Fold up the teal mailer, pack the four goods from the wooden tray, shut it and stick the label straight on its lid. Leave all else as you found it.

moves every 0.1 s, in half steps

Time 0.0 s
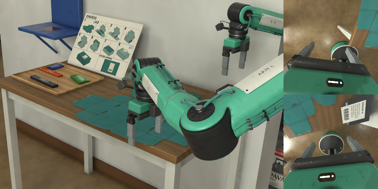C522 R589615601501600500569500573111e671579639 L505641514500600500568500573110e537588426

R503498500 L503498500
B500502499
B501507495
B501513490
B502520486
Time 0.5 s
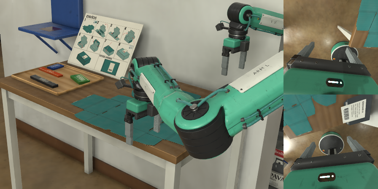C522 R588615600501600499570500571111e671579637 L503641515500600500570500572110e533588426

B503527481
B504533476
B504539472
B505545468
B506550464
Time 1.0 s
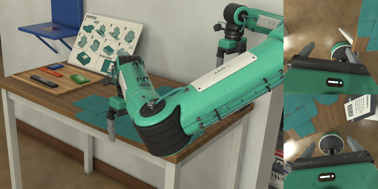C522 R584615596501600499576500565111e670579624 L491641518500600500576500565110e513588428

B507555460
B508559458
B508562456
B508564453
B509567451
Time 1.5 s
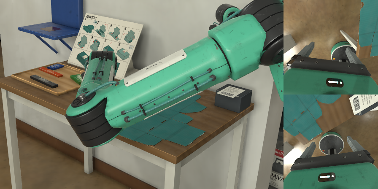C522 R574615589501600499587500550111e665579603 L469641529500600500586500550110e478588435

B509570450
B510572448
B510571449
B510571449
B509570449
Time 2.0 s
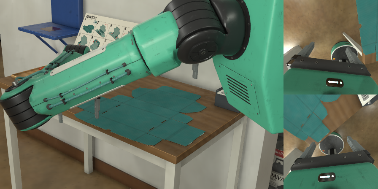C522 R563615583501600499595500532111e655579580 L448641545500600500595500533110e439588451

B509570449
B509567452
B509565453
B508562455
B507559458
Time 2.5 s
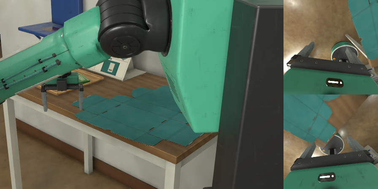C522 R552615580501600499599500514111e641579559 L432641563500600500599500515110e405588473

B506554462
B506549464
B506544468
B505539472
B503532477
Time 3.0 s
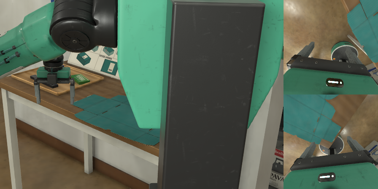C522 R544615579500600499600500502111e630579547 L423642577500600500600500503110e384588492

B502526481
B502519486
B502513491
B501506496
B500504497
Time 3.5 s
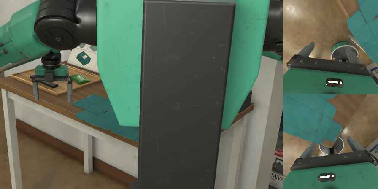C522 R541615579500600499600500498111e625579543 L421642582500600500600500499110e377588500

B501507494
B502514489
B503521485
B505528480
B506535475
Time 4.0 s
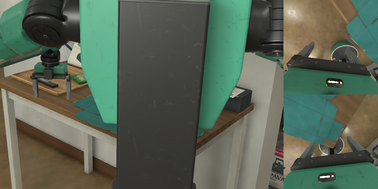C522 R539615579500600499600500494111e620579540 L419641588500600500600500494110e371588508

B507540471
B508545467
B510551463
B510556459
B511559456
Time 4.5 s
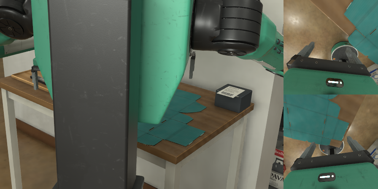C522 R531615581500600499598500480111e606579531 L413641606500600500598500481110e355588533

B512563454
B513567452
B513568450
B514570448
B514571448
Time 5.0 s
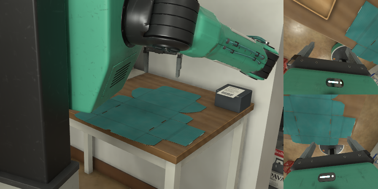C522 R519615587500600499592500461111e585579523 L408641635500600500592500461110e338588571

B514571448
B514570448
B514569449
B513568450
B513565452
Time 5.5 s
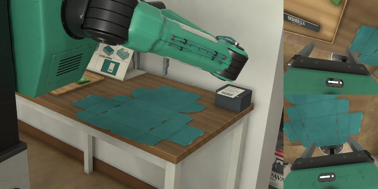C522 R509615594500600499583500444111e562579519 L410641663500600500583500444110e329588614

B512562455
B511558458
B510554460
B509549464
B508543469
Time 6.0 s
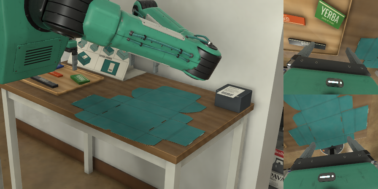C522 R503615601500600499573500432111e543579519 L415641684500600500574500432110e328588649

B507538472
B505532476
B504525481
B503519486
B502512492
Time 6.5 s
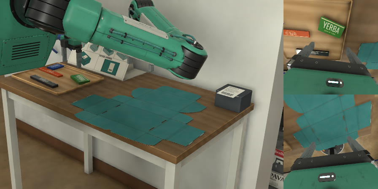C522 R500615605500600499568500427111e533579520 L419641694500600500568500427110e329588668

hold
hold
hold
hold
hold
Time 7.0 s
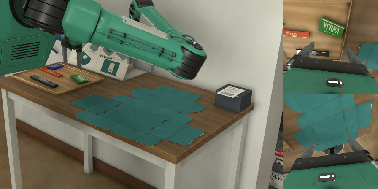C522 R500615605500600499568500427111e532579520 L419641694500600500568500427110e329588669

hold
hold
R494500497502500504500
R484502499502502510500e500500500
R476502503504502514500e501496501
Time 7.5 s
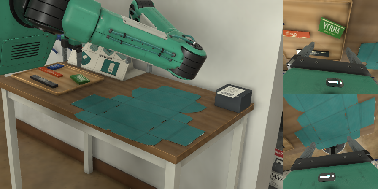C522 R498615606495600500567503426111e532579520 L419641694500600500568500427110e329588669

R469502507505504518500e503496497
R459502509504506525500e501498499
R452500511504508531500e501498499
R447496514506510535500e501498499
R441490517508512539500e503498494
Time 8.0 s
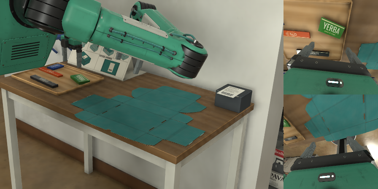C522 R487615609472596505559521423111e532578519 L419641694500600500568500427110e329588669

R437482519507516544500e501498496
R435474522504520549500e503496497
R436466526503526554500e503496497
R441456533500530557500e503498494
R448444540499534561500e503496494
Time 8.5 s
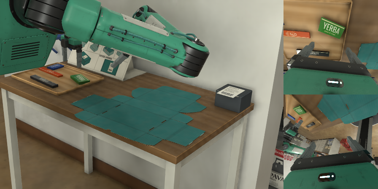C522 R468606618431569520520545413111e533577518 L419641694500600500568500427110e329588669

R460434547496540564500e503496494
R479430554492544566500e503498494
R497428560489550569500e503498494
R518430567485554570500e503498494
R542436573480558570500e503498494
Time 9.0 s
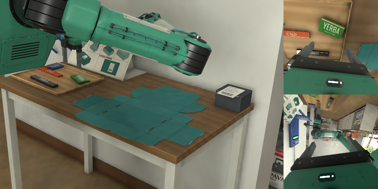C522 R467588635418524551455527415111e535575516 L419641694500600500568500427110e329588669

R566446576475560572500e503498494
R589462575471564571500e502498491
R607484569468566568500e502498491
R625506561464568570500e502498491
R636532547460568569500e502498491
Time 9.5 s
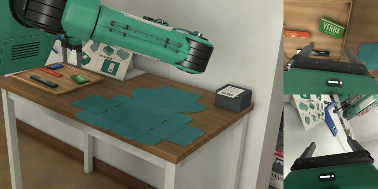C522 R495584654455503589418460460111e536573514 L419641694500600500568500427110e329588669

R639554531457568566500e501500493
R637576513455568565500e503496494
R636592493454568561500e503496494
R632606473450566552500e504490496
R627608455447566544500e504486501
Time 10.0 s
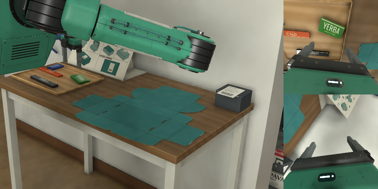C522 R531608654506535594451419533111e537572512 L419641694500600500568500427110e329588669

R616600437448564534500e506480503
R598592421448558531500e507474504
R582584409449554530500
R560574403450550528500
R546566398452546527500
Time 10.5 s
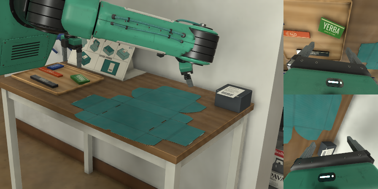C522 R553630635529574561497437578111e538566511 L419641694500600500568500427110e329588669

R530554401456540525500
R518542403457536523500e503482506
R508532408459532522500e503480508
R501520418464528519500e502486507
R497514425468524517500e502490504
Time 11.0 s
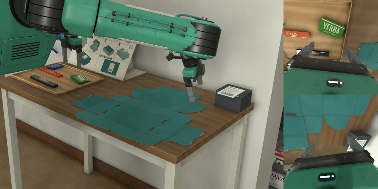C522 R557641608523596515538477590111e540562510 L419641694500600500568500427110e329588669

R495508434472520516500e502490507
R493504445477516514500
R492500455481512512500
R493500466485510508500
R495498476489508506500
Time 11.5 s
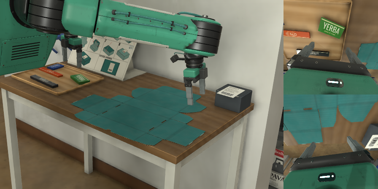C522 R556642596513599495550498586111e540560510 L419641694500600500568500427110e329588669

R495498488
hold
R500498497
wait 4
R498496496
hold
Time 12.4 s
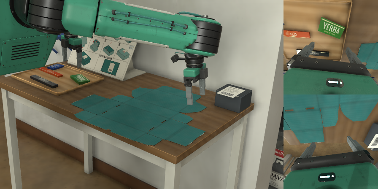C522 R555642595512599493551500586111e540560510 L419641694500600500568500427110e329588669

hold
R499502499500500500475 L505498494500506500484
R499518499 L534506471500530503500
R499536499500500500460 L565514448500558506475
R500546497500500500475 L583516438500570508500
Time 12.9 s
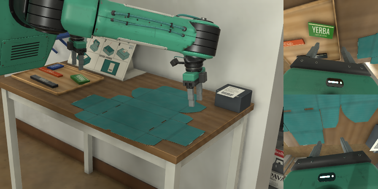C522 R555647595512599493551500586060e539562510 L429644687497600500544502410078e336591670

R501546496500500500470 L583514438500572508484
R498544496e492518515 L582514436500572506500
R497544497500500500485 L582514436500572506485
R497548500 L582516436500572506500
R499552499 L580516438499572507485
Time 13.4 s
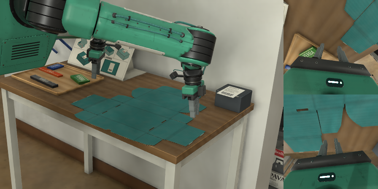C522 R555659595511599492551501586025e537568514 L449648672492600504483502401046e361596669

R500532497 L580516441500570506500
R499508499 L576516442500566506494
L556524456500552506500
L535534473500534503500
L516550488500516500500
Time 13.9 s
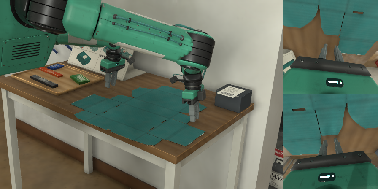C522 R555664595512599493551500586025e536571514 L468656659489599509434500425025e380597665

L505562494
L500542497
hold
hold
L497498500
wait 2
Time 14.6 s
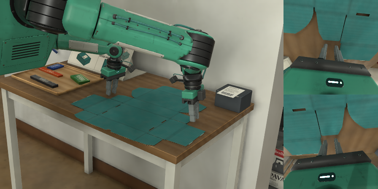C522 R555664595512599493551500586025e536571514 L468664659489599509434500425025e382600663

L496498499
hold
hold
hold
R497510494 L497506497
R497520492501500499500 L497514494
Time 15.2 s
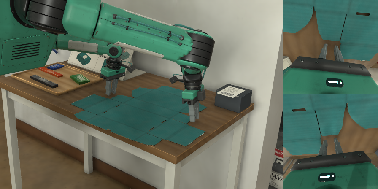C522 R555665594512599493551500586025e536571514 L468664659490599509434500425025e381600663

R495518493 L497514494
R497510497 L499508499
R499508499 L499506501
R499512499 L499510501
hold
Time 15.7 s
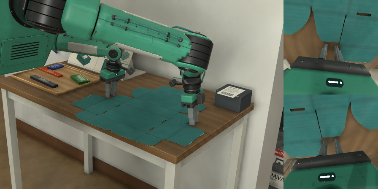C522 R555667594512599493551499586025e536573514 L468666658490599509434500425024e381601662

hold
R493506502 L503504497
R489500506 L508500494
R485500508 L512498489
R483500509 L512498487
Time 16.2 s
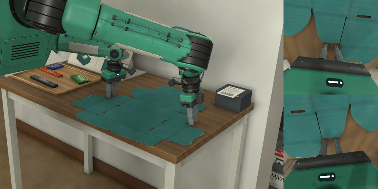C522 R554667595513599493551500586025e536573515 L469666658489599509434500425025e383601662

R482500511 L511498488
R481500510 L508498491
L507498493
R483500509504500501500 L507498493501502496500
R483498509515498495500e505496486 L507496493509504487500
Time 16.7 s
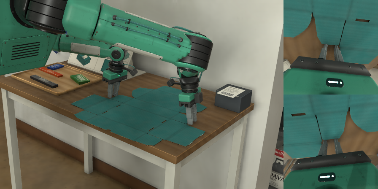C522 R553667595514599492552499585025e536573515 L470666657489599511435501424024e384601661

R483496509528496487500 L505494491520504478500e476500508
R483494509534494483500 L505494491527504473500
R483496509533494484500 L505494491524506473500
R483498509522496493500 L507496490513506482500
R485500511510500501500 L507498493504500493500
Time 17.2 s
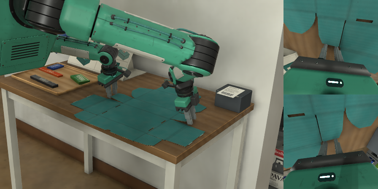C522 R553665595528595515549472583025e538572503 L470665657506595531436528429024e377602663

R483502509503524503500 L505500491500476497500
R482502508503544503500 L504500490498456496500
R483502507504532504500 L505500488498466496500
R482502511502510507500 L508500488493488499500
R484502512486498522500 L512500489472502507500
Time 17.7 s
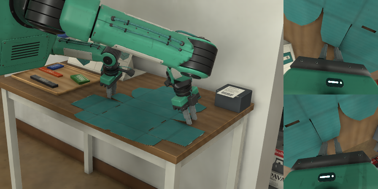C522 R553665594531595508566472570024e537574505 L469665657498595532453527416024e380604660

R482498514471494538500 L514496488455506514500
R478486518479494538500 L515484486458506508500
R474472520496496529500 L516472485471504496500
R467462519508498524500 L523462478481502485500
R463460523514500521500 L527460473485500481500
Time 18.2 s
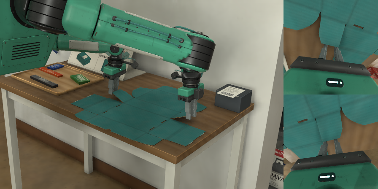C522 R551660596506600496566499575024e537572512 L471660656495600504449501414024e381602661

R459468528517500520500 L532466470486500479500
R455476529517498518500e501500496 L537474468488500481500
R452480535509492511500e498496514 L545478468492508488500
R447480541504484504500 L553482462497518494500
R443494543501486501500 L554494457
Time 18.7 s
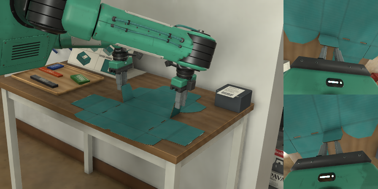C522 R539654605493600505561500579025e537571513 L483653647507600495443500418025e386602659

R444508541 L553508459500504500500
R448524537500500500500 L548524462
R459534528 L538534470
R471532517 L523532480
R483524509 L511524488
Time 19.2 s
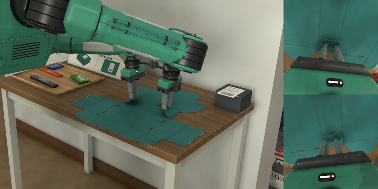C522 R528660613493600505559500580025e533576522 L494659639506600495441499419025e398604652

R490512505 L503512494
hold
R499498499
hold
hold
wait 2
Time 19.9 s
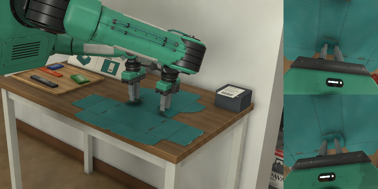C522 R527662614493600505560500580025e532577523 L495661638507600495441500419025e399604651

R499466499 L499466499
R499434499e514466496 L499434499
R499420499e517458496 L499420499
R496428499e513466498 L494428492501496499497
R499454499 L477458457504474496500
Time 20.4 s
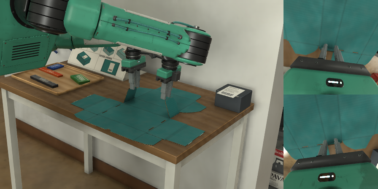C522 R527647614493600506560500580025e535569521 L495646637508600496442501418022e399601655

L456488417505448491500e471536482
L445504397507436490500
R490498499500500500510 L444504395508434488497
R455506500498500496500 L446504395507434490500
R415512502495500493519 L446504398507436490500
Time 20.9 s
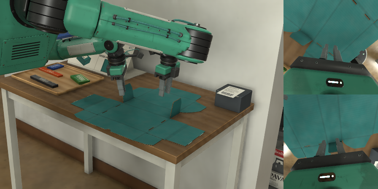C522 R523646614494600505560500580035e535568521 L482646612516598509495510401019e392614645

R397514504495500493500 L444504398506436487500
R400514504495500493504 L442506400508434485500
R419518500494500495500 L444516407510436477500
R442524502497500497500 L447528415515442468497
R465538500499500499500 L452536427518448459500e456542436
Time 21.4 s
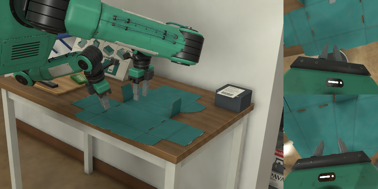C522 R500651615500600501560500580049e531573530 L468650586524592530554513417017e385630622

R479550500499500499500 L456538439519454455500e455534446
R489560501 L462538450518462459500e459528450
R494560500500500500503 L468538461515470465500e467520456
R499544499 L483552480509480478500e475512474
R500522500 L494560497505490491500e481504491
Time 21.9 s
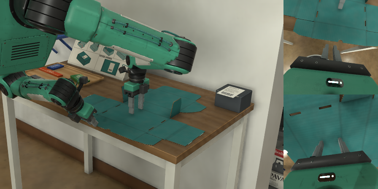C522 R498666615500600500560500580052e527580532 L459661573539575553580501440016e375637610

R500512500 L499542504
R497510500 L499514501
R499512499
hold
hold
hold
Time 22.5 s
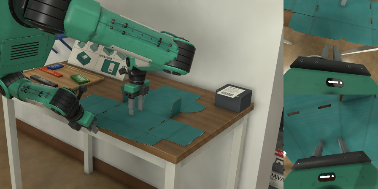C522 R498667615500600500560500580052e526581532 L459667574539574555581501441016e374637610

L505518515
L511534529499502499500
L514522532
L514496526
L511470518
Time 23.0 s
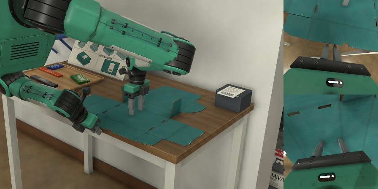C522 R498667615500600500560500580052e526581532 L462671580539575554581500441016e373636613

L508448512e519494515
L514438521500500500500e525490520
L524440533499500501500
L533450544496500504500
R497512497 L537462549493500505500
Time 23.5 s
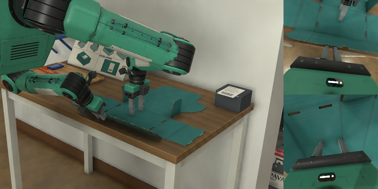C522 R498667615500600500560500580051e526581532 L467657586538577552580501441016e378634618

L540474555492500506500e524484530
L543488557492500506500e523482531
L543506557492500506500e517484526
L537522552493500505500e510490519
L526530540494500503500e505494512
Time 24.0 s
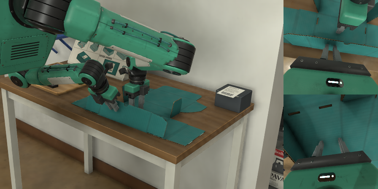C522 R498667615500600500560500580051e526581532 L477656600533583545580500440016e383630624

L517530526497500503500e502496507
L506520514499500501500e502498504
hold
hold
hold
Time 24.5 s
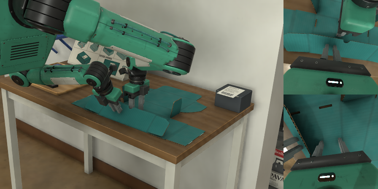C522 R498667615500600500560500580051e526581532 L479659603533584544580500440015e383630625

hold
L499506501
L488488489501498499500
L474470472506498497500
L465470458507500495500
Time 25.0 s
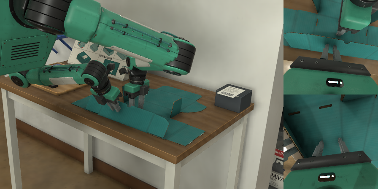C522 R498667615500600500560500580051e527581532 L477656600533582546581500441016e382630624

L462480450508500494500
L460498445508500494500e488510481
L460512448508500494500e485510481
L474512469
L491504489501500499500
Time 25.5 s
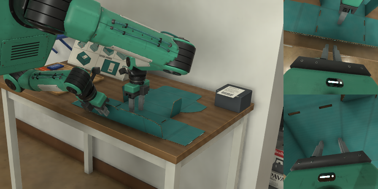C522 R498667615500600500560500580051e526581532 L468656588538577551580500441016e379633619

hold
hold
hold
hold
R497458497e513474498 L488470492497502503503
R498408496501502499500 L479444487493502507508
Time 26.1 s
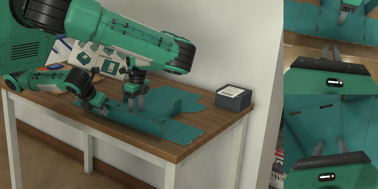C522 R498666615500600499560501580052e528579532 L468655588537577551580500441016e379633619

R502392491501510499500 L474444496482506517500
R505412480500522500500 L474462511472510526509
R507442474500534500500 L476474521468510530500e500492524
R512468468500544500500 L479482524469510529500e521466567
R514480464500550500500 L479484524469506526508e529446596
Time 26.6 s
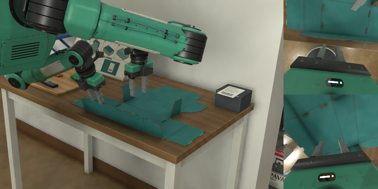C522 R499645610501600500574499567052e534571525 L461644589524592530575502434033e381630625

R519484452500564500500 L472484531466488526500e518446591
R522488439499580501503 L464482537464468525504e497460570
R525490431499590501500 L464486537471452517500e481474548
R525492428500594500500 L469492534479440511503e473486530
R525492431500594500500 L475498528489434506500e473486530
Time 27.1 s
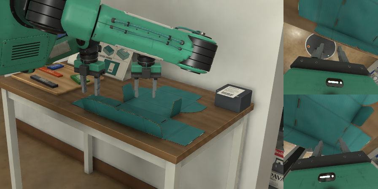C522 R507641593500600500600500493055e537572507 L453640599501600502592499461048e379621642

R523496432500594500500 L477502525494434503503e478476539
R519498434500594500500e502502432 L480504525499436501500e480468546
R514498434500594500500e499502432 L480502525500434500500e483462549
R508500434500594500500e495506434 L480502522500434500500e481462548
R505504435500594500500e492508434 L480504522500434500505e476480527
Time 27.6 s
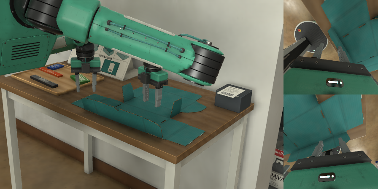C522 R512640575500600500557500418055e538573487 L448641606500600500597500522051e373613654

R504504436501594501500e491506435 L480504522500434500500e469504502
R502506438501594501500e488504435 L480502522500436500500
R501506439500592500500e487502440 L487500515500458500500
R500504441499590501500e486500441 L493502507500484500500
R499502459499562501500
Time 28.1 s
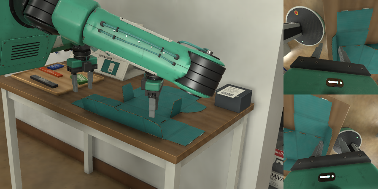C522 R513642558500600500473500404055e534573469 L444641611500600500578500562056e366614653

L499500499
R497500500500504500500
hold
R497498500 L497498500
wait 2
R497498500
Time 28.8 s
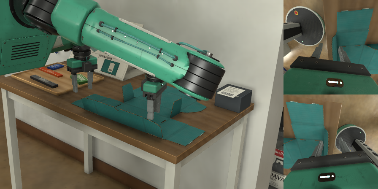C522 R513642556499600500462499407055e534573467 L444641610500600500578500562056e366614653

hold
hold
R505516507 L502522504500500500497
R511540512500500500491 L505550507500500500490
R509568508 L502570504
R504584504501500499485 L500576503500500500485
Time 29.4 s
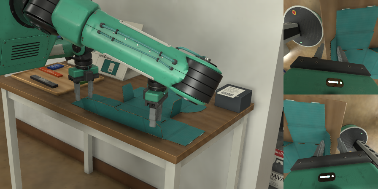C522 R515654558499600499462499407036e533577469 L445653612499600500578501562036e364616651

R505558510 L505552507
R509516517500500500485 L511516515499500499485
R512498522500500500500 L515498522
R512498522500500500492e505498524 L515498522501500499492e512490511
R514498523500500500492 L517500520501500499485e515490511
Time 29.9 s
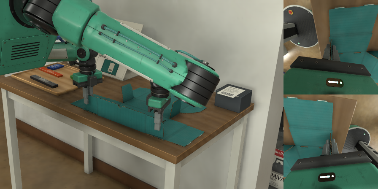C522 R518658563499600500462500407005e533581474 L449658616500600500578500562003e364616651

R514500523500494500500 L517500520500504500500
R511498526501468499495 L521500519500532500500
R507498531501440499500 L526500516500560500500
R503498535499428499500 L530500514500572500500
R498498536500426497500e509492543 L532500510500574500500
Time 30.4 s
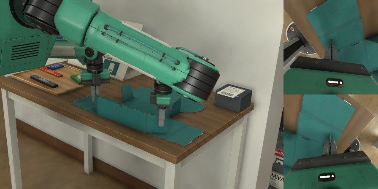C522 R521659571499600499506499400003e534581482 L456658621500600500598500522003e370611656

R492498536501426499500e508492542 L531500504500572500500
R488498532501426499500e506494541 L533500500500572500500
R483498531500426497500e505494539 L532500494500574500500
R479496529500428497500e503494538 L531500490500574500500
R476498527501428499500e503494535 L528500484500574500500
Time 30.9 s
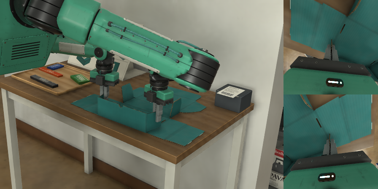C522 R517659580500600499569500428003e536578492 L465658620500600500589500454003e381603660

R473498524501428499500 L526500480500572500500
R470498519501426499500 L524500476500574500500
R468498514501426499500 L520500472500574500500e541476502
R465498509500426500500 L515500471500574500500e538476502
R463498505500426500500 L510500468500574500500e535480500
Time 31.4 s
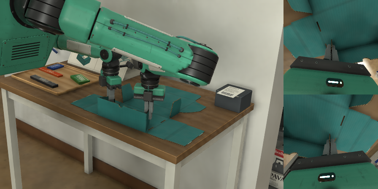C522 R509659584500600500599500490003e537577499 L472658613500600500538500408003e392597661

R463498499500426500500 L507500466500574500500e532482497
R464498495500426500500 L501500466500574500500e530482497
R466498490499426499500 L497500465500574500500e525482499
R470498489499432499500 L493500469500568500500
R481498491500458500500 L493500481500542500500
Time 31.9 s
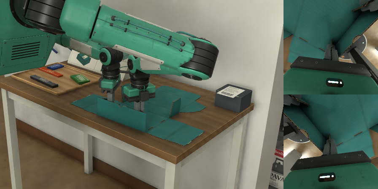C522 R500659583500600500585500552003e537574503 L473658604500600501474501403003e399593660

R494498495500484500500 L495500493499516501500
R497498497
hold
hold
R500498500500504500500 L497500503500496500500
R510498504500526500500 L498500514500472500500
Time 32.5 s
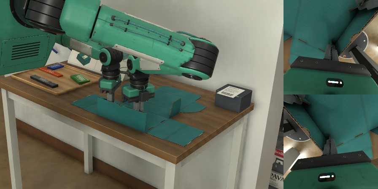C522 R500659582500600500585500553003e537574503 L473658604500600501473500404003e400592660

R523498510500552500500e499506499 L500500527500446500500
R530498508500566500500e498506496 L497500533500434500500
R533498505501568499500e498508490 L496500534500432500500
R533498500501568499500e497510489 L490500534500432500500
R532498497501570499500 L488500532500430500500
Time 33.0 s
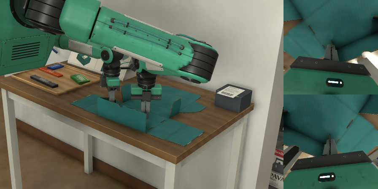C522 R507659584500600499600500498003e537576501 L472658612500600500530500405003e394597661

R534498493501570499500 L482500529500430500500
R531498490500568500500 L479500527500430500500e468516503
R529498486500566500500 L476500524500432500500
R525498482501564499516 L474500520500436500516
R507496480501540499500 L478500504500460500500
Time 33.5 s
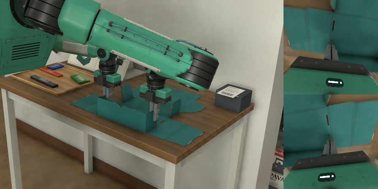C522 R516659581500600499579500439006e536579494 L467658619500600500581500441010e385601661

R492498479500512500531e501496487 L481500488500486500526
R486498479e501494490 L483496480
R485498481e501498490 L485496481
R487500488 L489500488
hold
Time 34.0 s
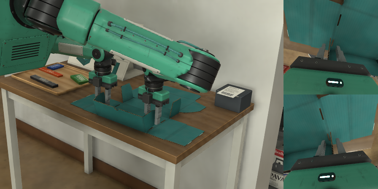C522 R513659577500600499576500435037e536578490 L463658615500600500584500446036e382603660

L497498500
hold
R499498499500500500517 L497490500500500500503
L499452499
R499498499501500499531 L500416500500500500503
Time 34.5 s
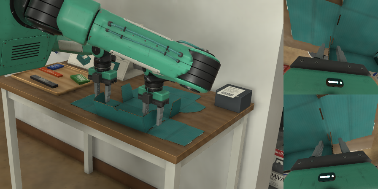C522 R513659577500600500576500435063e536578490 L463651615500600500584500446040e383602661

L503422506
R497498506500500500523 L508450512499502501500e515474513
R499502534503496497500 L521474530494502503500e518476510
R500504562505492494516 L535492548492502506500e519480506
R501508565508490494500 L549502565489504509503e527480503
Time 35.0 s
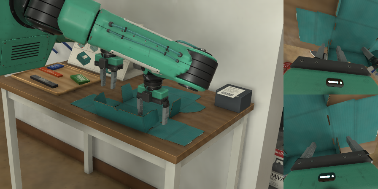C522 R513660585502600503578500438107e536579496 L470642623496600495583501445043e387596664

R500512551507492495500 L559504578486504509500
R499522526503496497500 L564502579486504509500
R499530510 L564502579486506509500
R499526501 L564504582486506509500
R499518499 L559504578486504509500
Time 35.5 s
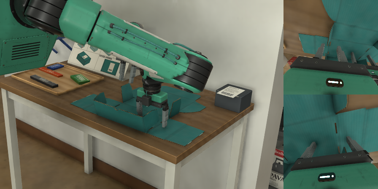C522 R514666591504600505580500440107e534583502 L487643646486597481581500441043e400590662

R499514499 L535500548
R499516499
L497500500501500499500
hold
hold
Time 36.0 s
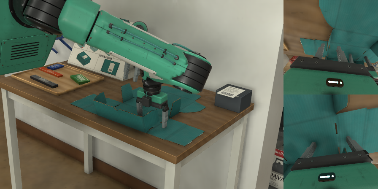C522 R513667591504600505580500440106e533583502 L490643649485597479580500441043e405587660

hold
L500498500
R497516497501500499500
L497516500
L494546500
L493564499
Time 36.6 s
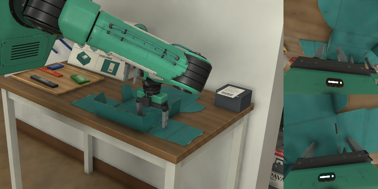C522 R513667591504600505580500440106e533583502 L489648649485597479580500441043e405589659

L496562499500498500500e505516486
L499542499500498500495
L499518499
L499504499500500500495
hold
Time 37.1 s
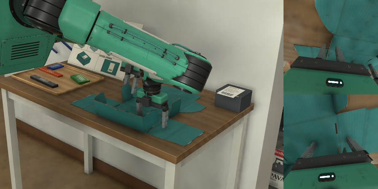C522 R513667591504600505580500440106e533583502 L489658649484597479581500441033e405592657

L499498501500500500495
hold
L500498500500500500494
hold
hold
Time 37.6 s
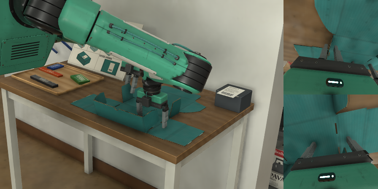C522 R513667591504600505580500440106e533583502 L489658649484597479581501441022e406592657

hold
L497498500500500500495
hold
L500500500500500500495
L500500500
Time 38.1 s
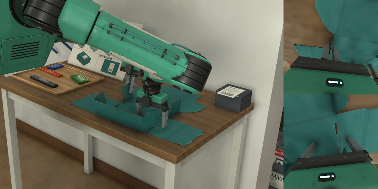C522 R513667591504600505580500440106e533583502 L489658649484597479581501441012e406592657

L500500500500500500497
hold
L499498499500500500497
hold
hold
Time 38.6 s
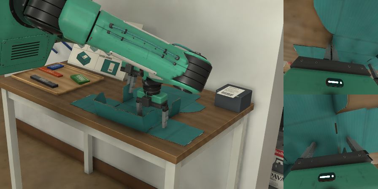C522 R513667591504600505580500440106e533583502 L489658649484597479581500441003e406592657

L496498502500500500500
L497498503500500500497
hold
hold
L499498501501500501505
hold
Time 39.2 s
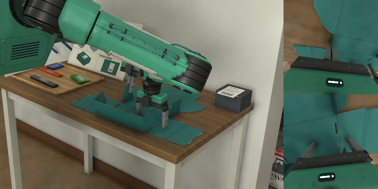C522 R513667591504600505580500440106e533583502 L489658649485597479581500441003e405592657

hold
L490490493500500500500
L478476477
L468468461
L465470452
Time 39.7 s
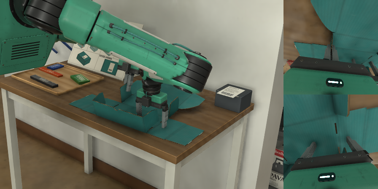C522 R513666591503600505581500441106e533583502 L485654646486597481581500442003e401593659

L469480451504502496500
L475492456516502485500
L480498463527502479500
L483504468533502476505
L486510471534504474500e471508509
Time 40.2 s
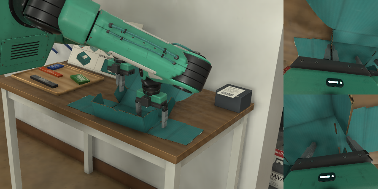C522 R513667591504600505581500441107e533583502 L479652637500600502582501442004e391595663

L487514472535504473500
L487520475535502473500
L489524477534502471500
L489526479533504473500
L492526482533504473500
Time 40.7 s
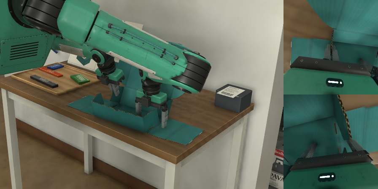C522 R513667591504600505581500441107e533584502 L476654632525590536582501442004e385599662

L495522485523502480500e494516489
Le500506494
R503516497 L504510496501504499500
hold
hold
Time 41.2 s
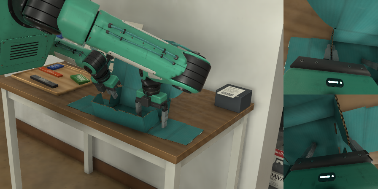C522 R513667591504600505581500441107e533583502 L475656630532582547581501442004e384601661

L500518492499502499492
L495526488500502497500
L498524487
hold
hold
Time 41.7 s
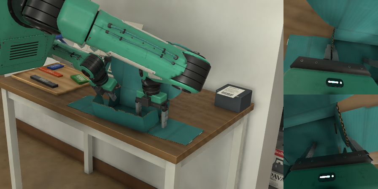C522 R513667591504600505581500441107e533583503 L473658629533581548582500443003e383603659

hold
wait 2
R499502499500496500500
R496488496501490499478
R504480490511494491500
R513476482521498486464
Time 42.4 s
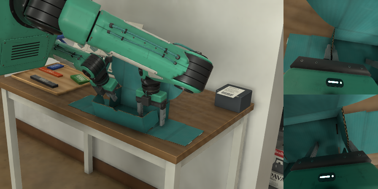C522 R513665590506599509583500445085e534582500 L474658629534581548581500442003e383603660

R517478478525500485500
R519480479526500483481e504490442
R516488485527500482500e499496448
R512496489529500480492e493506451
R505508494523500483500
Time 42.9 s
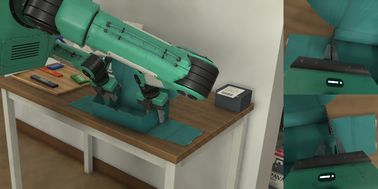C522 R518661586522592533583500445037e534581484 L474658629534581548581500442003e383603660

R504516501518500489500
R508514512510500495500
R512512519503500497500
R514514523
R512514522501500499482
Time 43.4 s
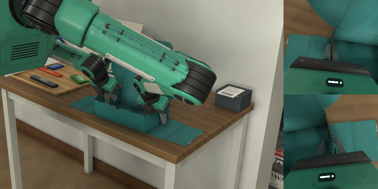C522 R521663589527588540584499445037e533584484 L474658629534581548581500442003e383603660

R506510514
R500506506500502500471
R496504502
R493504502
hold
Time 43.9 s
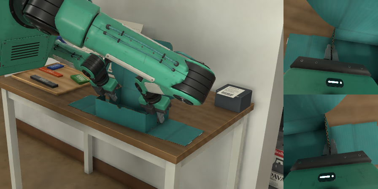C522 R522664591527588539583499444003e533585486 L474658629534581548581500442003e383603660

L497508497497502503512
L497506497
L499500499
hold
L499488501
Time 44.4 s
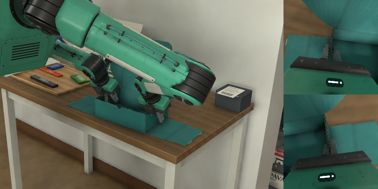C522 R522664591527588540583500444003e533585486 L474659629533582547581501441015e383603660

L499446501e506478514
L497404500e512464522
L492408500496500499500e503466524
L482436505489500501496
L462464512477502501500
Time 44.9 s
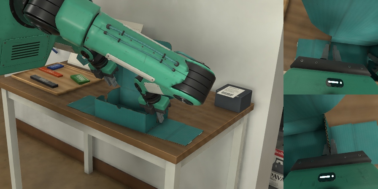C522 R522664591527588540583500444003e533585486 L472640629533584543581498441011e383596665

L441484517466504502497
L419500524453504504500
L405506528444506503495e352462536
L401510529439506502500e343448528
L404512529441506500500
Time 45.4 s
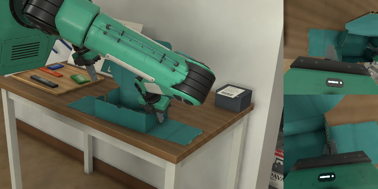C522 R521664592527588540583500444003e533585486 L451640635533595501578474444000e349588673

L412524532448504489500
L423538535458504478500
L433550536467502471500
L446558533477500469500
L467570522486498479500
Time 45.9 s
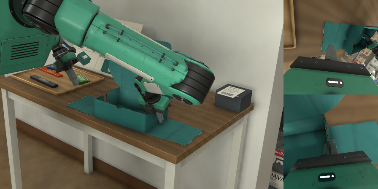C522 R521664592527588540583500445003e533585486 L431651644550580467567440456000e316577669

L486572509494498489500
L497548500498500496500
hold
hold
hold
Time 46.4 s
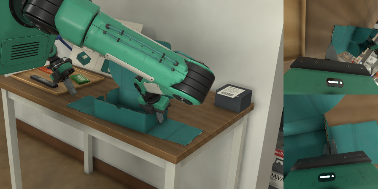C522 R521664592527588540583500445003e533585486 L430661646554577465564436458000e315580667

hold
hold
hold
L501498496
hold
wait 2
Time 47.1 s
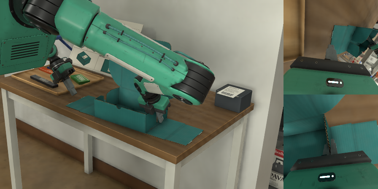C522 R521664592527588540583500445003e533585486 L430661646554577465564436458000e315580667

R500504497505500507500
R500502497508500512500
R501502496511500515500
R501502496511500515500
hold
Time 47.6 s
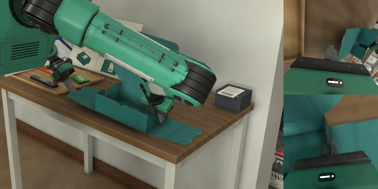C522 R522664591517587546583513445003e533584482 L430661646554577465564436458000e316580667

R500502497503500503500 L505500494
L527504476
L545508459
R499502499498500496500 L534502468
R499502499495500493500 L515488486
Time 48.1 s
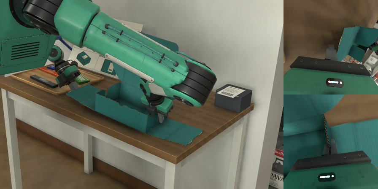C522 R522664591519587545583510445003e533584482 L437662640554577465565436458000e321586667

R499502499495500490500 L511464491501500501500
R497502500494500489500e501502520 L515446489503500506525e515486513
R497502500494500489500 L518444486505500507500e521486516
R497502500495500490500 L518452486505500507540
R499502499497500494500 L516462485505500507526
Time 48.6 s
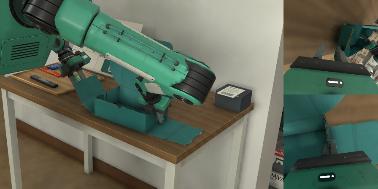C522 R521664592525588541583502445003e533584485 L441650637550580468567440456043e324583670

L518468486505500507534
L520472483505500507500
L525474482505502507515
L536472475506502508500
L548470465506500508500
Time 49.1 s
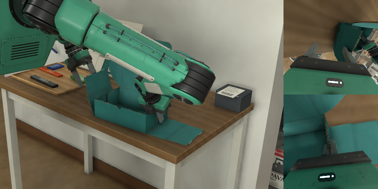C522 R521664591526588540583500445003e533584486 L449642632543586472572448453085e334585672

L559474459506500508500
L564482456506500508500
L566496454505500507500
L560510457503500506497e589526488
L546518466502500504500
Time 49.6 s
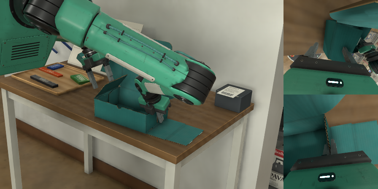C522 R521664591526588541583501445003e533584485 L466641621537590476575456451085e358593671

L534524474503500503495
L527536479506500505500
L522546482508500512500
L515548486514500521500
L505546494520502529475
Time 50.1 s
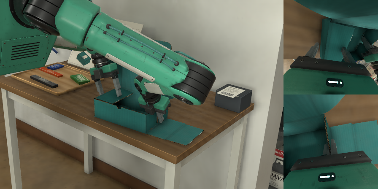C522 R522664591527588540583500445003e533585486 L472652617526595483580469448070e372598666

L499544499520502532500
L490544505520500532471
L482542511521500530500
L481538510520500529490e550496483
L485522508512500519484
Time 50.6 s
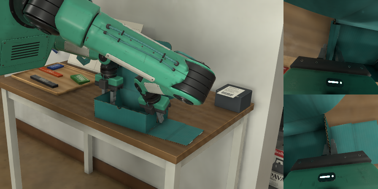C522 R522664591527588540583500445003e533585486 L469661618500600500584500445028e388598662

L488502508506500508472
L485502508
L485500508505500507500
L489498506
L496496502
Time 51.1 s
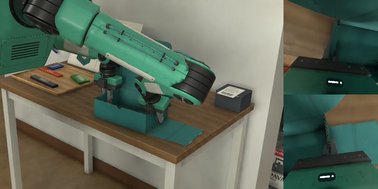C522 R521664591526588540583500445003e533584486 L468661620498600501584502446009e387597663

L496496502
hold
L496506502
L496512502
hold
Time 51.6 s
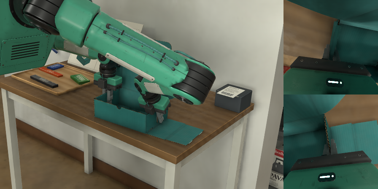C522 R521664591527588540583500445003e533584486 L468661620498600501584502446009e387598663

hold
R499500501501500499511
R497498500
hold
R500488500500500500500
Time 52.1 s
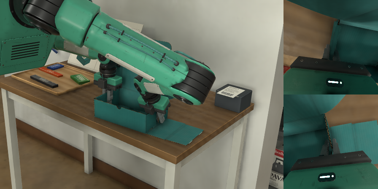C522 R521664591527588540583500445014e533585486 L468661620498600501584502446009e387598663

R500444500
R500400500e519454490
R503392497500500500500e522446488
R507410493499498504497
R516440482494498513500
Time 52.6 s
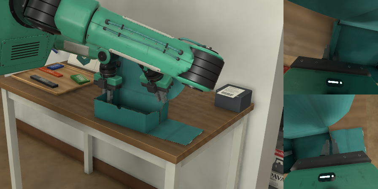C522 R523641590524589540584502445011e537574483 L468661620498600501584502446009e387598663

R528470469491496522500
R550492448486494536500
R569504430483492549489
R578508422482492556500
R577510424485490556500
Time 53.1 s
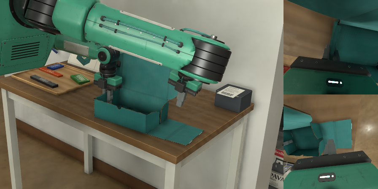C522 R537640576489596528582524448000e538564471 L468661620498600501584502446009e387598663

R570522434496492553500
R564536444508494548500
R556550453516496542500
R548558465520498534500
R530570479514500521500
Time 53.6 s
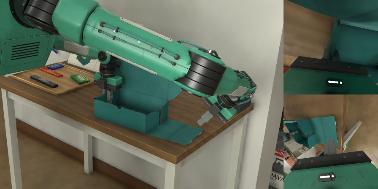C522 R556653561448578534565562457000e535573471 L468661620498600501584502446009e387598663

R511574491506500508500e493542537
R500546500501500501500e496520523
R499514501
hold
hold
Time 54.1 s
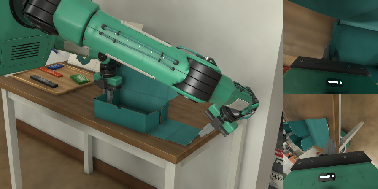C522 R556662560446577535564564458000e534578475 L468661620498600501584502446009e387598663

L493506502499500499500
L493506502494500489500
L492506503489500485500
L492506503489500482500
L493506502492500488500
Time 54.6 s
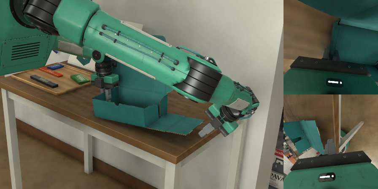C522 R556662560446577535564564458000e534578475 L467661620510599494583489446009e380599664

R493498502
R470504519
R448508534 L497506500501500501500
R458502529 L497508500503500506500
R481488512 L499508499506500511500
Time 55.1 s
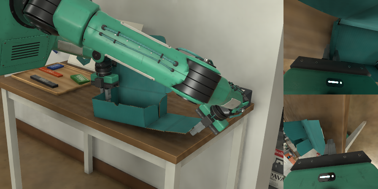C522 R549662565447577535564564457000e534579475 L467661620507600496584492446009e380599664

R485464511500500497500 L500508497508500512500
R479446514498500496525 L500508497506500511500
R478442512497500494500e509468490 L500508497506500511500
R479452511495500493540 L499508499506500511500
R479460514494500492526
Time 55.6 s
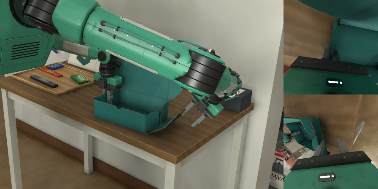C522 R544650568451581533567559456051e535572471 L468661620498600501584502446009e387598662

R479468514494500492532 L497508500505500507500
R478472515495500493500
R474474517495500493514
R463472523494500492500
R451470531494500492500
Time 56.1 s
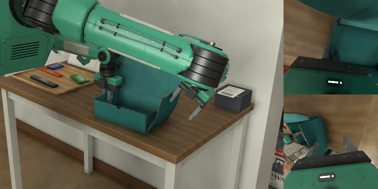C522 R537643573457586528572551453085e537568472 L468661620498600501584503446010e387598662

R441474539494500492500
R434482543495498493500e510494536
R433496545495498493500e509498543
R438510541497500494497
R449518532498500496500
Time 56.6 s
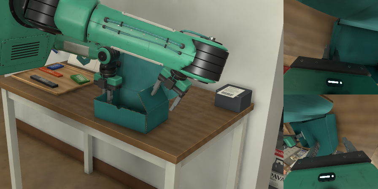C522 R522641583463590524575544451082e539568480 L468661620498600501584503446010e387598662

R462524525498500496500
R470536519497500494500
R475546515492500490485
R482548511486500479500
R490548505480500471488
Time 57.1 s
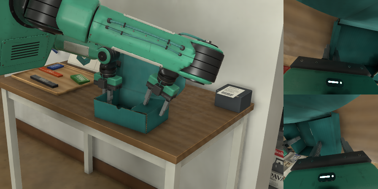C522 R514652589474595517580531448058e538572490 L468661620498600501584503446010e387598662

R499544499479500470500
R507546493480500468477e499502555
R515542489480500468500
R512538489480500471490
R514522491488500481483
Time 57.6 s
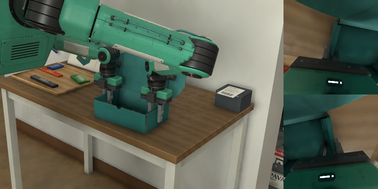C522 R517662587502600498583497445025e538573503 L468661620498600501584502446010e387598662

R510506492495500493472
R510500492496500496500
R505498494
R500496497
R500492497
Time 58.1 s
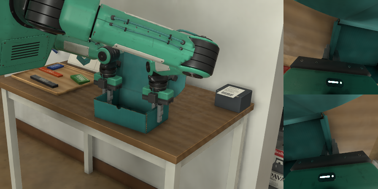C522 R518662586502600498583497445010e538572503 L468661620498600501584502446010e387598662

hold
hold
R501502499
R501508499
hold
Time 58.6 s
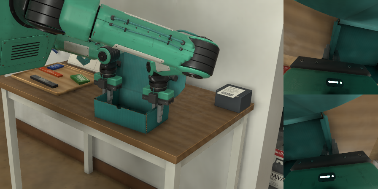C522 R518662586502600499583498445010e538573502 L468661620498600502584503446010e387598662

R500504497495500493500
hold
hold
R514502518495500493506 L510504519503500506506
R528502538 L523502540e524484503
R534500549 L530500551e526478504
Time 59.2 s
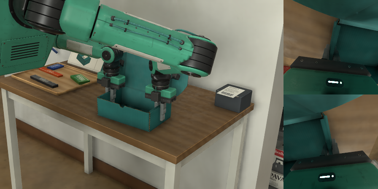C522 R522662591503600498584497445011e537573506 L471661625497600502584504446010e389597663

R531498544498500496510 L528498547502500504510
R518498525498500496507 L516498528503500503507
R506496508501500496500 L503496508506500500500
R503496503516500485500 L500496506521500489500
R505496507534502474500e505500464 L505498510536500478500
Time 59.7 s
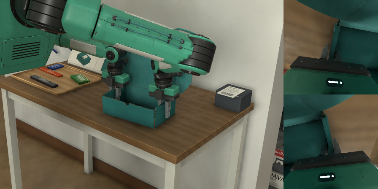C522 R526662597510599505583494445018e537573510 L475661631501599512584506446018e391594663

R505496510542502471500e505504456 L506498511541500472500
R505496512542500471500 L508498512542502471500
R506496514541500472500 L508498512541502472500
R505494512540500474500 L508496510540500474500
R502496507526500483500 L504496504525500485500
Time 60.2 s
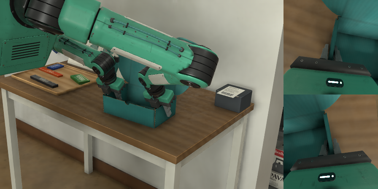C522 R528661600533585540582495442018e536577497 L477660634524585547585505448018e390596662

R499498501511500494496 L500498500508500494496
hold
R497500500500500500496 L499500501500500500496
L499500501500500500496
R496500502499500499497
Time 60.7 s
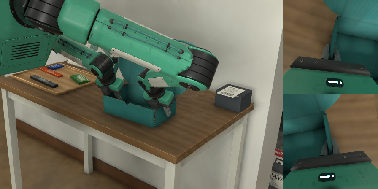C522 R528661600534584542582496443012e536578495 L477660635526584548585504447013e390597662

L499498499500498500497
R496500502499502499497
L500498500501498501497
L500500500
R494508500 L500508500e511498497
R494518500 L499518499
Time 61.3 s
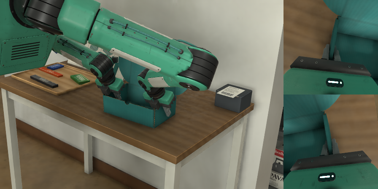C522 R528661600534584543582496443012e536578495 L477660635526584548585504447012e390596662

R494528500 L499526499
R494532500 L499532499
R494532500 L500530500
R496528502501502496500
hold
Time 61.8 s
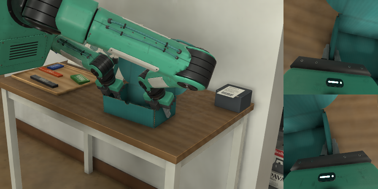C522 R528662600532585542582497443012e536579496 L477662634526585546585503447012e390597662

hold
L500524503
hold
R496526502503502494505 L500524503508498500505
R499528501501502493500 L499528504509498502500
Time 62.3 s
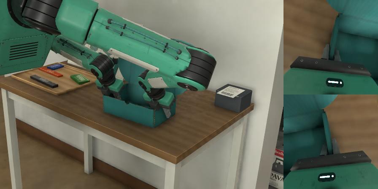C522 R528663600533585541582497443017e536579496 L477662634525585545585503447017e390597662

R501530499500504492506 L496530504510496504505
R503528497501506490500 L495528506513494504500
R503528497499508489506 L493528507513494504506
R504528496498508487500 L493528507514492505500
R506526497501508487500 L493528507514492505500
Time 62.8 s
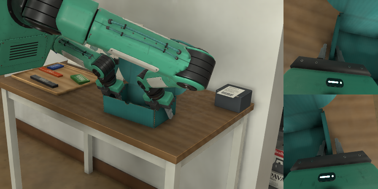C522 R529663599537585537580491441029e535580498 L476662635520586548586508449028e392597661

L495526506
hold
R500528500504504493500
hold
L497526506511496499500
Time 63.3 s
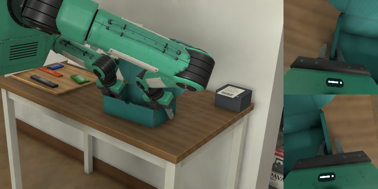C522 R529663599539585536579489440029e535580498 L476662635518586549586510450028e392597661

hold
L499526504
hold
hold
hold
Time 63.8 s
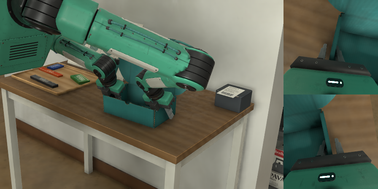C522 R529663599539585536579490440029e535580498 L476662635518585549586510450028e392597661

R499480499499502499500e506486503 L496476502501498501503e505488507
R497438494493502505505e516458501 L494430497489498506508e501468523
R494416492484500515500 L492404490470500513500e492458530
R486424479470498530509 L481410480449504521504
R485432475464498537500 L474430487446510521500
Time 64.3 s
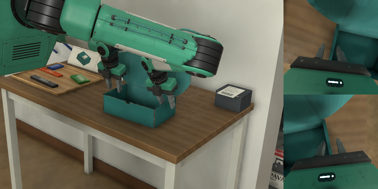C522 R528649597526594523581492442038e539569499 L474646633509596526585507447040e390590667

R487438472464498537500 L470448503454514518500
R497442462471496533500 L462470525470520513500
R506444446477498525500 L450488544482528508500
R516446426487500515500 L433500566490536505500
R525448412495500506503 L424506582499542501503e411466533
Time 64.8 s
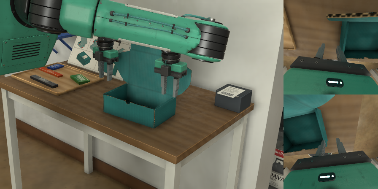C522 R529634584501600501583499444038e542559493 L462639642500600500570500429040e375584674

R532450405 L417510589500544500500
R531454412e494468417 L418510588500546500500
R518472447 L420512589500546500500
L421512591500544500500
L420512592500544500500
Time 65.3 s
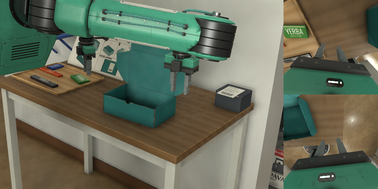C522 R535624567500600500583500444041e541552476 L440642666500600500534500406043e348574679

R497502500 L420512592500546500503
L420510589500546500500e432464498
L420510586501546501500
L420510586501546501500
L420512589500546500500
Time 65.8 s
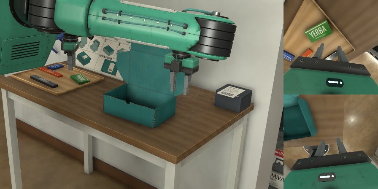C522 R535625567500600500583500444041e541552476 L417645691500600500491500400046e329566678

L421510591501544499500
L421510588501544499500
L420510586500546500500
L421508588500546500503
L420508589503546500500e484486497
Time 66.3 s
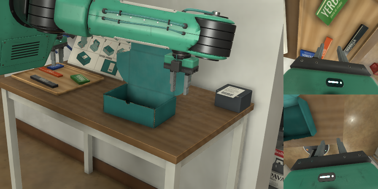C522 R535625567500600500583500444041e541552476 L395648716500600499450499413046e318561675

L428510580503542500500
L456504549501526501500
L485500514
hold
hold
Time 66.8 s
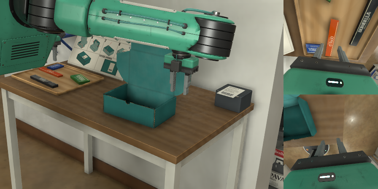C522 R535625567500600500583500444041e541552476 L385650727500600500434500425049e316559675

R500498497
hold
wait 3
R500500497
R501500496
hold
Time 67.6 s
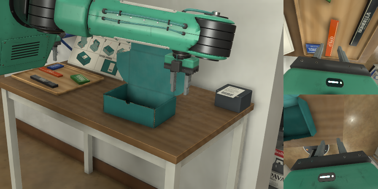C522 R535625567500600500583499444041e541552476 L385650727500600500434500425049e316559675

hold
R500500497
hold
L499506499
L499542499
L498574496
L498570496
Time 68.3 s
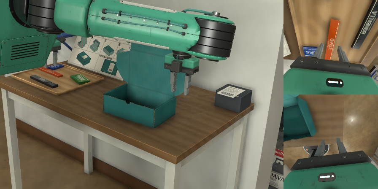C522 R535625567500600500583500444041e541552475 L385658727500600500434500425049e319563675

L499544499
R500498497 L499518499501500499500
hold
hold
L499496499500500500481
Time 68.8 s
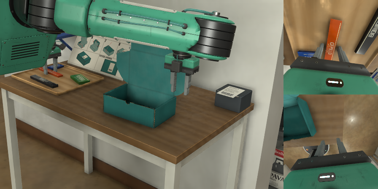C522 R536625567500600500583500444041e541552475 L385665727500600500434500425049e321566675

hold
hold
L500498497
L500498497500500500490
L500498497500500500490
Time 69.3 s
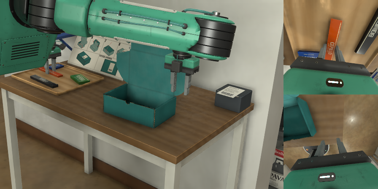C522 R536625567500600500583500444041e541552475 L385665727500600500434500425029e321566675

L500498497500500500490
L500498497500500500490
L500498497500500500490
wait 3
L499498499
hold
hold
L501456496
L502420491
L510426480
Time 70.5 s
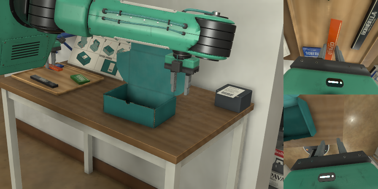C522 R536625567500600500583500444041e541552475 L385654726500600500434500425029e318562674

L522450463
L541466440500498500500e500488503
L558474415500496500500e509494505
L566480403500494500500e516504506
L568480397500494500500e525510509
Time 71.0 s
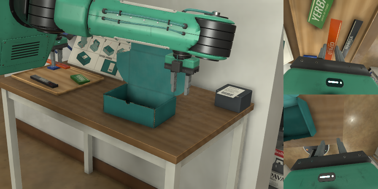C522 R536625567500600500583500444041e541552475 L399647706500600501436501423029e317560675

L567478396499496499500
L567478396499496499500
L568478397499494501500
L567478399499494501500
L567478399500496500500
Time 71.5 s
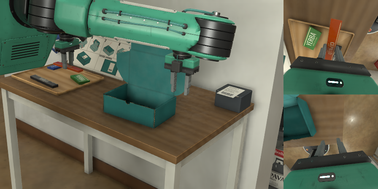C522 R536625567500600500583500444041e541552475 L418641679500600500440500420029e326564678

L565480397500496500500e569522513
L567480399499496499500
L568478400499496499500
L573482401500496500500
L580484408500496500500
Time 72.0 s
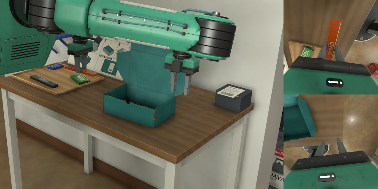C522 R536625567500600500583500444041e541552475 L438637652500600501443501418029e347572680

L589490419e616528494
L598494430e622522486
L604498438
L607498443
L608500446
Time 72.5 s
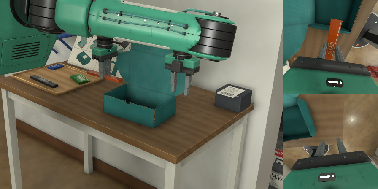C522 R536625567500600500583500444041e541552475 L467636634500600500444500417029e380578675

L608500446
L606500448
L606500448e608498446
L604500451
L591502456
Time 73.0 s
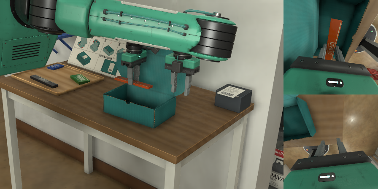C522 R536625567500600500583500444041e541552475 L497637620499600500444500417029e410580662

L561516471
L526528489
L503522500
hold
hold
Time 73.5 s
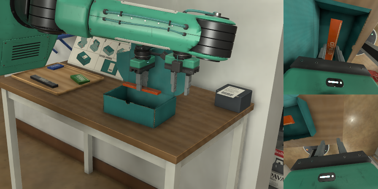C522 R536625567500600500583500444041e541552475 L503641618500600500444500417029e417581655

hold
hold
R497498500
L496498502
L494498503
hold
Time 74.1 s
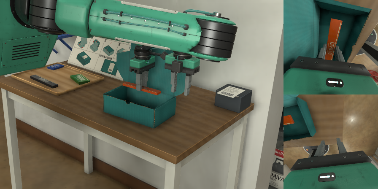C522 R536625567500600500583500444041e541552475 L502641618500600500444500417029e417582655

hold
hold
L496538499500498500500
L496578499
L496598499
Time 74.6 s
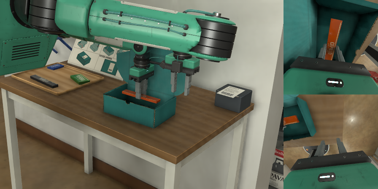C522 R536625567500600500583500444041e541552475 L502652618500600500445500417029e417586653

L497590500
L497566500e502522480
L499536499
L499512499
L496502499500500500511
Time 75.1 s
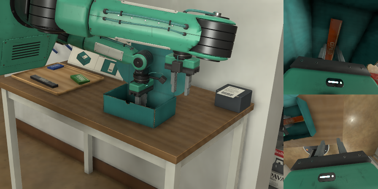C522 R536625567500600500583500444041e541552475 L502665618500600500445500417029e416591649

hold
hold
hold
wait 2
L497448500
L496398502
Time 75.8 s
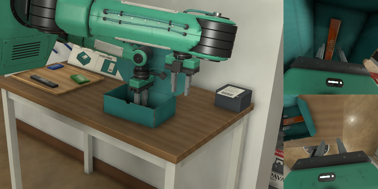C522 R536625567500600500583500444041e541552475 L502658618500600500445500417040e416590650

L490386505
L482400508
L468422514e483464536
L452446521
L428468532
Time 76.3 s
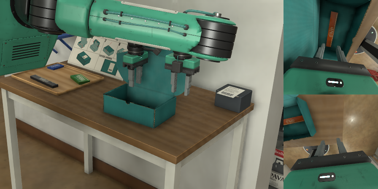C522 R536625567500600500583500444041e541552475 L494637622500600500445501417040e411580661

L409482542
L395492548
L388496553
L387500551
L387500551e390486538
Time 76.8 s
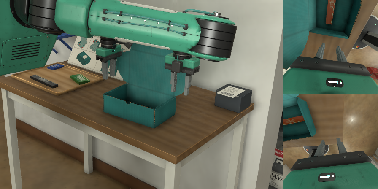C522 R536625567500600500583500444041e541552475 L465635635501600500445501417040e384579674

L388500553e387480533
L390502554e382478526
L390506557499502501500
L394508561500504500503
L399514568500504500500
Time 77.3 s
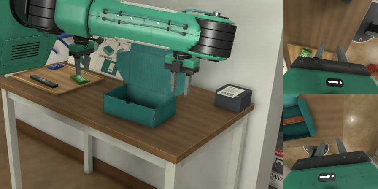C522 R536625567500600500583500444041e541552475 L436637651501600500443501418043e351573680

L403520572499506501500
L406522574499506501500
L406522577501506501503
L406522577503506500500
L408522573500508500500
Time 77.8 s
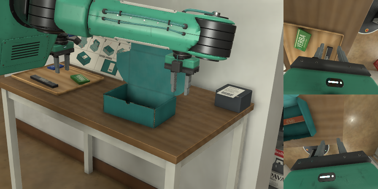C522 R536625567500600500583500444041e541552475 L410643671500600500438500421046e322564676

L408522573500508500500
L408522576500506500503
L409522574500506500500
L416520570500506500500
L446512543
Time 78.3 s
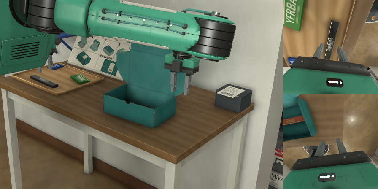C522 R536625567500600500583500444041e541552475 L387649690500600499434500425049e305555669

L482502514503502500500
hold
hold
hold
hold
L501498496
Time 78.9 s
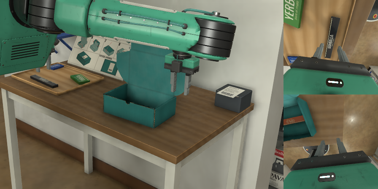C522 R536625567500600500583500444041e541552476 L385650691500600500433501426049e304554669

hold
hold
L500498497
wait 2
L496540499500502500500e519512509
L493580499500504500500
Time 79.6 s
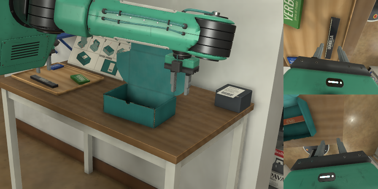C522 R536625567500600500583500444041e541552476 L385651691500600501433501426049e305555669

L494572500500504500500
L496544499
L499518499
hold
hold
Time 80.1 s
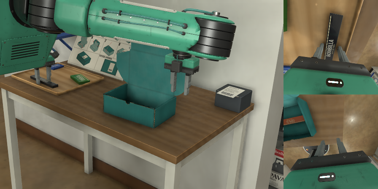C522 R536625567500600500583500444041e541552476 L384665691500600500431500427049e309559671

L500498497500500500483
hold
hold
L500498497500500500497
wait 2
L500498500500500500490
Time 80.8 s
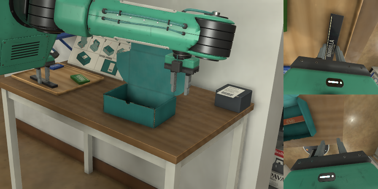C522 R536625567500600500583500444041e541552476 L384665691500600500431500427032e309560671

L500498500500500500490
L499498499500500500490
hold
hold
L501456496
L507420493
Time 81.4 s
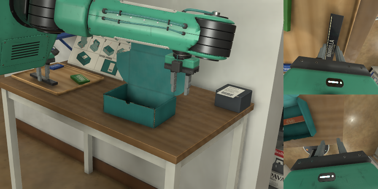C522 R536625567500600500583500444041e541552475 L385659691500600500431500427031e308558670

L516424485501498499500
L531448471500496500500
L557464452500496500500
L579472434500494500500
L591472426500492500500
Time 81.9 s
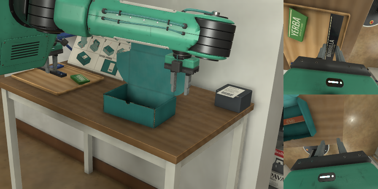C522 R536625567500600500583500444041e541552476 L400647679500600500435501424031e311558672

L591472423500492500500e575534527
L591472420500492500500e584534527
L591472420500492500500e589536524
L592472422500492500500e600536520
L592472422499492499500
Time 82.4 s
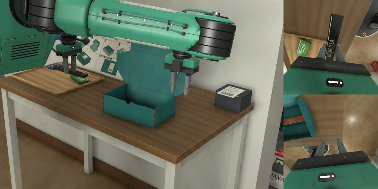C522 R536625567500600500583500444041e541552475 L423640660500600501440500420031e333568679

L592474424499492499500
L594478423500494500500
L595486424500496500500
L598490424
L597496426e626522479
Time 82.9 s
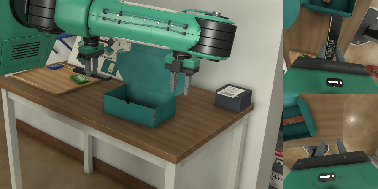C522 R536625567500600500583500444041e541552475 L452636638500600500444500417031e365577678

L595500427
L598500427
L600498428
L597500428
L597500428
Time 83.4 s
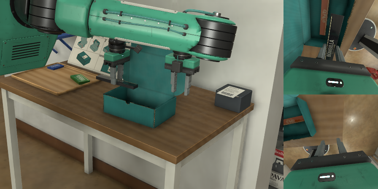C522 R536625567500600500583500444041e541552475 L480636619500600500444500417031e397582668

L594500431
L585502439
L553516462
L520528483e523506478
L501522499
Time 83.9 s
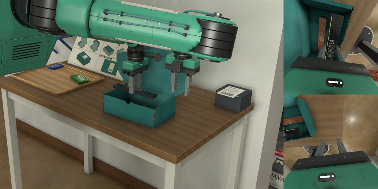C522 R536625567500600500583500444041e541552475 L496641607500600500444500417031e416584655

hold
hold
hold
L499498499
hold
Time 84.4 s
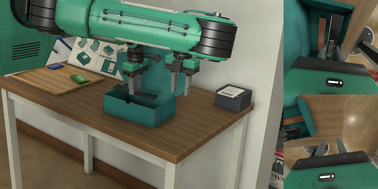C522 R536625567500600500583500444041e541552475 L496641607500600500444500417031e416584655

L496498502
hold
hold
hold
L497538500
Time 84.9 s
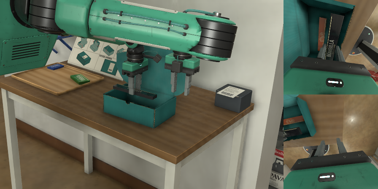C522 R536625567500600500583500444041e541552475 L496642608500600500444500417031e415584655

L497580500
L496596499
L497590500
L497564500
L497536500
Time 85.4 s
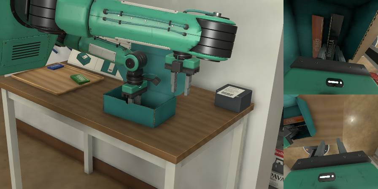C522 R536625567500600500583500444041e541552475 L496664608500600500444500417031e414594649

L497512500
L496502499500498500510
L497496500500498500509
hold
hold
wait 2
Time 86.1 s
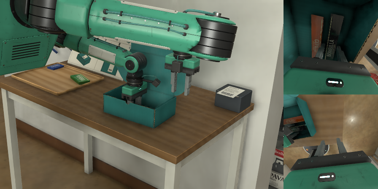C522 R536625567500600500583500444041e541552475 L496665608500600500445500417040e414595649

L497448500e508474515
L496398502
L492386506
L483402509
L470422519
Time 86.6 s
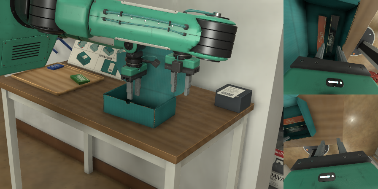C522 R536625567500600500583500444041e541552475 L494644609501600500445500417040e414586656

L455446529
L436468544
L419482557
L407492564e409486556
L402498567
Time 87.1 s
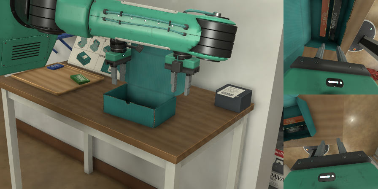C522 R536625567500600500583500444041e541552475 L476635621501600500445500417040e396582669

L399498570
L399500570
L400500572501502501500
L403502574501502501504
L412506583499506501500
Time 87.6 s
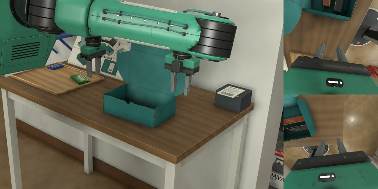C522 R536625567500600500583500444041e541552475 L449635641501600501444501417045e364577679

L426512592499512501508
L444518601500518500500e423468508
L459524608500522500508
L466526612500524500500
L471528613500526500508
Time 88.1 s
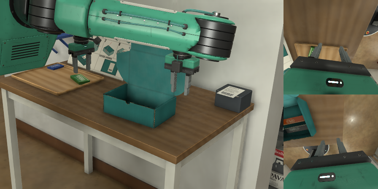C522 R536625567500600500583500444041e541552475 L434641669500600499430500428061e343570680

L472528612501528499500
L472526612503526500508
L471526613503526500500
L474524603501524499500
L483514563501516499500
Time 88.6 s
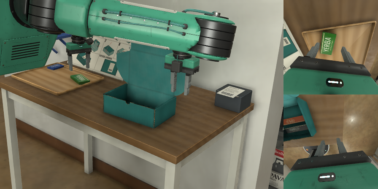C522 R536625567500600500583500444041e541552475 L426649700500600500415500447076e339568680

hold
hold
L500496497
L501506499e511498502
L503542500500496500500
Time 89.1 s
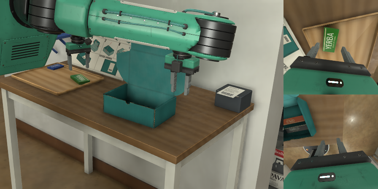C522 R536625567500600500583500444041e541552475 L426650703501600500414501450076e339568680

L504576498500494500500
L501570496
L500542497
L499518499
hold
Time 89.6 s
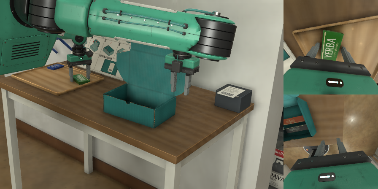C522 R536625567500600500583500444041e541552475 L427665703500600500415500447076e343574679

hold
L499498499500500500482
hold
hold
hold
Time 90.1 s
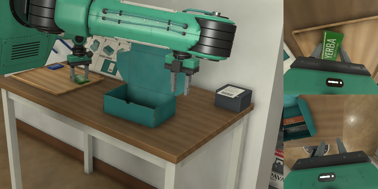C522 R536625567500600500583500444041e541552475 L427665703500600500415500447058e343574679

L499496499500500500460
L499498499500500500460
L499498499500500500490
L500498497500500500490
L500498497500500500490
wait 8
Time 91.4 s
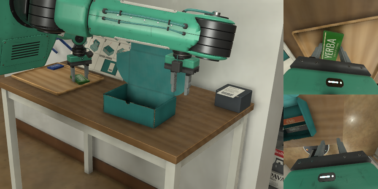C522 R536625567500600500583500444041e541552475 L427665702500600500415500447057e343574679

L501456496500498500500
L502418491
L503418476500496500500
L506444454500490500500
L514460424500484500500e504490504
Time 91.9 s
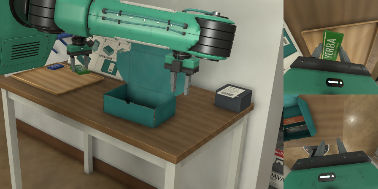C522 R536625567500600500583500444041e541552475 L428650697501600500417501444057e340569680

L523466400500478500500e513496504
L526466384499476501500
L526466378499474501500
L525466383500474500500
L528468382500476500500
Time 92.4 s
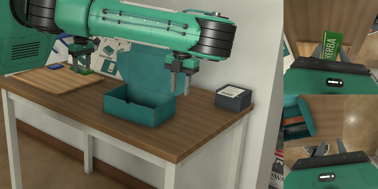C522 R536625567500600500583500444041e541552475 L435641667500600501432501426057e344570680

L538470386499478501500
L551474393497482500500e583522497
L570482407499488499500e602522492
L588490417500492500500e617526484
L600496428e626526474
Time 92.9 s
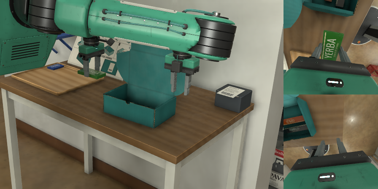C522 R536625567500600500583500444041e541552475 L452636640500600500444500417057e368577678

L604500435e621522467
L606502436e620516460
L604500438
L603500439
L594502447
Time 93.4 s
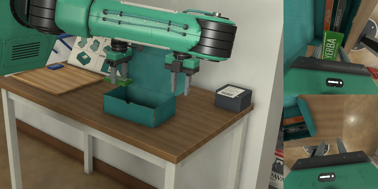C522 R536625567500600500583500444041e541552475 L482636623499600500444500417057e400581667

L559516467
L523530486
L503524497
hold
hold
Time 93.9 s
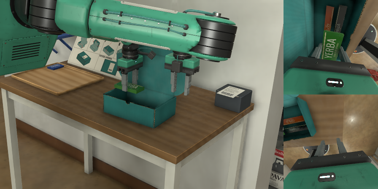C522 R536625567500600500583500444041e541552475 L490641619500600500444500417057e408583661

hold
hold
hold
L496498502
L494498503
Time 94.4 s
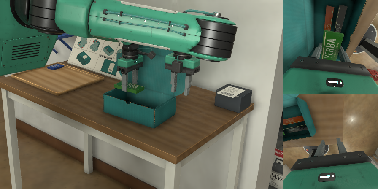C522 R536625567500600500583500444041e541552475 L490641619500600500444500417057e408583661

hold
hold
hold
L503520497
L505548494
L503576494
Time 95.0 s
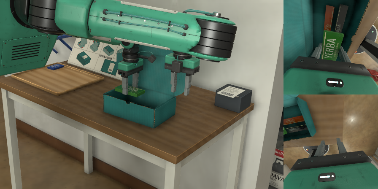C522 R536625567500600500583500444041e541552475 L491646618499600500444500417057e408586660

L500588497
L497570500e499524483
L496538502
L497514500
L496502499500498500511
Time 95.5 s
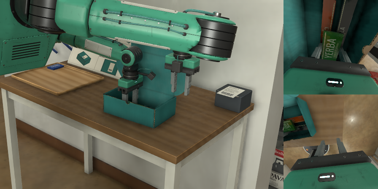C522 R536625567500600500583500444041e541552475 L491662618500600500444500417057e408592656

hold
hold
hold
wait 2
L499446501
L497396500
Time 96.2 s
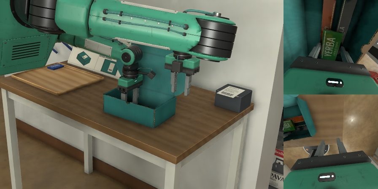C522 R536625567500600500583500444041e541552475 L491658618500600500445500417068e408590657

L488392505
L477412511
L463436520
L445456531e453476541
L420476544500500500500e427482548
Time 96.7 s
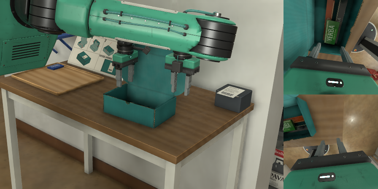C522 R536625567500600500583500444041e541552475 L484636622500600500445500417068e401581666

L401490553e405488549
L390498560
L387500563
L390500562
L393500565499496501500
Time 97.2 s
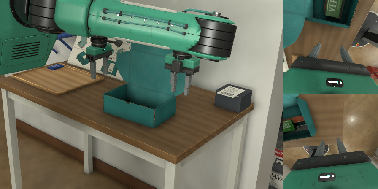C522 R536625567500600500583500444041e541552475 L458635636501600501445501417068e371578678

L401504575499488501500
L410508585500480500500
L423510598500470500500e401470505
L433510604500460500497e416470500
L441512608501456501500e430476497
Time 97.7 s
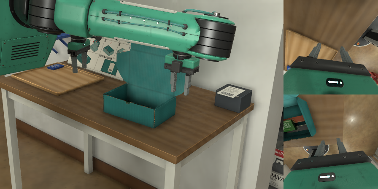C522 R536625567500600500583500444041e541553475 L432637662501600500466500406065e341570680

L444514611501454501500e442480493
L445514612500454500500e450482493
L444514611500454500500
L443514608501454501500
L446514608501454501500
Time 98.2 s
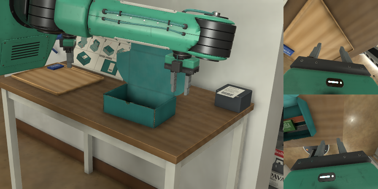C522 R536625567500600500583500444041e541552475 L416642693500600500509500400065e327565677

L445514609501454499500
L444512611501454499497
L445512609501454501500
L446514608501454501500e514502505
L445514609501454501500e517500505
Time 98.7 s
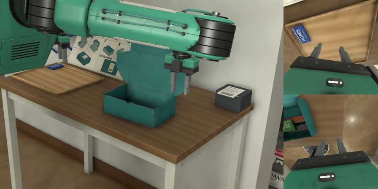C522 R536625567500600500583500444041e541552475 L401646723500600499551500414062e325565677

L445512612503454500500
L448512609503454500500
L451512599500458500500
L468506560501474501500
hold
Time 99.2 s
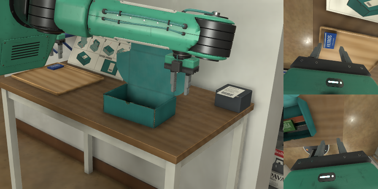C522 R536625567500600500583499444041e541552475 L388650749500600499578499438062e333568679

L501496499503500500500
hold
L501504496
L498540496500496500500
L497576494500494500500
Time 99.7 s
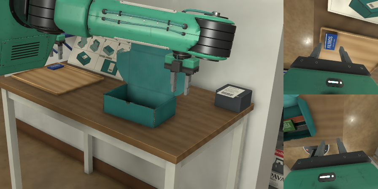C522 R536625567500600500583500444041e541552475 L387653750500600500580500440062e334570678

L498570496
L500542497500498500488
L497518497
L496502499
L496496499503500500497
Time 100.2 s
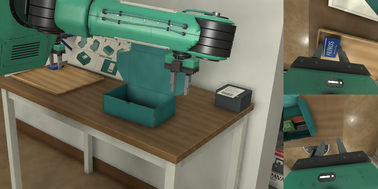C522 R536625567500600500583500444041e541552475 L387665750500600499581500442050e338575677

hold
hold
L499498499500500500490
L499498499500500500490
L500498497500500500490
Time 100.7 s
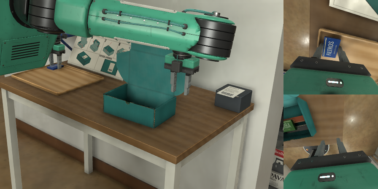C522 R536625567500600500583500444041e541552475 L386665750500600500581500442049e338575677

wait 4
L503498497
L504498496
hold
hold
hold
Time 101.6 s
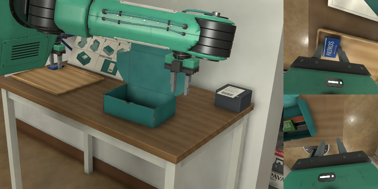C522 R536625567500600500583500444041e541552475 L387665749500600500581500442049e338575677

L500456494500502500500e488476505
L501418490500504500500e469458507
L507424477500508500500e469464504
L519452458500516500500
L535470432500528500500
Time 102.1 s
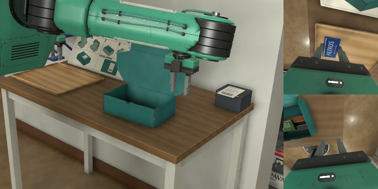C522 R536625567500600500583500444041e541553475 L390650743500600501575501434049e330567678

L547476405500540500500
L554480390499546499500
L554482387497546500500
L555482385497548500500
L555482385500548500500e506496503
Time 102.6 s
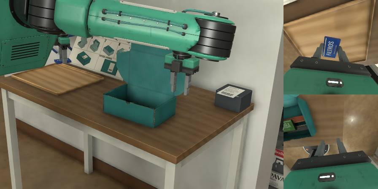C522 R536625567500600500583500444041e541553475 L405646714500600501540501408049e324565676

L555482385500548500500e514498505
L556480387499548499500e522506506
L556482387497546500500e529512507
L555482388499546501500
L556480387500548500500
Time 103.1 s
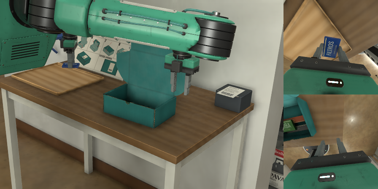C522 R536625567500600500583500444041e541552475 L421641683500600501496501400049e329566678

L554480387499548499500
L554482387499546499500
L555482388500546500500e574522507
L561484391500544500500e588520507
L568484394500538500500
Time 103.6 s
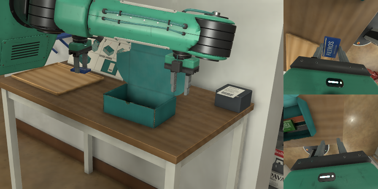C522 R536625567500600500583500444041e541552475 L438637653500600500455501411049e346572680

L578490404500528500500
L589492413500518500500
L597498426499508499500
L603500431499504499500
L604500435e624512464
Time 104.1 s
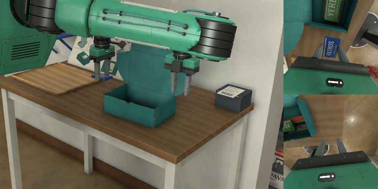C522 R536625567500600500583500444041e541552475 L464636632500600500444500417049e378580675

L604498435
L604498435
L607500435
L606500436
L603500437
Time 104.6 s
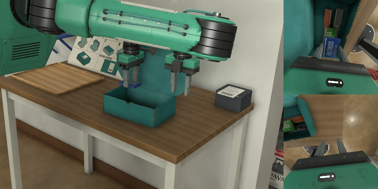C522 R536625567500600500583500444041e541552475 L494636614499600500444499417049e410582661

L602500438
L592502446
L559514464e554496446
L523528486e521504473
L506522500
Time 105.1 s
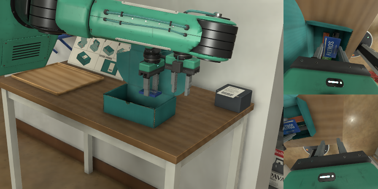C522 R536625566500600500583500444041e541552475 L511641604500600500444500417049e428581645

hold
hold
hold
hold
hold
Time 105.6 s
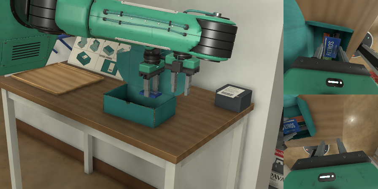C522 R536625567500600500583500444041e541552475 L512641604500600500444500417049e427582645

L494498503
hold
L494498500
hold
hold
hold
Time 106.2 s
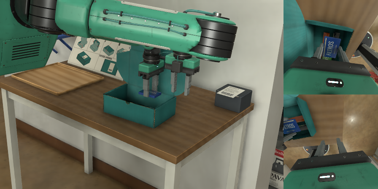C522 R536625567500600500583500444041e541552475 L511641604500600500444500417049e427582645

L497532500
L497568500
L497582500
L500576500
L499556499
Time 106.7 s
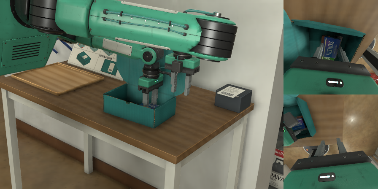C522 R536625567500600500583500444041e541552475 L511658605500600500444500417049e426589641

L497530500
L496512502
L496502499500500500510
L497498500500500500509
hold
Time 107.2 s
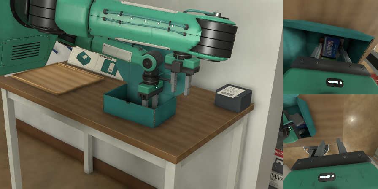C522 R536625567500600500583500444041e541552475 L511662605500600500444500417058e426591639

hold
hold
hold
R505484515500474500500 L497446500e506474514
R513468528500446500500 L496396502e509454529
R516462533500438500500 L489386506500498500500e505452534
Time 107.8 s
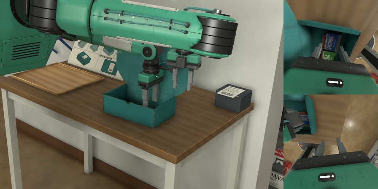C522 R538621570500600500594500467041e541551478 L511648605500600500445500417058e426586643

R516464533500438500500 L478402510500496500497
R516464533499438499500 L463418518500496500500
R516464533500438497500 L443432527500494500496
R516464533501438499500 L422446542500490500500
R517464534501438501500e503486532 L404452550499486501496
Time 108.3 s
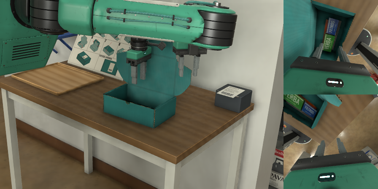C522 R543612580500600500597500525041e543548486 L497629612501600500450501413048e417579656

R516468539506440505500e503484532 L395456554500484503500
R518476543512442508500 L395456556500486503497
R521486548521446516500 L400456561499486501500
R523494553527452524500 L409450566499486501497
R521504554533460532500 L417446574500486503500e413466548
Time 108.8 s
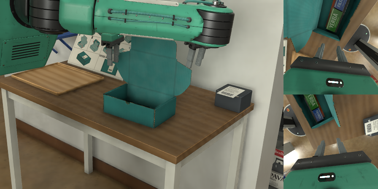C522 R549608593481597514572504569041e543548493 L471617629501600500463500407042e393576673

R518512554536468538500 L429442582500488500500
R518516554539474540500 L446448581497492497500
R515516549537478539500 L463460574492496490500
R509508529524488524500 L489478563486506477500
R500502508509496508500 L509494556480514466497
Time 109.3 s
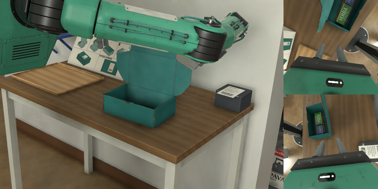C522 R554611604449580532556503583041e541561502 L462607648513599492464497407042e370569681

R496496499 L524506548477518457500
L535512542475520450500
L540516539475522450500
L539514535476522455500
L525508520484512470500
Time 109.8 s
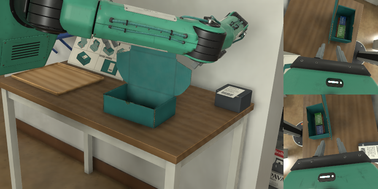C522 R553611604449580532556502583041e541561502 L470610659545583468446496416039e353578678

L507502507
L499498499500500497500
hold
R499498499
hold
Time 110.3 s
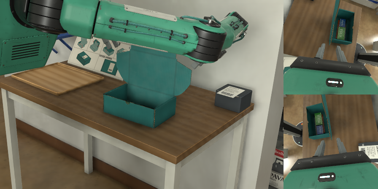C522 R553611604449580532556502583041e541561502 L471610660549580465445497417039e352579678

hold
L500500497
R497496500 L501500496
hold
hold
hold
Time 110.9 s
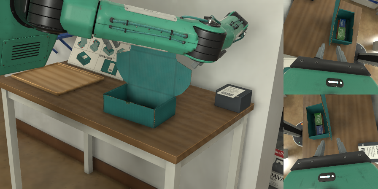C522 R553611605449580532556502583041e541561502 L472611660549580465445497417039e352579678

R483518507500498500496 L509516490500500500497
R471536514499496501490 L522536479500500500491
R468546517e493518526 L527546476e529520491
R472542516 L524542479
R481524510 L515524486
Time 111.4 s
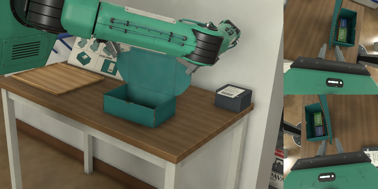C522 R548619608448580531555504584031e540565506 L476619656549580465445497417030e357583676

hold
hold
R497498497501500499470 L496496499500498500470
hold
R499498499 L499498499
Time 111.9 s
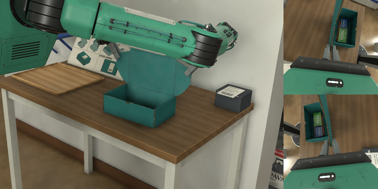C522 R546621609448580531555503584004e539565506 L478620655549580465446497416003e358584676

hold
hold
R499496499500500500500
hold
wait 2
R491498492500520500500 L494498489500480500500
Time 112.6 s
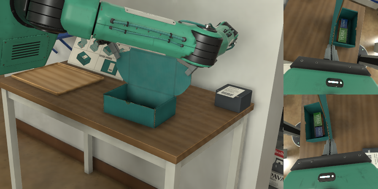C522 R547621609449580532556503582003e539565506 L478621655550580466447497415002e357584676

R485498484499542499500 L490498481501460501500
R479496478500548497500 L489498474501452501500
R479496481499548499500e502490438 L492498474500452503500
R478498486500550500500e501486445 L495500476500452503500
R480500490499550499500e500484455 L497502476500452503500
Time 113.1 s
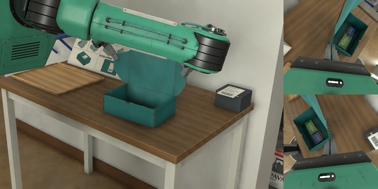C522 R542621604467581549585503552003e540563487 L476620650558581489485498401002e353586675

R477498490499548499500 L499500475500452503500
R475496491499548499500 L500498473500452503500
R474496493499548499500 L503498476499452501500
R474498496499548499500 L506498476500452500500
R474500499501548499500 L507500474503452500500
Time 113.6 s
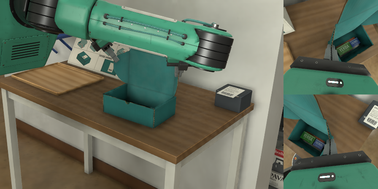C522 R536621602497582558600501503003e540560479 L476620643555581520536499407002e362595670

R472502499503546497500 L507500474503452500500
R470502497506546497500 L508502473506454497500
R470502497507546495500 L507504471508456494500e563534463
R470504500510546495500 L508504470507454493500e564532458
R470504503510546495500 L510504474507454493500e564532453
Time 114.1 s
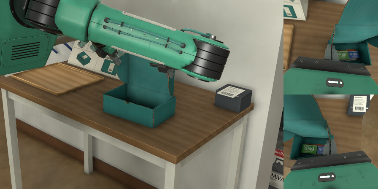C522 R529622602527577557591499458003e539567481 L478621636543577548573501432002e379605660

R472504504511546497500 L511506475507456493500e564530450
R475506504514542496500 L510506477507458490500e556526453
R477510496519526490500 L500512476515474486500
R479518484525508485500e483536480 L490518475523492483500
R481520480527500482500e481534461 L483522474527502482500
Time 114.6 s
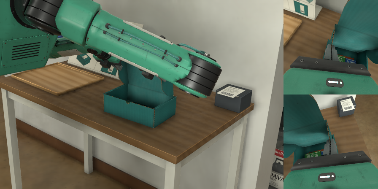C522 R523625600548563561577502436003e535579484 L479624630537563568588498453002e389611650

R481524480526498480500e477538463 L485524475527502482500
R483526482527498479500e474542463 L485526478529502480500
R485528484527498479500e471544466 L486530479529502480500
R486530482526500480500e470544470 L488530481527502482500e483524480
R485530484526500480500e470542476 L489530482527502482500e476536467
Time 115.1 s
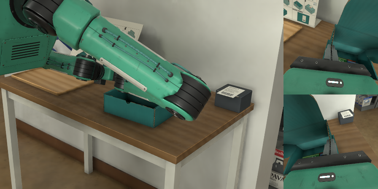C522 R520632595557536574578505437003e528590474 L475632625547536581587495452002e385615647

R486532485526498480500 L489532482530502481500e472540462
R488530489525498482500 L491530483528500484500e475534464
R491520495514500488500 L494518489517502491500e486520477
R494508497504500496500 L498508496506502497500
hold
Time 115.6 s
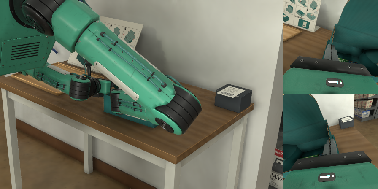C522 R518637593560518578578507438003e523597471 L474637623549518585587494451002e379622640

hold
L499500499501502501514
hold
hold
hold
L496498496
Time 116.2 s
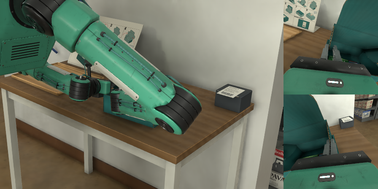C522 R518637593560518578578507438002e523597471 L474637623550518585587495450017e379622640

L479490470e482520475
L462482447499504504503e462538452
R497500500499500499500 L461478460498510511500e450530469
L468476488498518520507e449508500
R499500501 L473470518496530534500e450478547
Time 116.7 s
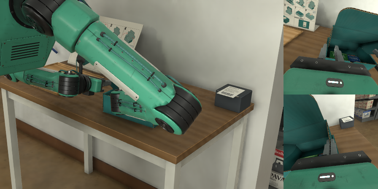C522 R518637593560518578579506439002e523597471 L467632615554523581583501444027e370628634

L471464538494538546507e450452582
L470460545494542548500e456434597
L468458544493544550508e460422598
L474458538493544550500e472416591
L482456535493544550510
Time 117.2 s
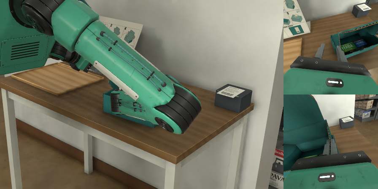C522 R518637593560517578579506439002e523597471 L459622626563556554547527416042e358610658

L496452526494544551500
L509448517494544551511
L522444509493544553500
L529442507493544553511
L531442504491542551500
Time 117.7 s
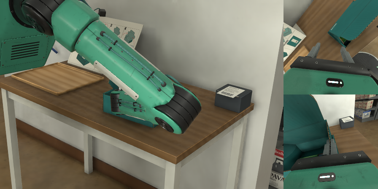C522 R518637593560517578579506439002e523597471 L463608631545586526493532406074e370588673

L531444501491542549507e589430515
L538454491492536541500e588420512
L546470482495528533500e587414505
L562488470497520524500e592418494
L577504459498514517503e599446474
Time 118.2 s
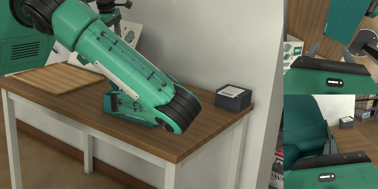C522 R518637593560517578579506439002e523597471 L476598628517598510456517412081e394567675

L589512451499512513500
L596516444498510511500
L598518442498510511500
L591516447499510510500
L554510467
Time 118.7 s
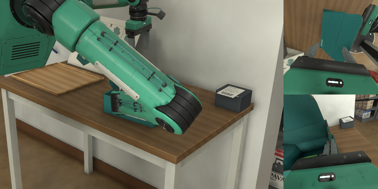C522 R518637593559517578579506439002e523597471 L502602614504600507445509417084e422563659

L515504489
L496500502500500497500
L496498502
hold
L491512489
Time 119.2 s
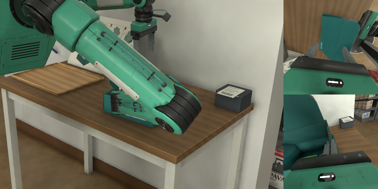C522 R518637593560517578579506438002e523597471 L504603612505600507444509417084e424563657

L476530476500502500500
L470544470
L473552470
L482560481500500500503
L490566493500500500503
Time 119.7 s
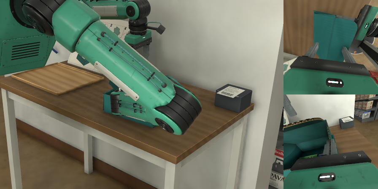C522 R518638593560517578579506439003e522597471 L499615606505600507444509418086e422571656

L499566507
L510562519
L510546522
L505522512e500500500
L496504502
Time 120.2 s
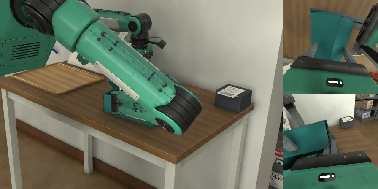C522 R518638593560518578579506439002e523597471 L501627608504600506444508418086e420576655

L490496493
L487480488
R497498500500500500512 L485460484
L488462486
hold
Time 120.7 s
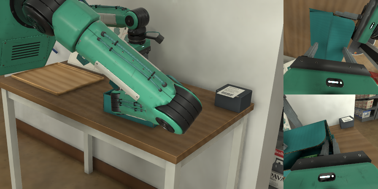C522 R518637593560518578579506439015e523597471 L498621605505600507444509418086e421573656

L497496500
R497498500
R486494479
R472488450498498496500
R489488434
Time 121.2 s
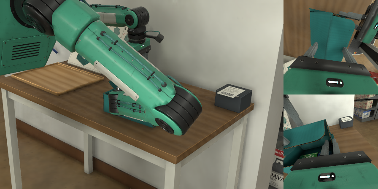C522 R516636588559518578579505439014e522596466 L498621605505600507444508418086e421573656

R535492437499498499512e508450443
R559498461487484496500
R558504490473462494519
R540506509461446492500
R524506521453438490515
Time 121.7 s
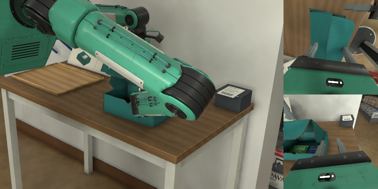C522 R528637580540531587592491461041e527577453 L498621605505600507444509418086e421573656

R508504524459444492500
R504502520469456496500e531442528
R502502515474466496500e530446535
R499502516477468496500e535436551
R498502514477468496514e539418567
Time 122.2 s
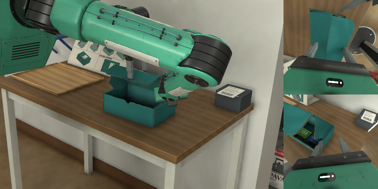C522 R530638585506555583598481505056e536560461 L498621605505600507444509418086e421573656

R499504513474468496500e539404589
R499504513474468496500e535390607
R501504514476470494500
R502504510478472494500
R502502504486484498500
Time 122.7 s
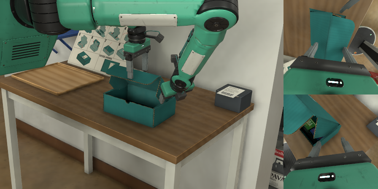C522 R530640589487571569591481537070e543533486 L498621605505600507444509418086e421573656

R499498501493494499500e500480530
hold
hold
hold
hold
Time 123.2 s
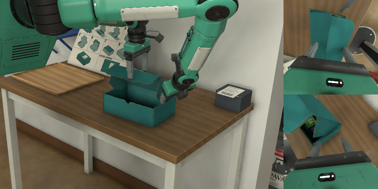C522 R531639589485573566590482540070e542530490 L498621605505600507444509418086e421573656

Re501512496
hold
hold
Re501514493
hold
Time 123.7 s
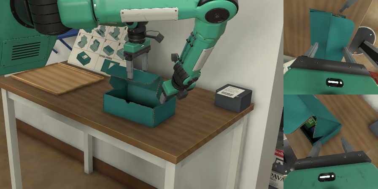C522 R530639589485573566590482540070e543532488 L498621605505600507444509418086e421573656

hold
Re501516487
hold
Re501520484
hold
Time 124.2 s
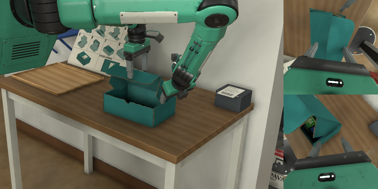C522 R531639589485573566590482540070e543534486 L498621605505600507444509418086e421573656

Re499530483
Re498540469
Re497548465 Le503500500
Re495552463 Le503496500
R493502505493490499513e495560479
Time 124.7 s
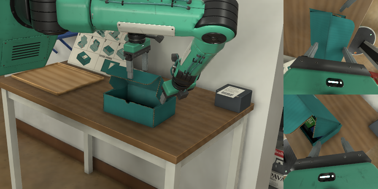C522 R531640589485574566590482540070e542543478 L498621605505600507444509418086e421573656

R491510519474464493500e503542532
R485518529457442491516
R479518538451434491500
R482512532459444492500
R488504516477470496500
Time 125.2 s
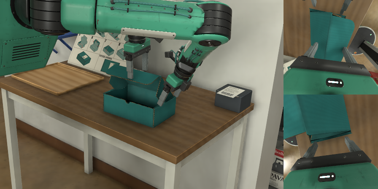C522 R528644596468591526560498580096e543548500 L498621605505600507444508418086e421573656

hold
hold
hold
R493508505
R489516509
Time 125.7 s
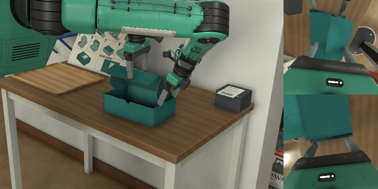C522 R527645596468592523557500582096e543548503 L498621605505600507444509418086e421573656

R490518508
R496516502
R497514500
R497518500 L499500501
L502502510500502500500
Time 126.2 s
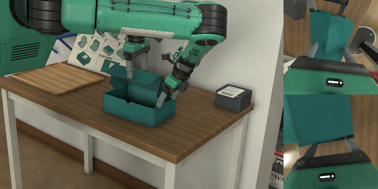C522 R526647597467592522558501582096e542550504 L498620605505600507444509418086e421573656

R499520499 L507508517500502500494
L510520519499500501500
L508534518497500503487
L506536514501500499500
L505532510508500494492
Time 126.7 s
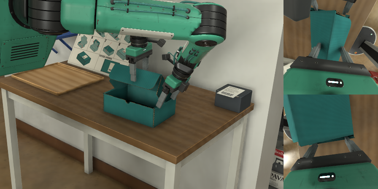C522 R526647597467592523558501582096e542551504 L500626608504600506443507418068e420575656

L503524508516500488500
L500520506525500482496
L499522501530500479500
L496526496532500480497
L494526495530500479500
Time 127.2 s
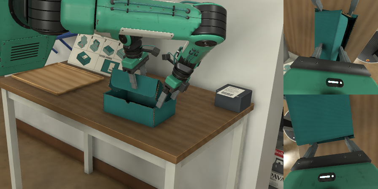C522 R526647597467592523558501582096e542551504 L500632609519594528447533422055e421577655

L494528495530500479497
L494526495527500482500
L493528493523502483500
L494528495522502485500
L494524495518500486506
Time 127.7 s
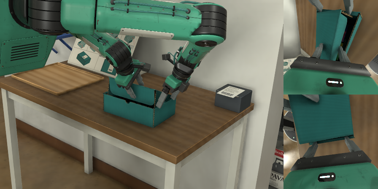C522 R526647597467592523557501582096e542551504 L499639607533581548454558433053e423580651

L494514495499500501500
L494502492478500515504e492496509
L492496490469500523500
L492494490467500524506
L491494489466500523500
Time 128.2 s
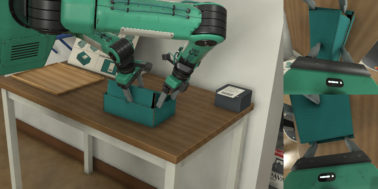C522 R526647597467592523557500582096e542551504 L497641604524590535449543426071e421581652

L491492489466500523507
L489494488466500523500
R500514497 L491494489467500522500
R512492492 L489508488471502520500
R529468486501502493492 L489524488477502517500
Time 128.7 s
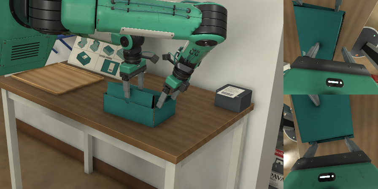C522 R527647597467592522557501582096e542550503 L495640602504600506443507418079e418583653

R542458495508504485500 L491532489486500509500
R550468507512506478485 L493532493496500502503
R568484526517508467500 L496528496500500500500
R590492541522512458486 L496522499
R602494546525514455500 L497514500
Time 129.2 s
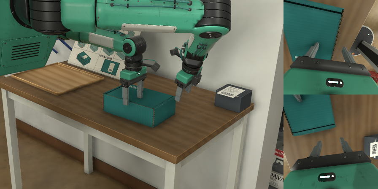C522 R545641601492593536560476576059e543543500 L494647600500600501443501418081e417587652

R603492544526514453485 L497502500500500500497
R599490543524514452500e498518514 L497478503499500501500e501500499
R600486544524514452486e497554503 L496452507499500501489e505474512
R599486543527514452500e493590493 L495450520
R594486536526514453500e487606491 L496462537500500500478
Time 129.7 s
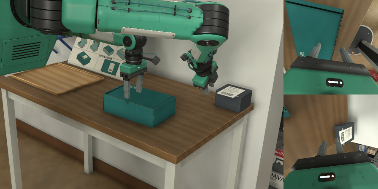C522 R570638612531579553551439561030e542552502 L494641601500600501443501418067e417583654

R558490520515510471500e489574498 L494470557
R519494506e494530503 L493472574499500501476
L492472581
L492472581500500500475
R499500499501500499500 L493472580
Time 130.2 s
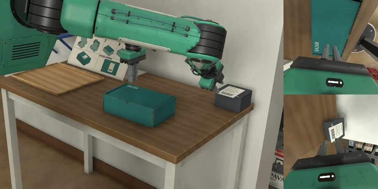C522 R581637616547567558542426552030e541561500 L493633622500600500443500418002e410577663

R499500499 L495474574
L497484545
L495496514
hold
L499498499
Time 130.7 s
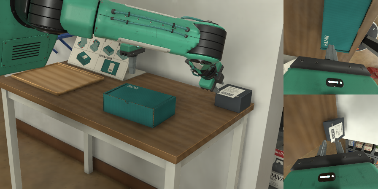C522 R581637616547567558542426552030e541562500 L492629632500600500443500418000e406575666

hold
Re494524500
Re490546493
Re485558489
Re483560492
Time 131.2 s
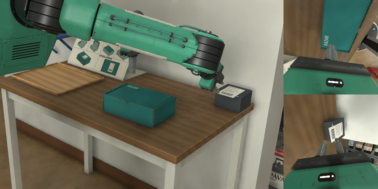C522 R581637616547567558542426552030e539569497 L492629632500600500443500418000e406575666

Re481558494
Re479558497
R499496501e476558500
Re473560503
Re471560506
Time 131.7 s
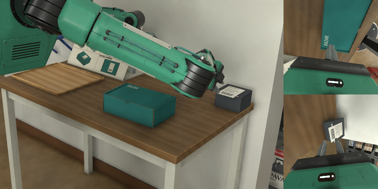C522 R581637616546567558542426552030e533585495 L492629632500600500443500418000e406575666

Re469558507
Re465558512
Re463558515
Re461556519
Re459556522
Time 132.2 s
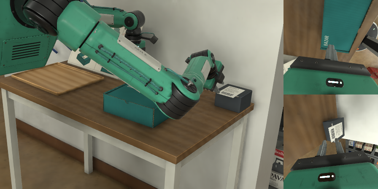C522 R581637616546567558542426552030e524600496 L492629632500600500443500418000e406575666

Re455554526
R501506501509502490500e454552515
R504516504524502479500
R503518511533500473500e420576511
R502506515529498477500e373598563
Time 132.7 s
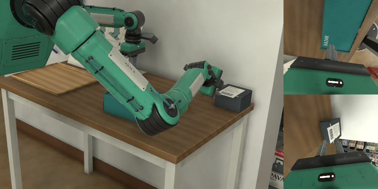C522 R582640618553552567532414540030e509616499 L492629632500600500443500418000e406575666

R500514500518502483500e361588582
R501520493512504487500e411548551
R501516496512502489500e461518519
R503506500514502488500e481508510
R501508501514500488500e485506508
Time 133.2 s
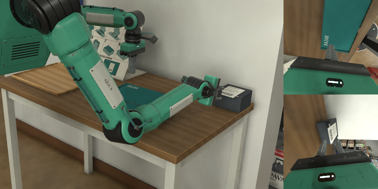C522 R583644618559535572522406527030e488629508 L492629632500600500443500418000e406575666

R500508503514500488500e490504508
R505510510519500485500e500500506
R509514517526500480500e523488502
R518510522520500483500
R527504527511500491500
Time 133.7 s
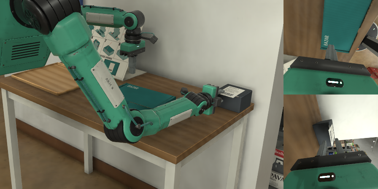C522 R586648621563513577508401510030e491628509 L492629632500600500443500418000e406575666

R526498531507500495500
R523498529504500496470
R511498518 L496498499
R502496504500500500500
hold
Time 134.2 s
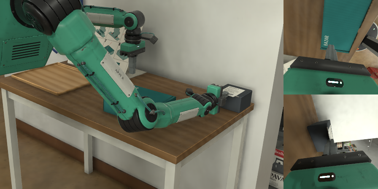C522 R591648627563508577505400507000e499622514 L492629632500600500443500418000e406575666

hold
hold
hold
hold
R496496499
R494496497
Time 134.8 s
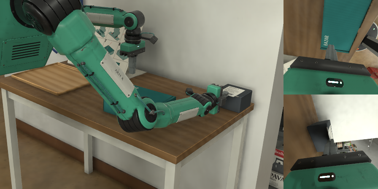C522 R591648627563509577506400507000e498622514 L492629632500600500443500418000e406575666

hold
hold
Re511494499
Re517490496
Re518488495
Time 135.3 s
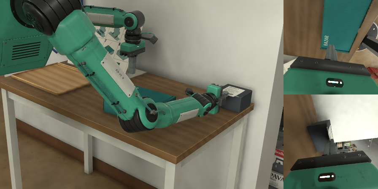C522 R591648627563509577506400507000e499622514 L492629632500600500443500418000e406575666

Re522486493
Re524484492
Re526482492
R493496499e531480490
Re536476490
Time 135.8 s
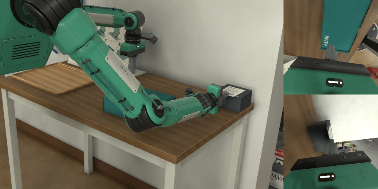C522 R591648627563509577506400507000e504618511 L492629632500600500443500418000e406575666

R491494498e530478487
R484482488e506498481
R478472477e479522473
R476464473e474526472
R477462474e493510466
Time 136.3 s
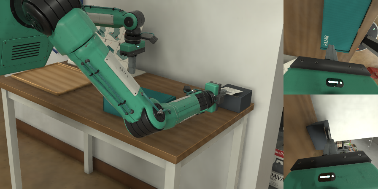C522 R587644623563509577506400507000e503620504 L492629632500600500443500418000e406575666

R479464476e515492457
R479462476e529480453
R473452473497500503500e554454441
R467442468492500506500e570430434
R459452465490500508500e558436439
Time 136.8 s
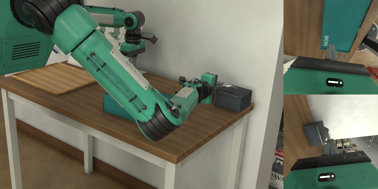C522 R581632616563512577508401510000e515611487 L492629632500600500443500418000e406575666

R447468469493498507500e531460450
R429480471496496504500
R408486468
R393492463500496500500
R389492462501496499500
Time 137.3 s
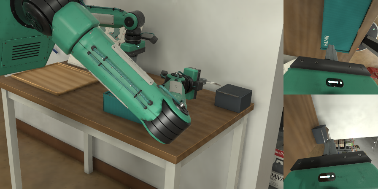C522 R560628606561518577511402514000e516606472 L492629632500600500443500418000e406575666

R389492462501496499500
R389494462501496499500e475508459
R390492463501496499500
R390492463
R397496471501498499500
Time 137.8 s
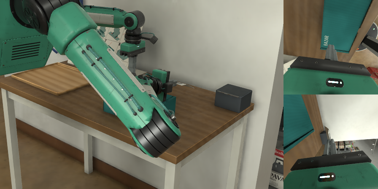C522 R531626595558518579510402514000e509608460 L492629632500600500443500418000e406575666

R403500485501496499500
R411506506e470534513
R418514526504500498500e465544533
R420520547
R420526562503500497500
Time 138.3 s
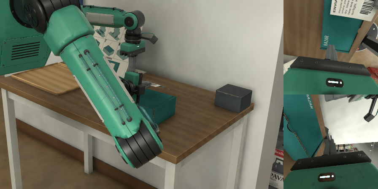C522 R507629599557516580509401513000e498619465 L492629632500600500443500418000e406575666

R438520551503498497500
R470510524
R494500503
hold
hold
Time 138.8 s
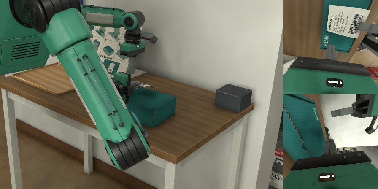C522 R499632605557514581508401512000e493625471 L492629632500600500443500418000e406575666

hold
hold
R500500500
hold
hold
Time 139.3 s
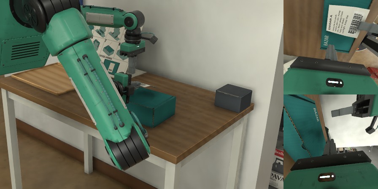C522 R499633606557514581508401512000e493625472 L492629632500600500443500418000e406575666

R499500499 L504500496
R499512499 L534510477
R497524497 L566520457
R498530496 L581526446
R497530494 L578530449e574502435
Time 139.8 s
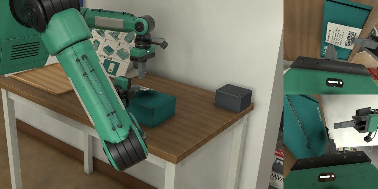C522 R499637605557514581508401512000e491626471 L505633624499600500443500418000e418576657

R494530492 L545552468
R491526492 L512570489
R491514498 L496556502
L496524504
R497492500 L497512500
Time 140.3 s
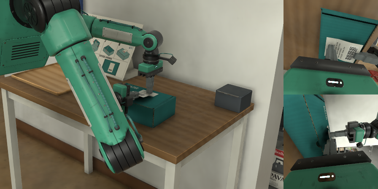C522 R498643604557514581508401512000e489627470 L511646621499600500443500418000e423581650

R500486500500500500510 L499510499
L497510500
R497492497
hold
R497498497
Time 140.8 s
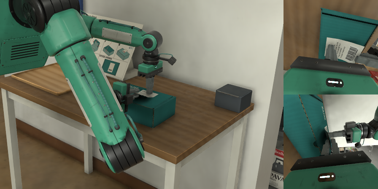C522 R498641604557514581508401512011e489626470 L511647620500600500443500418000e423581650

R485498478e499496486
R470496459e496494469
R462496450e489492461
R470492446499500501509 L497506500500498500510
R509476436489502509500 L496486499500500500509
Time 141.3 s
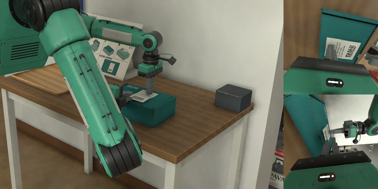C522 R491640593557515581509401512020e488624461 L511647620500600500443500418007e423581650

R554458425477502517510e566430438 L493464493500500500519
R575450422469502526500e593404444 L483462477
R578450428468506533509e594396458 L471480463500500500535
R579456442467514540500e585404483 L465494458
R578462458466520544508 L468500461
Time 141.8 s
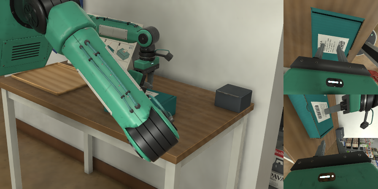C522 R511628574552550569535413536039e509601448 L506641613500600501443501418043e421581652

R574468472467522548500 L479516476
R568474481470524548507 L490528491
R569474484470526548500 L496526496
R566472484469526550507 L497516497500500500503
R560472484470524548500 L497510500
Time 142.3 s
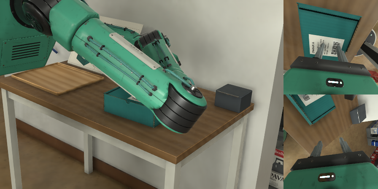C522 R531621568533586538576451543060e523587456 L503647610500600501443500418045e420584651

R553472486473524545500 L497508500
R532480491483514528500 L497508500
R510492498493504510500
hold
hold
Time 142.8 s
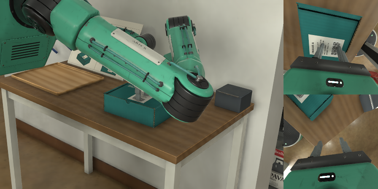C522 R539617566516596523588475539060e528585463 L503647610501600501443501418046e420584651

hold
hold
hold
L496458502
L492412503497500500511e504458522
L481402512
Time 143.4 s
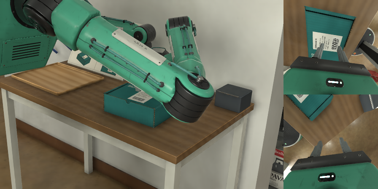C522 R539618567516596523588475540060e528585463 L503638610501600501443501418047e420580653

L463420523499500501536
L443430540
L425436554500500500533
L415438561
L418442558
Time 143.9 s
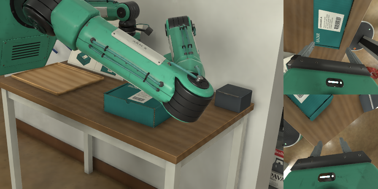C522 R539617567517596523588475540060e528585463 L487619621501600500443501418110e406572667

L448462537
hold
hold
L499500499
hold
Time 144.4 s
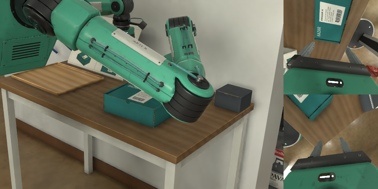C522 R539618566516596523588475539060e528585463 L481614626500600500443501418110e400570671

hold
hold
hold
hold
hold
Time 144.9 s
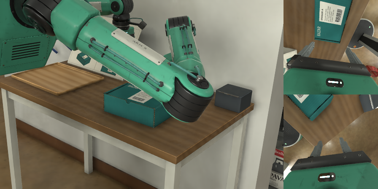C522 R539617566517596523588475540060e528585463 L481614626500600500443501418110e400570671

hold
hold
hold
hold
hold
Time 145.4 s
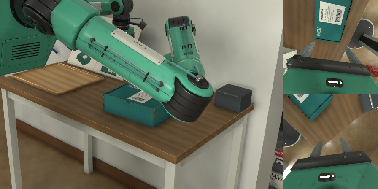C522 R539617566517596523588475540060e528585463 L481614626500600500443501418110e400570671

done
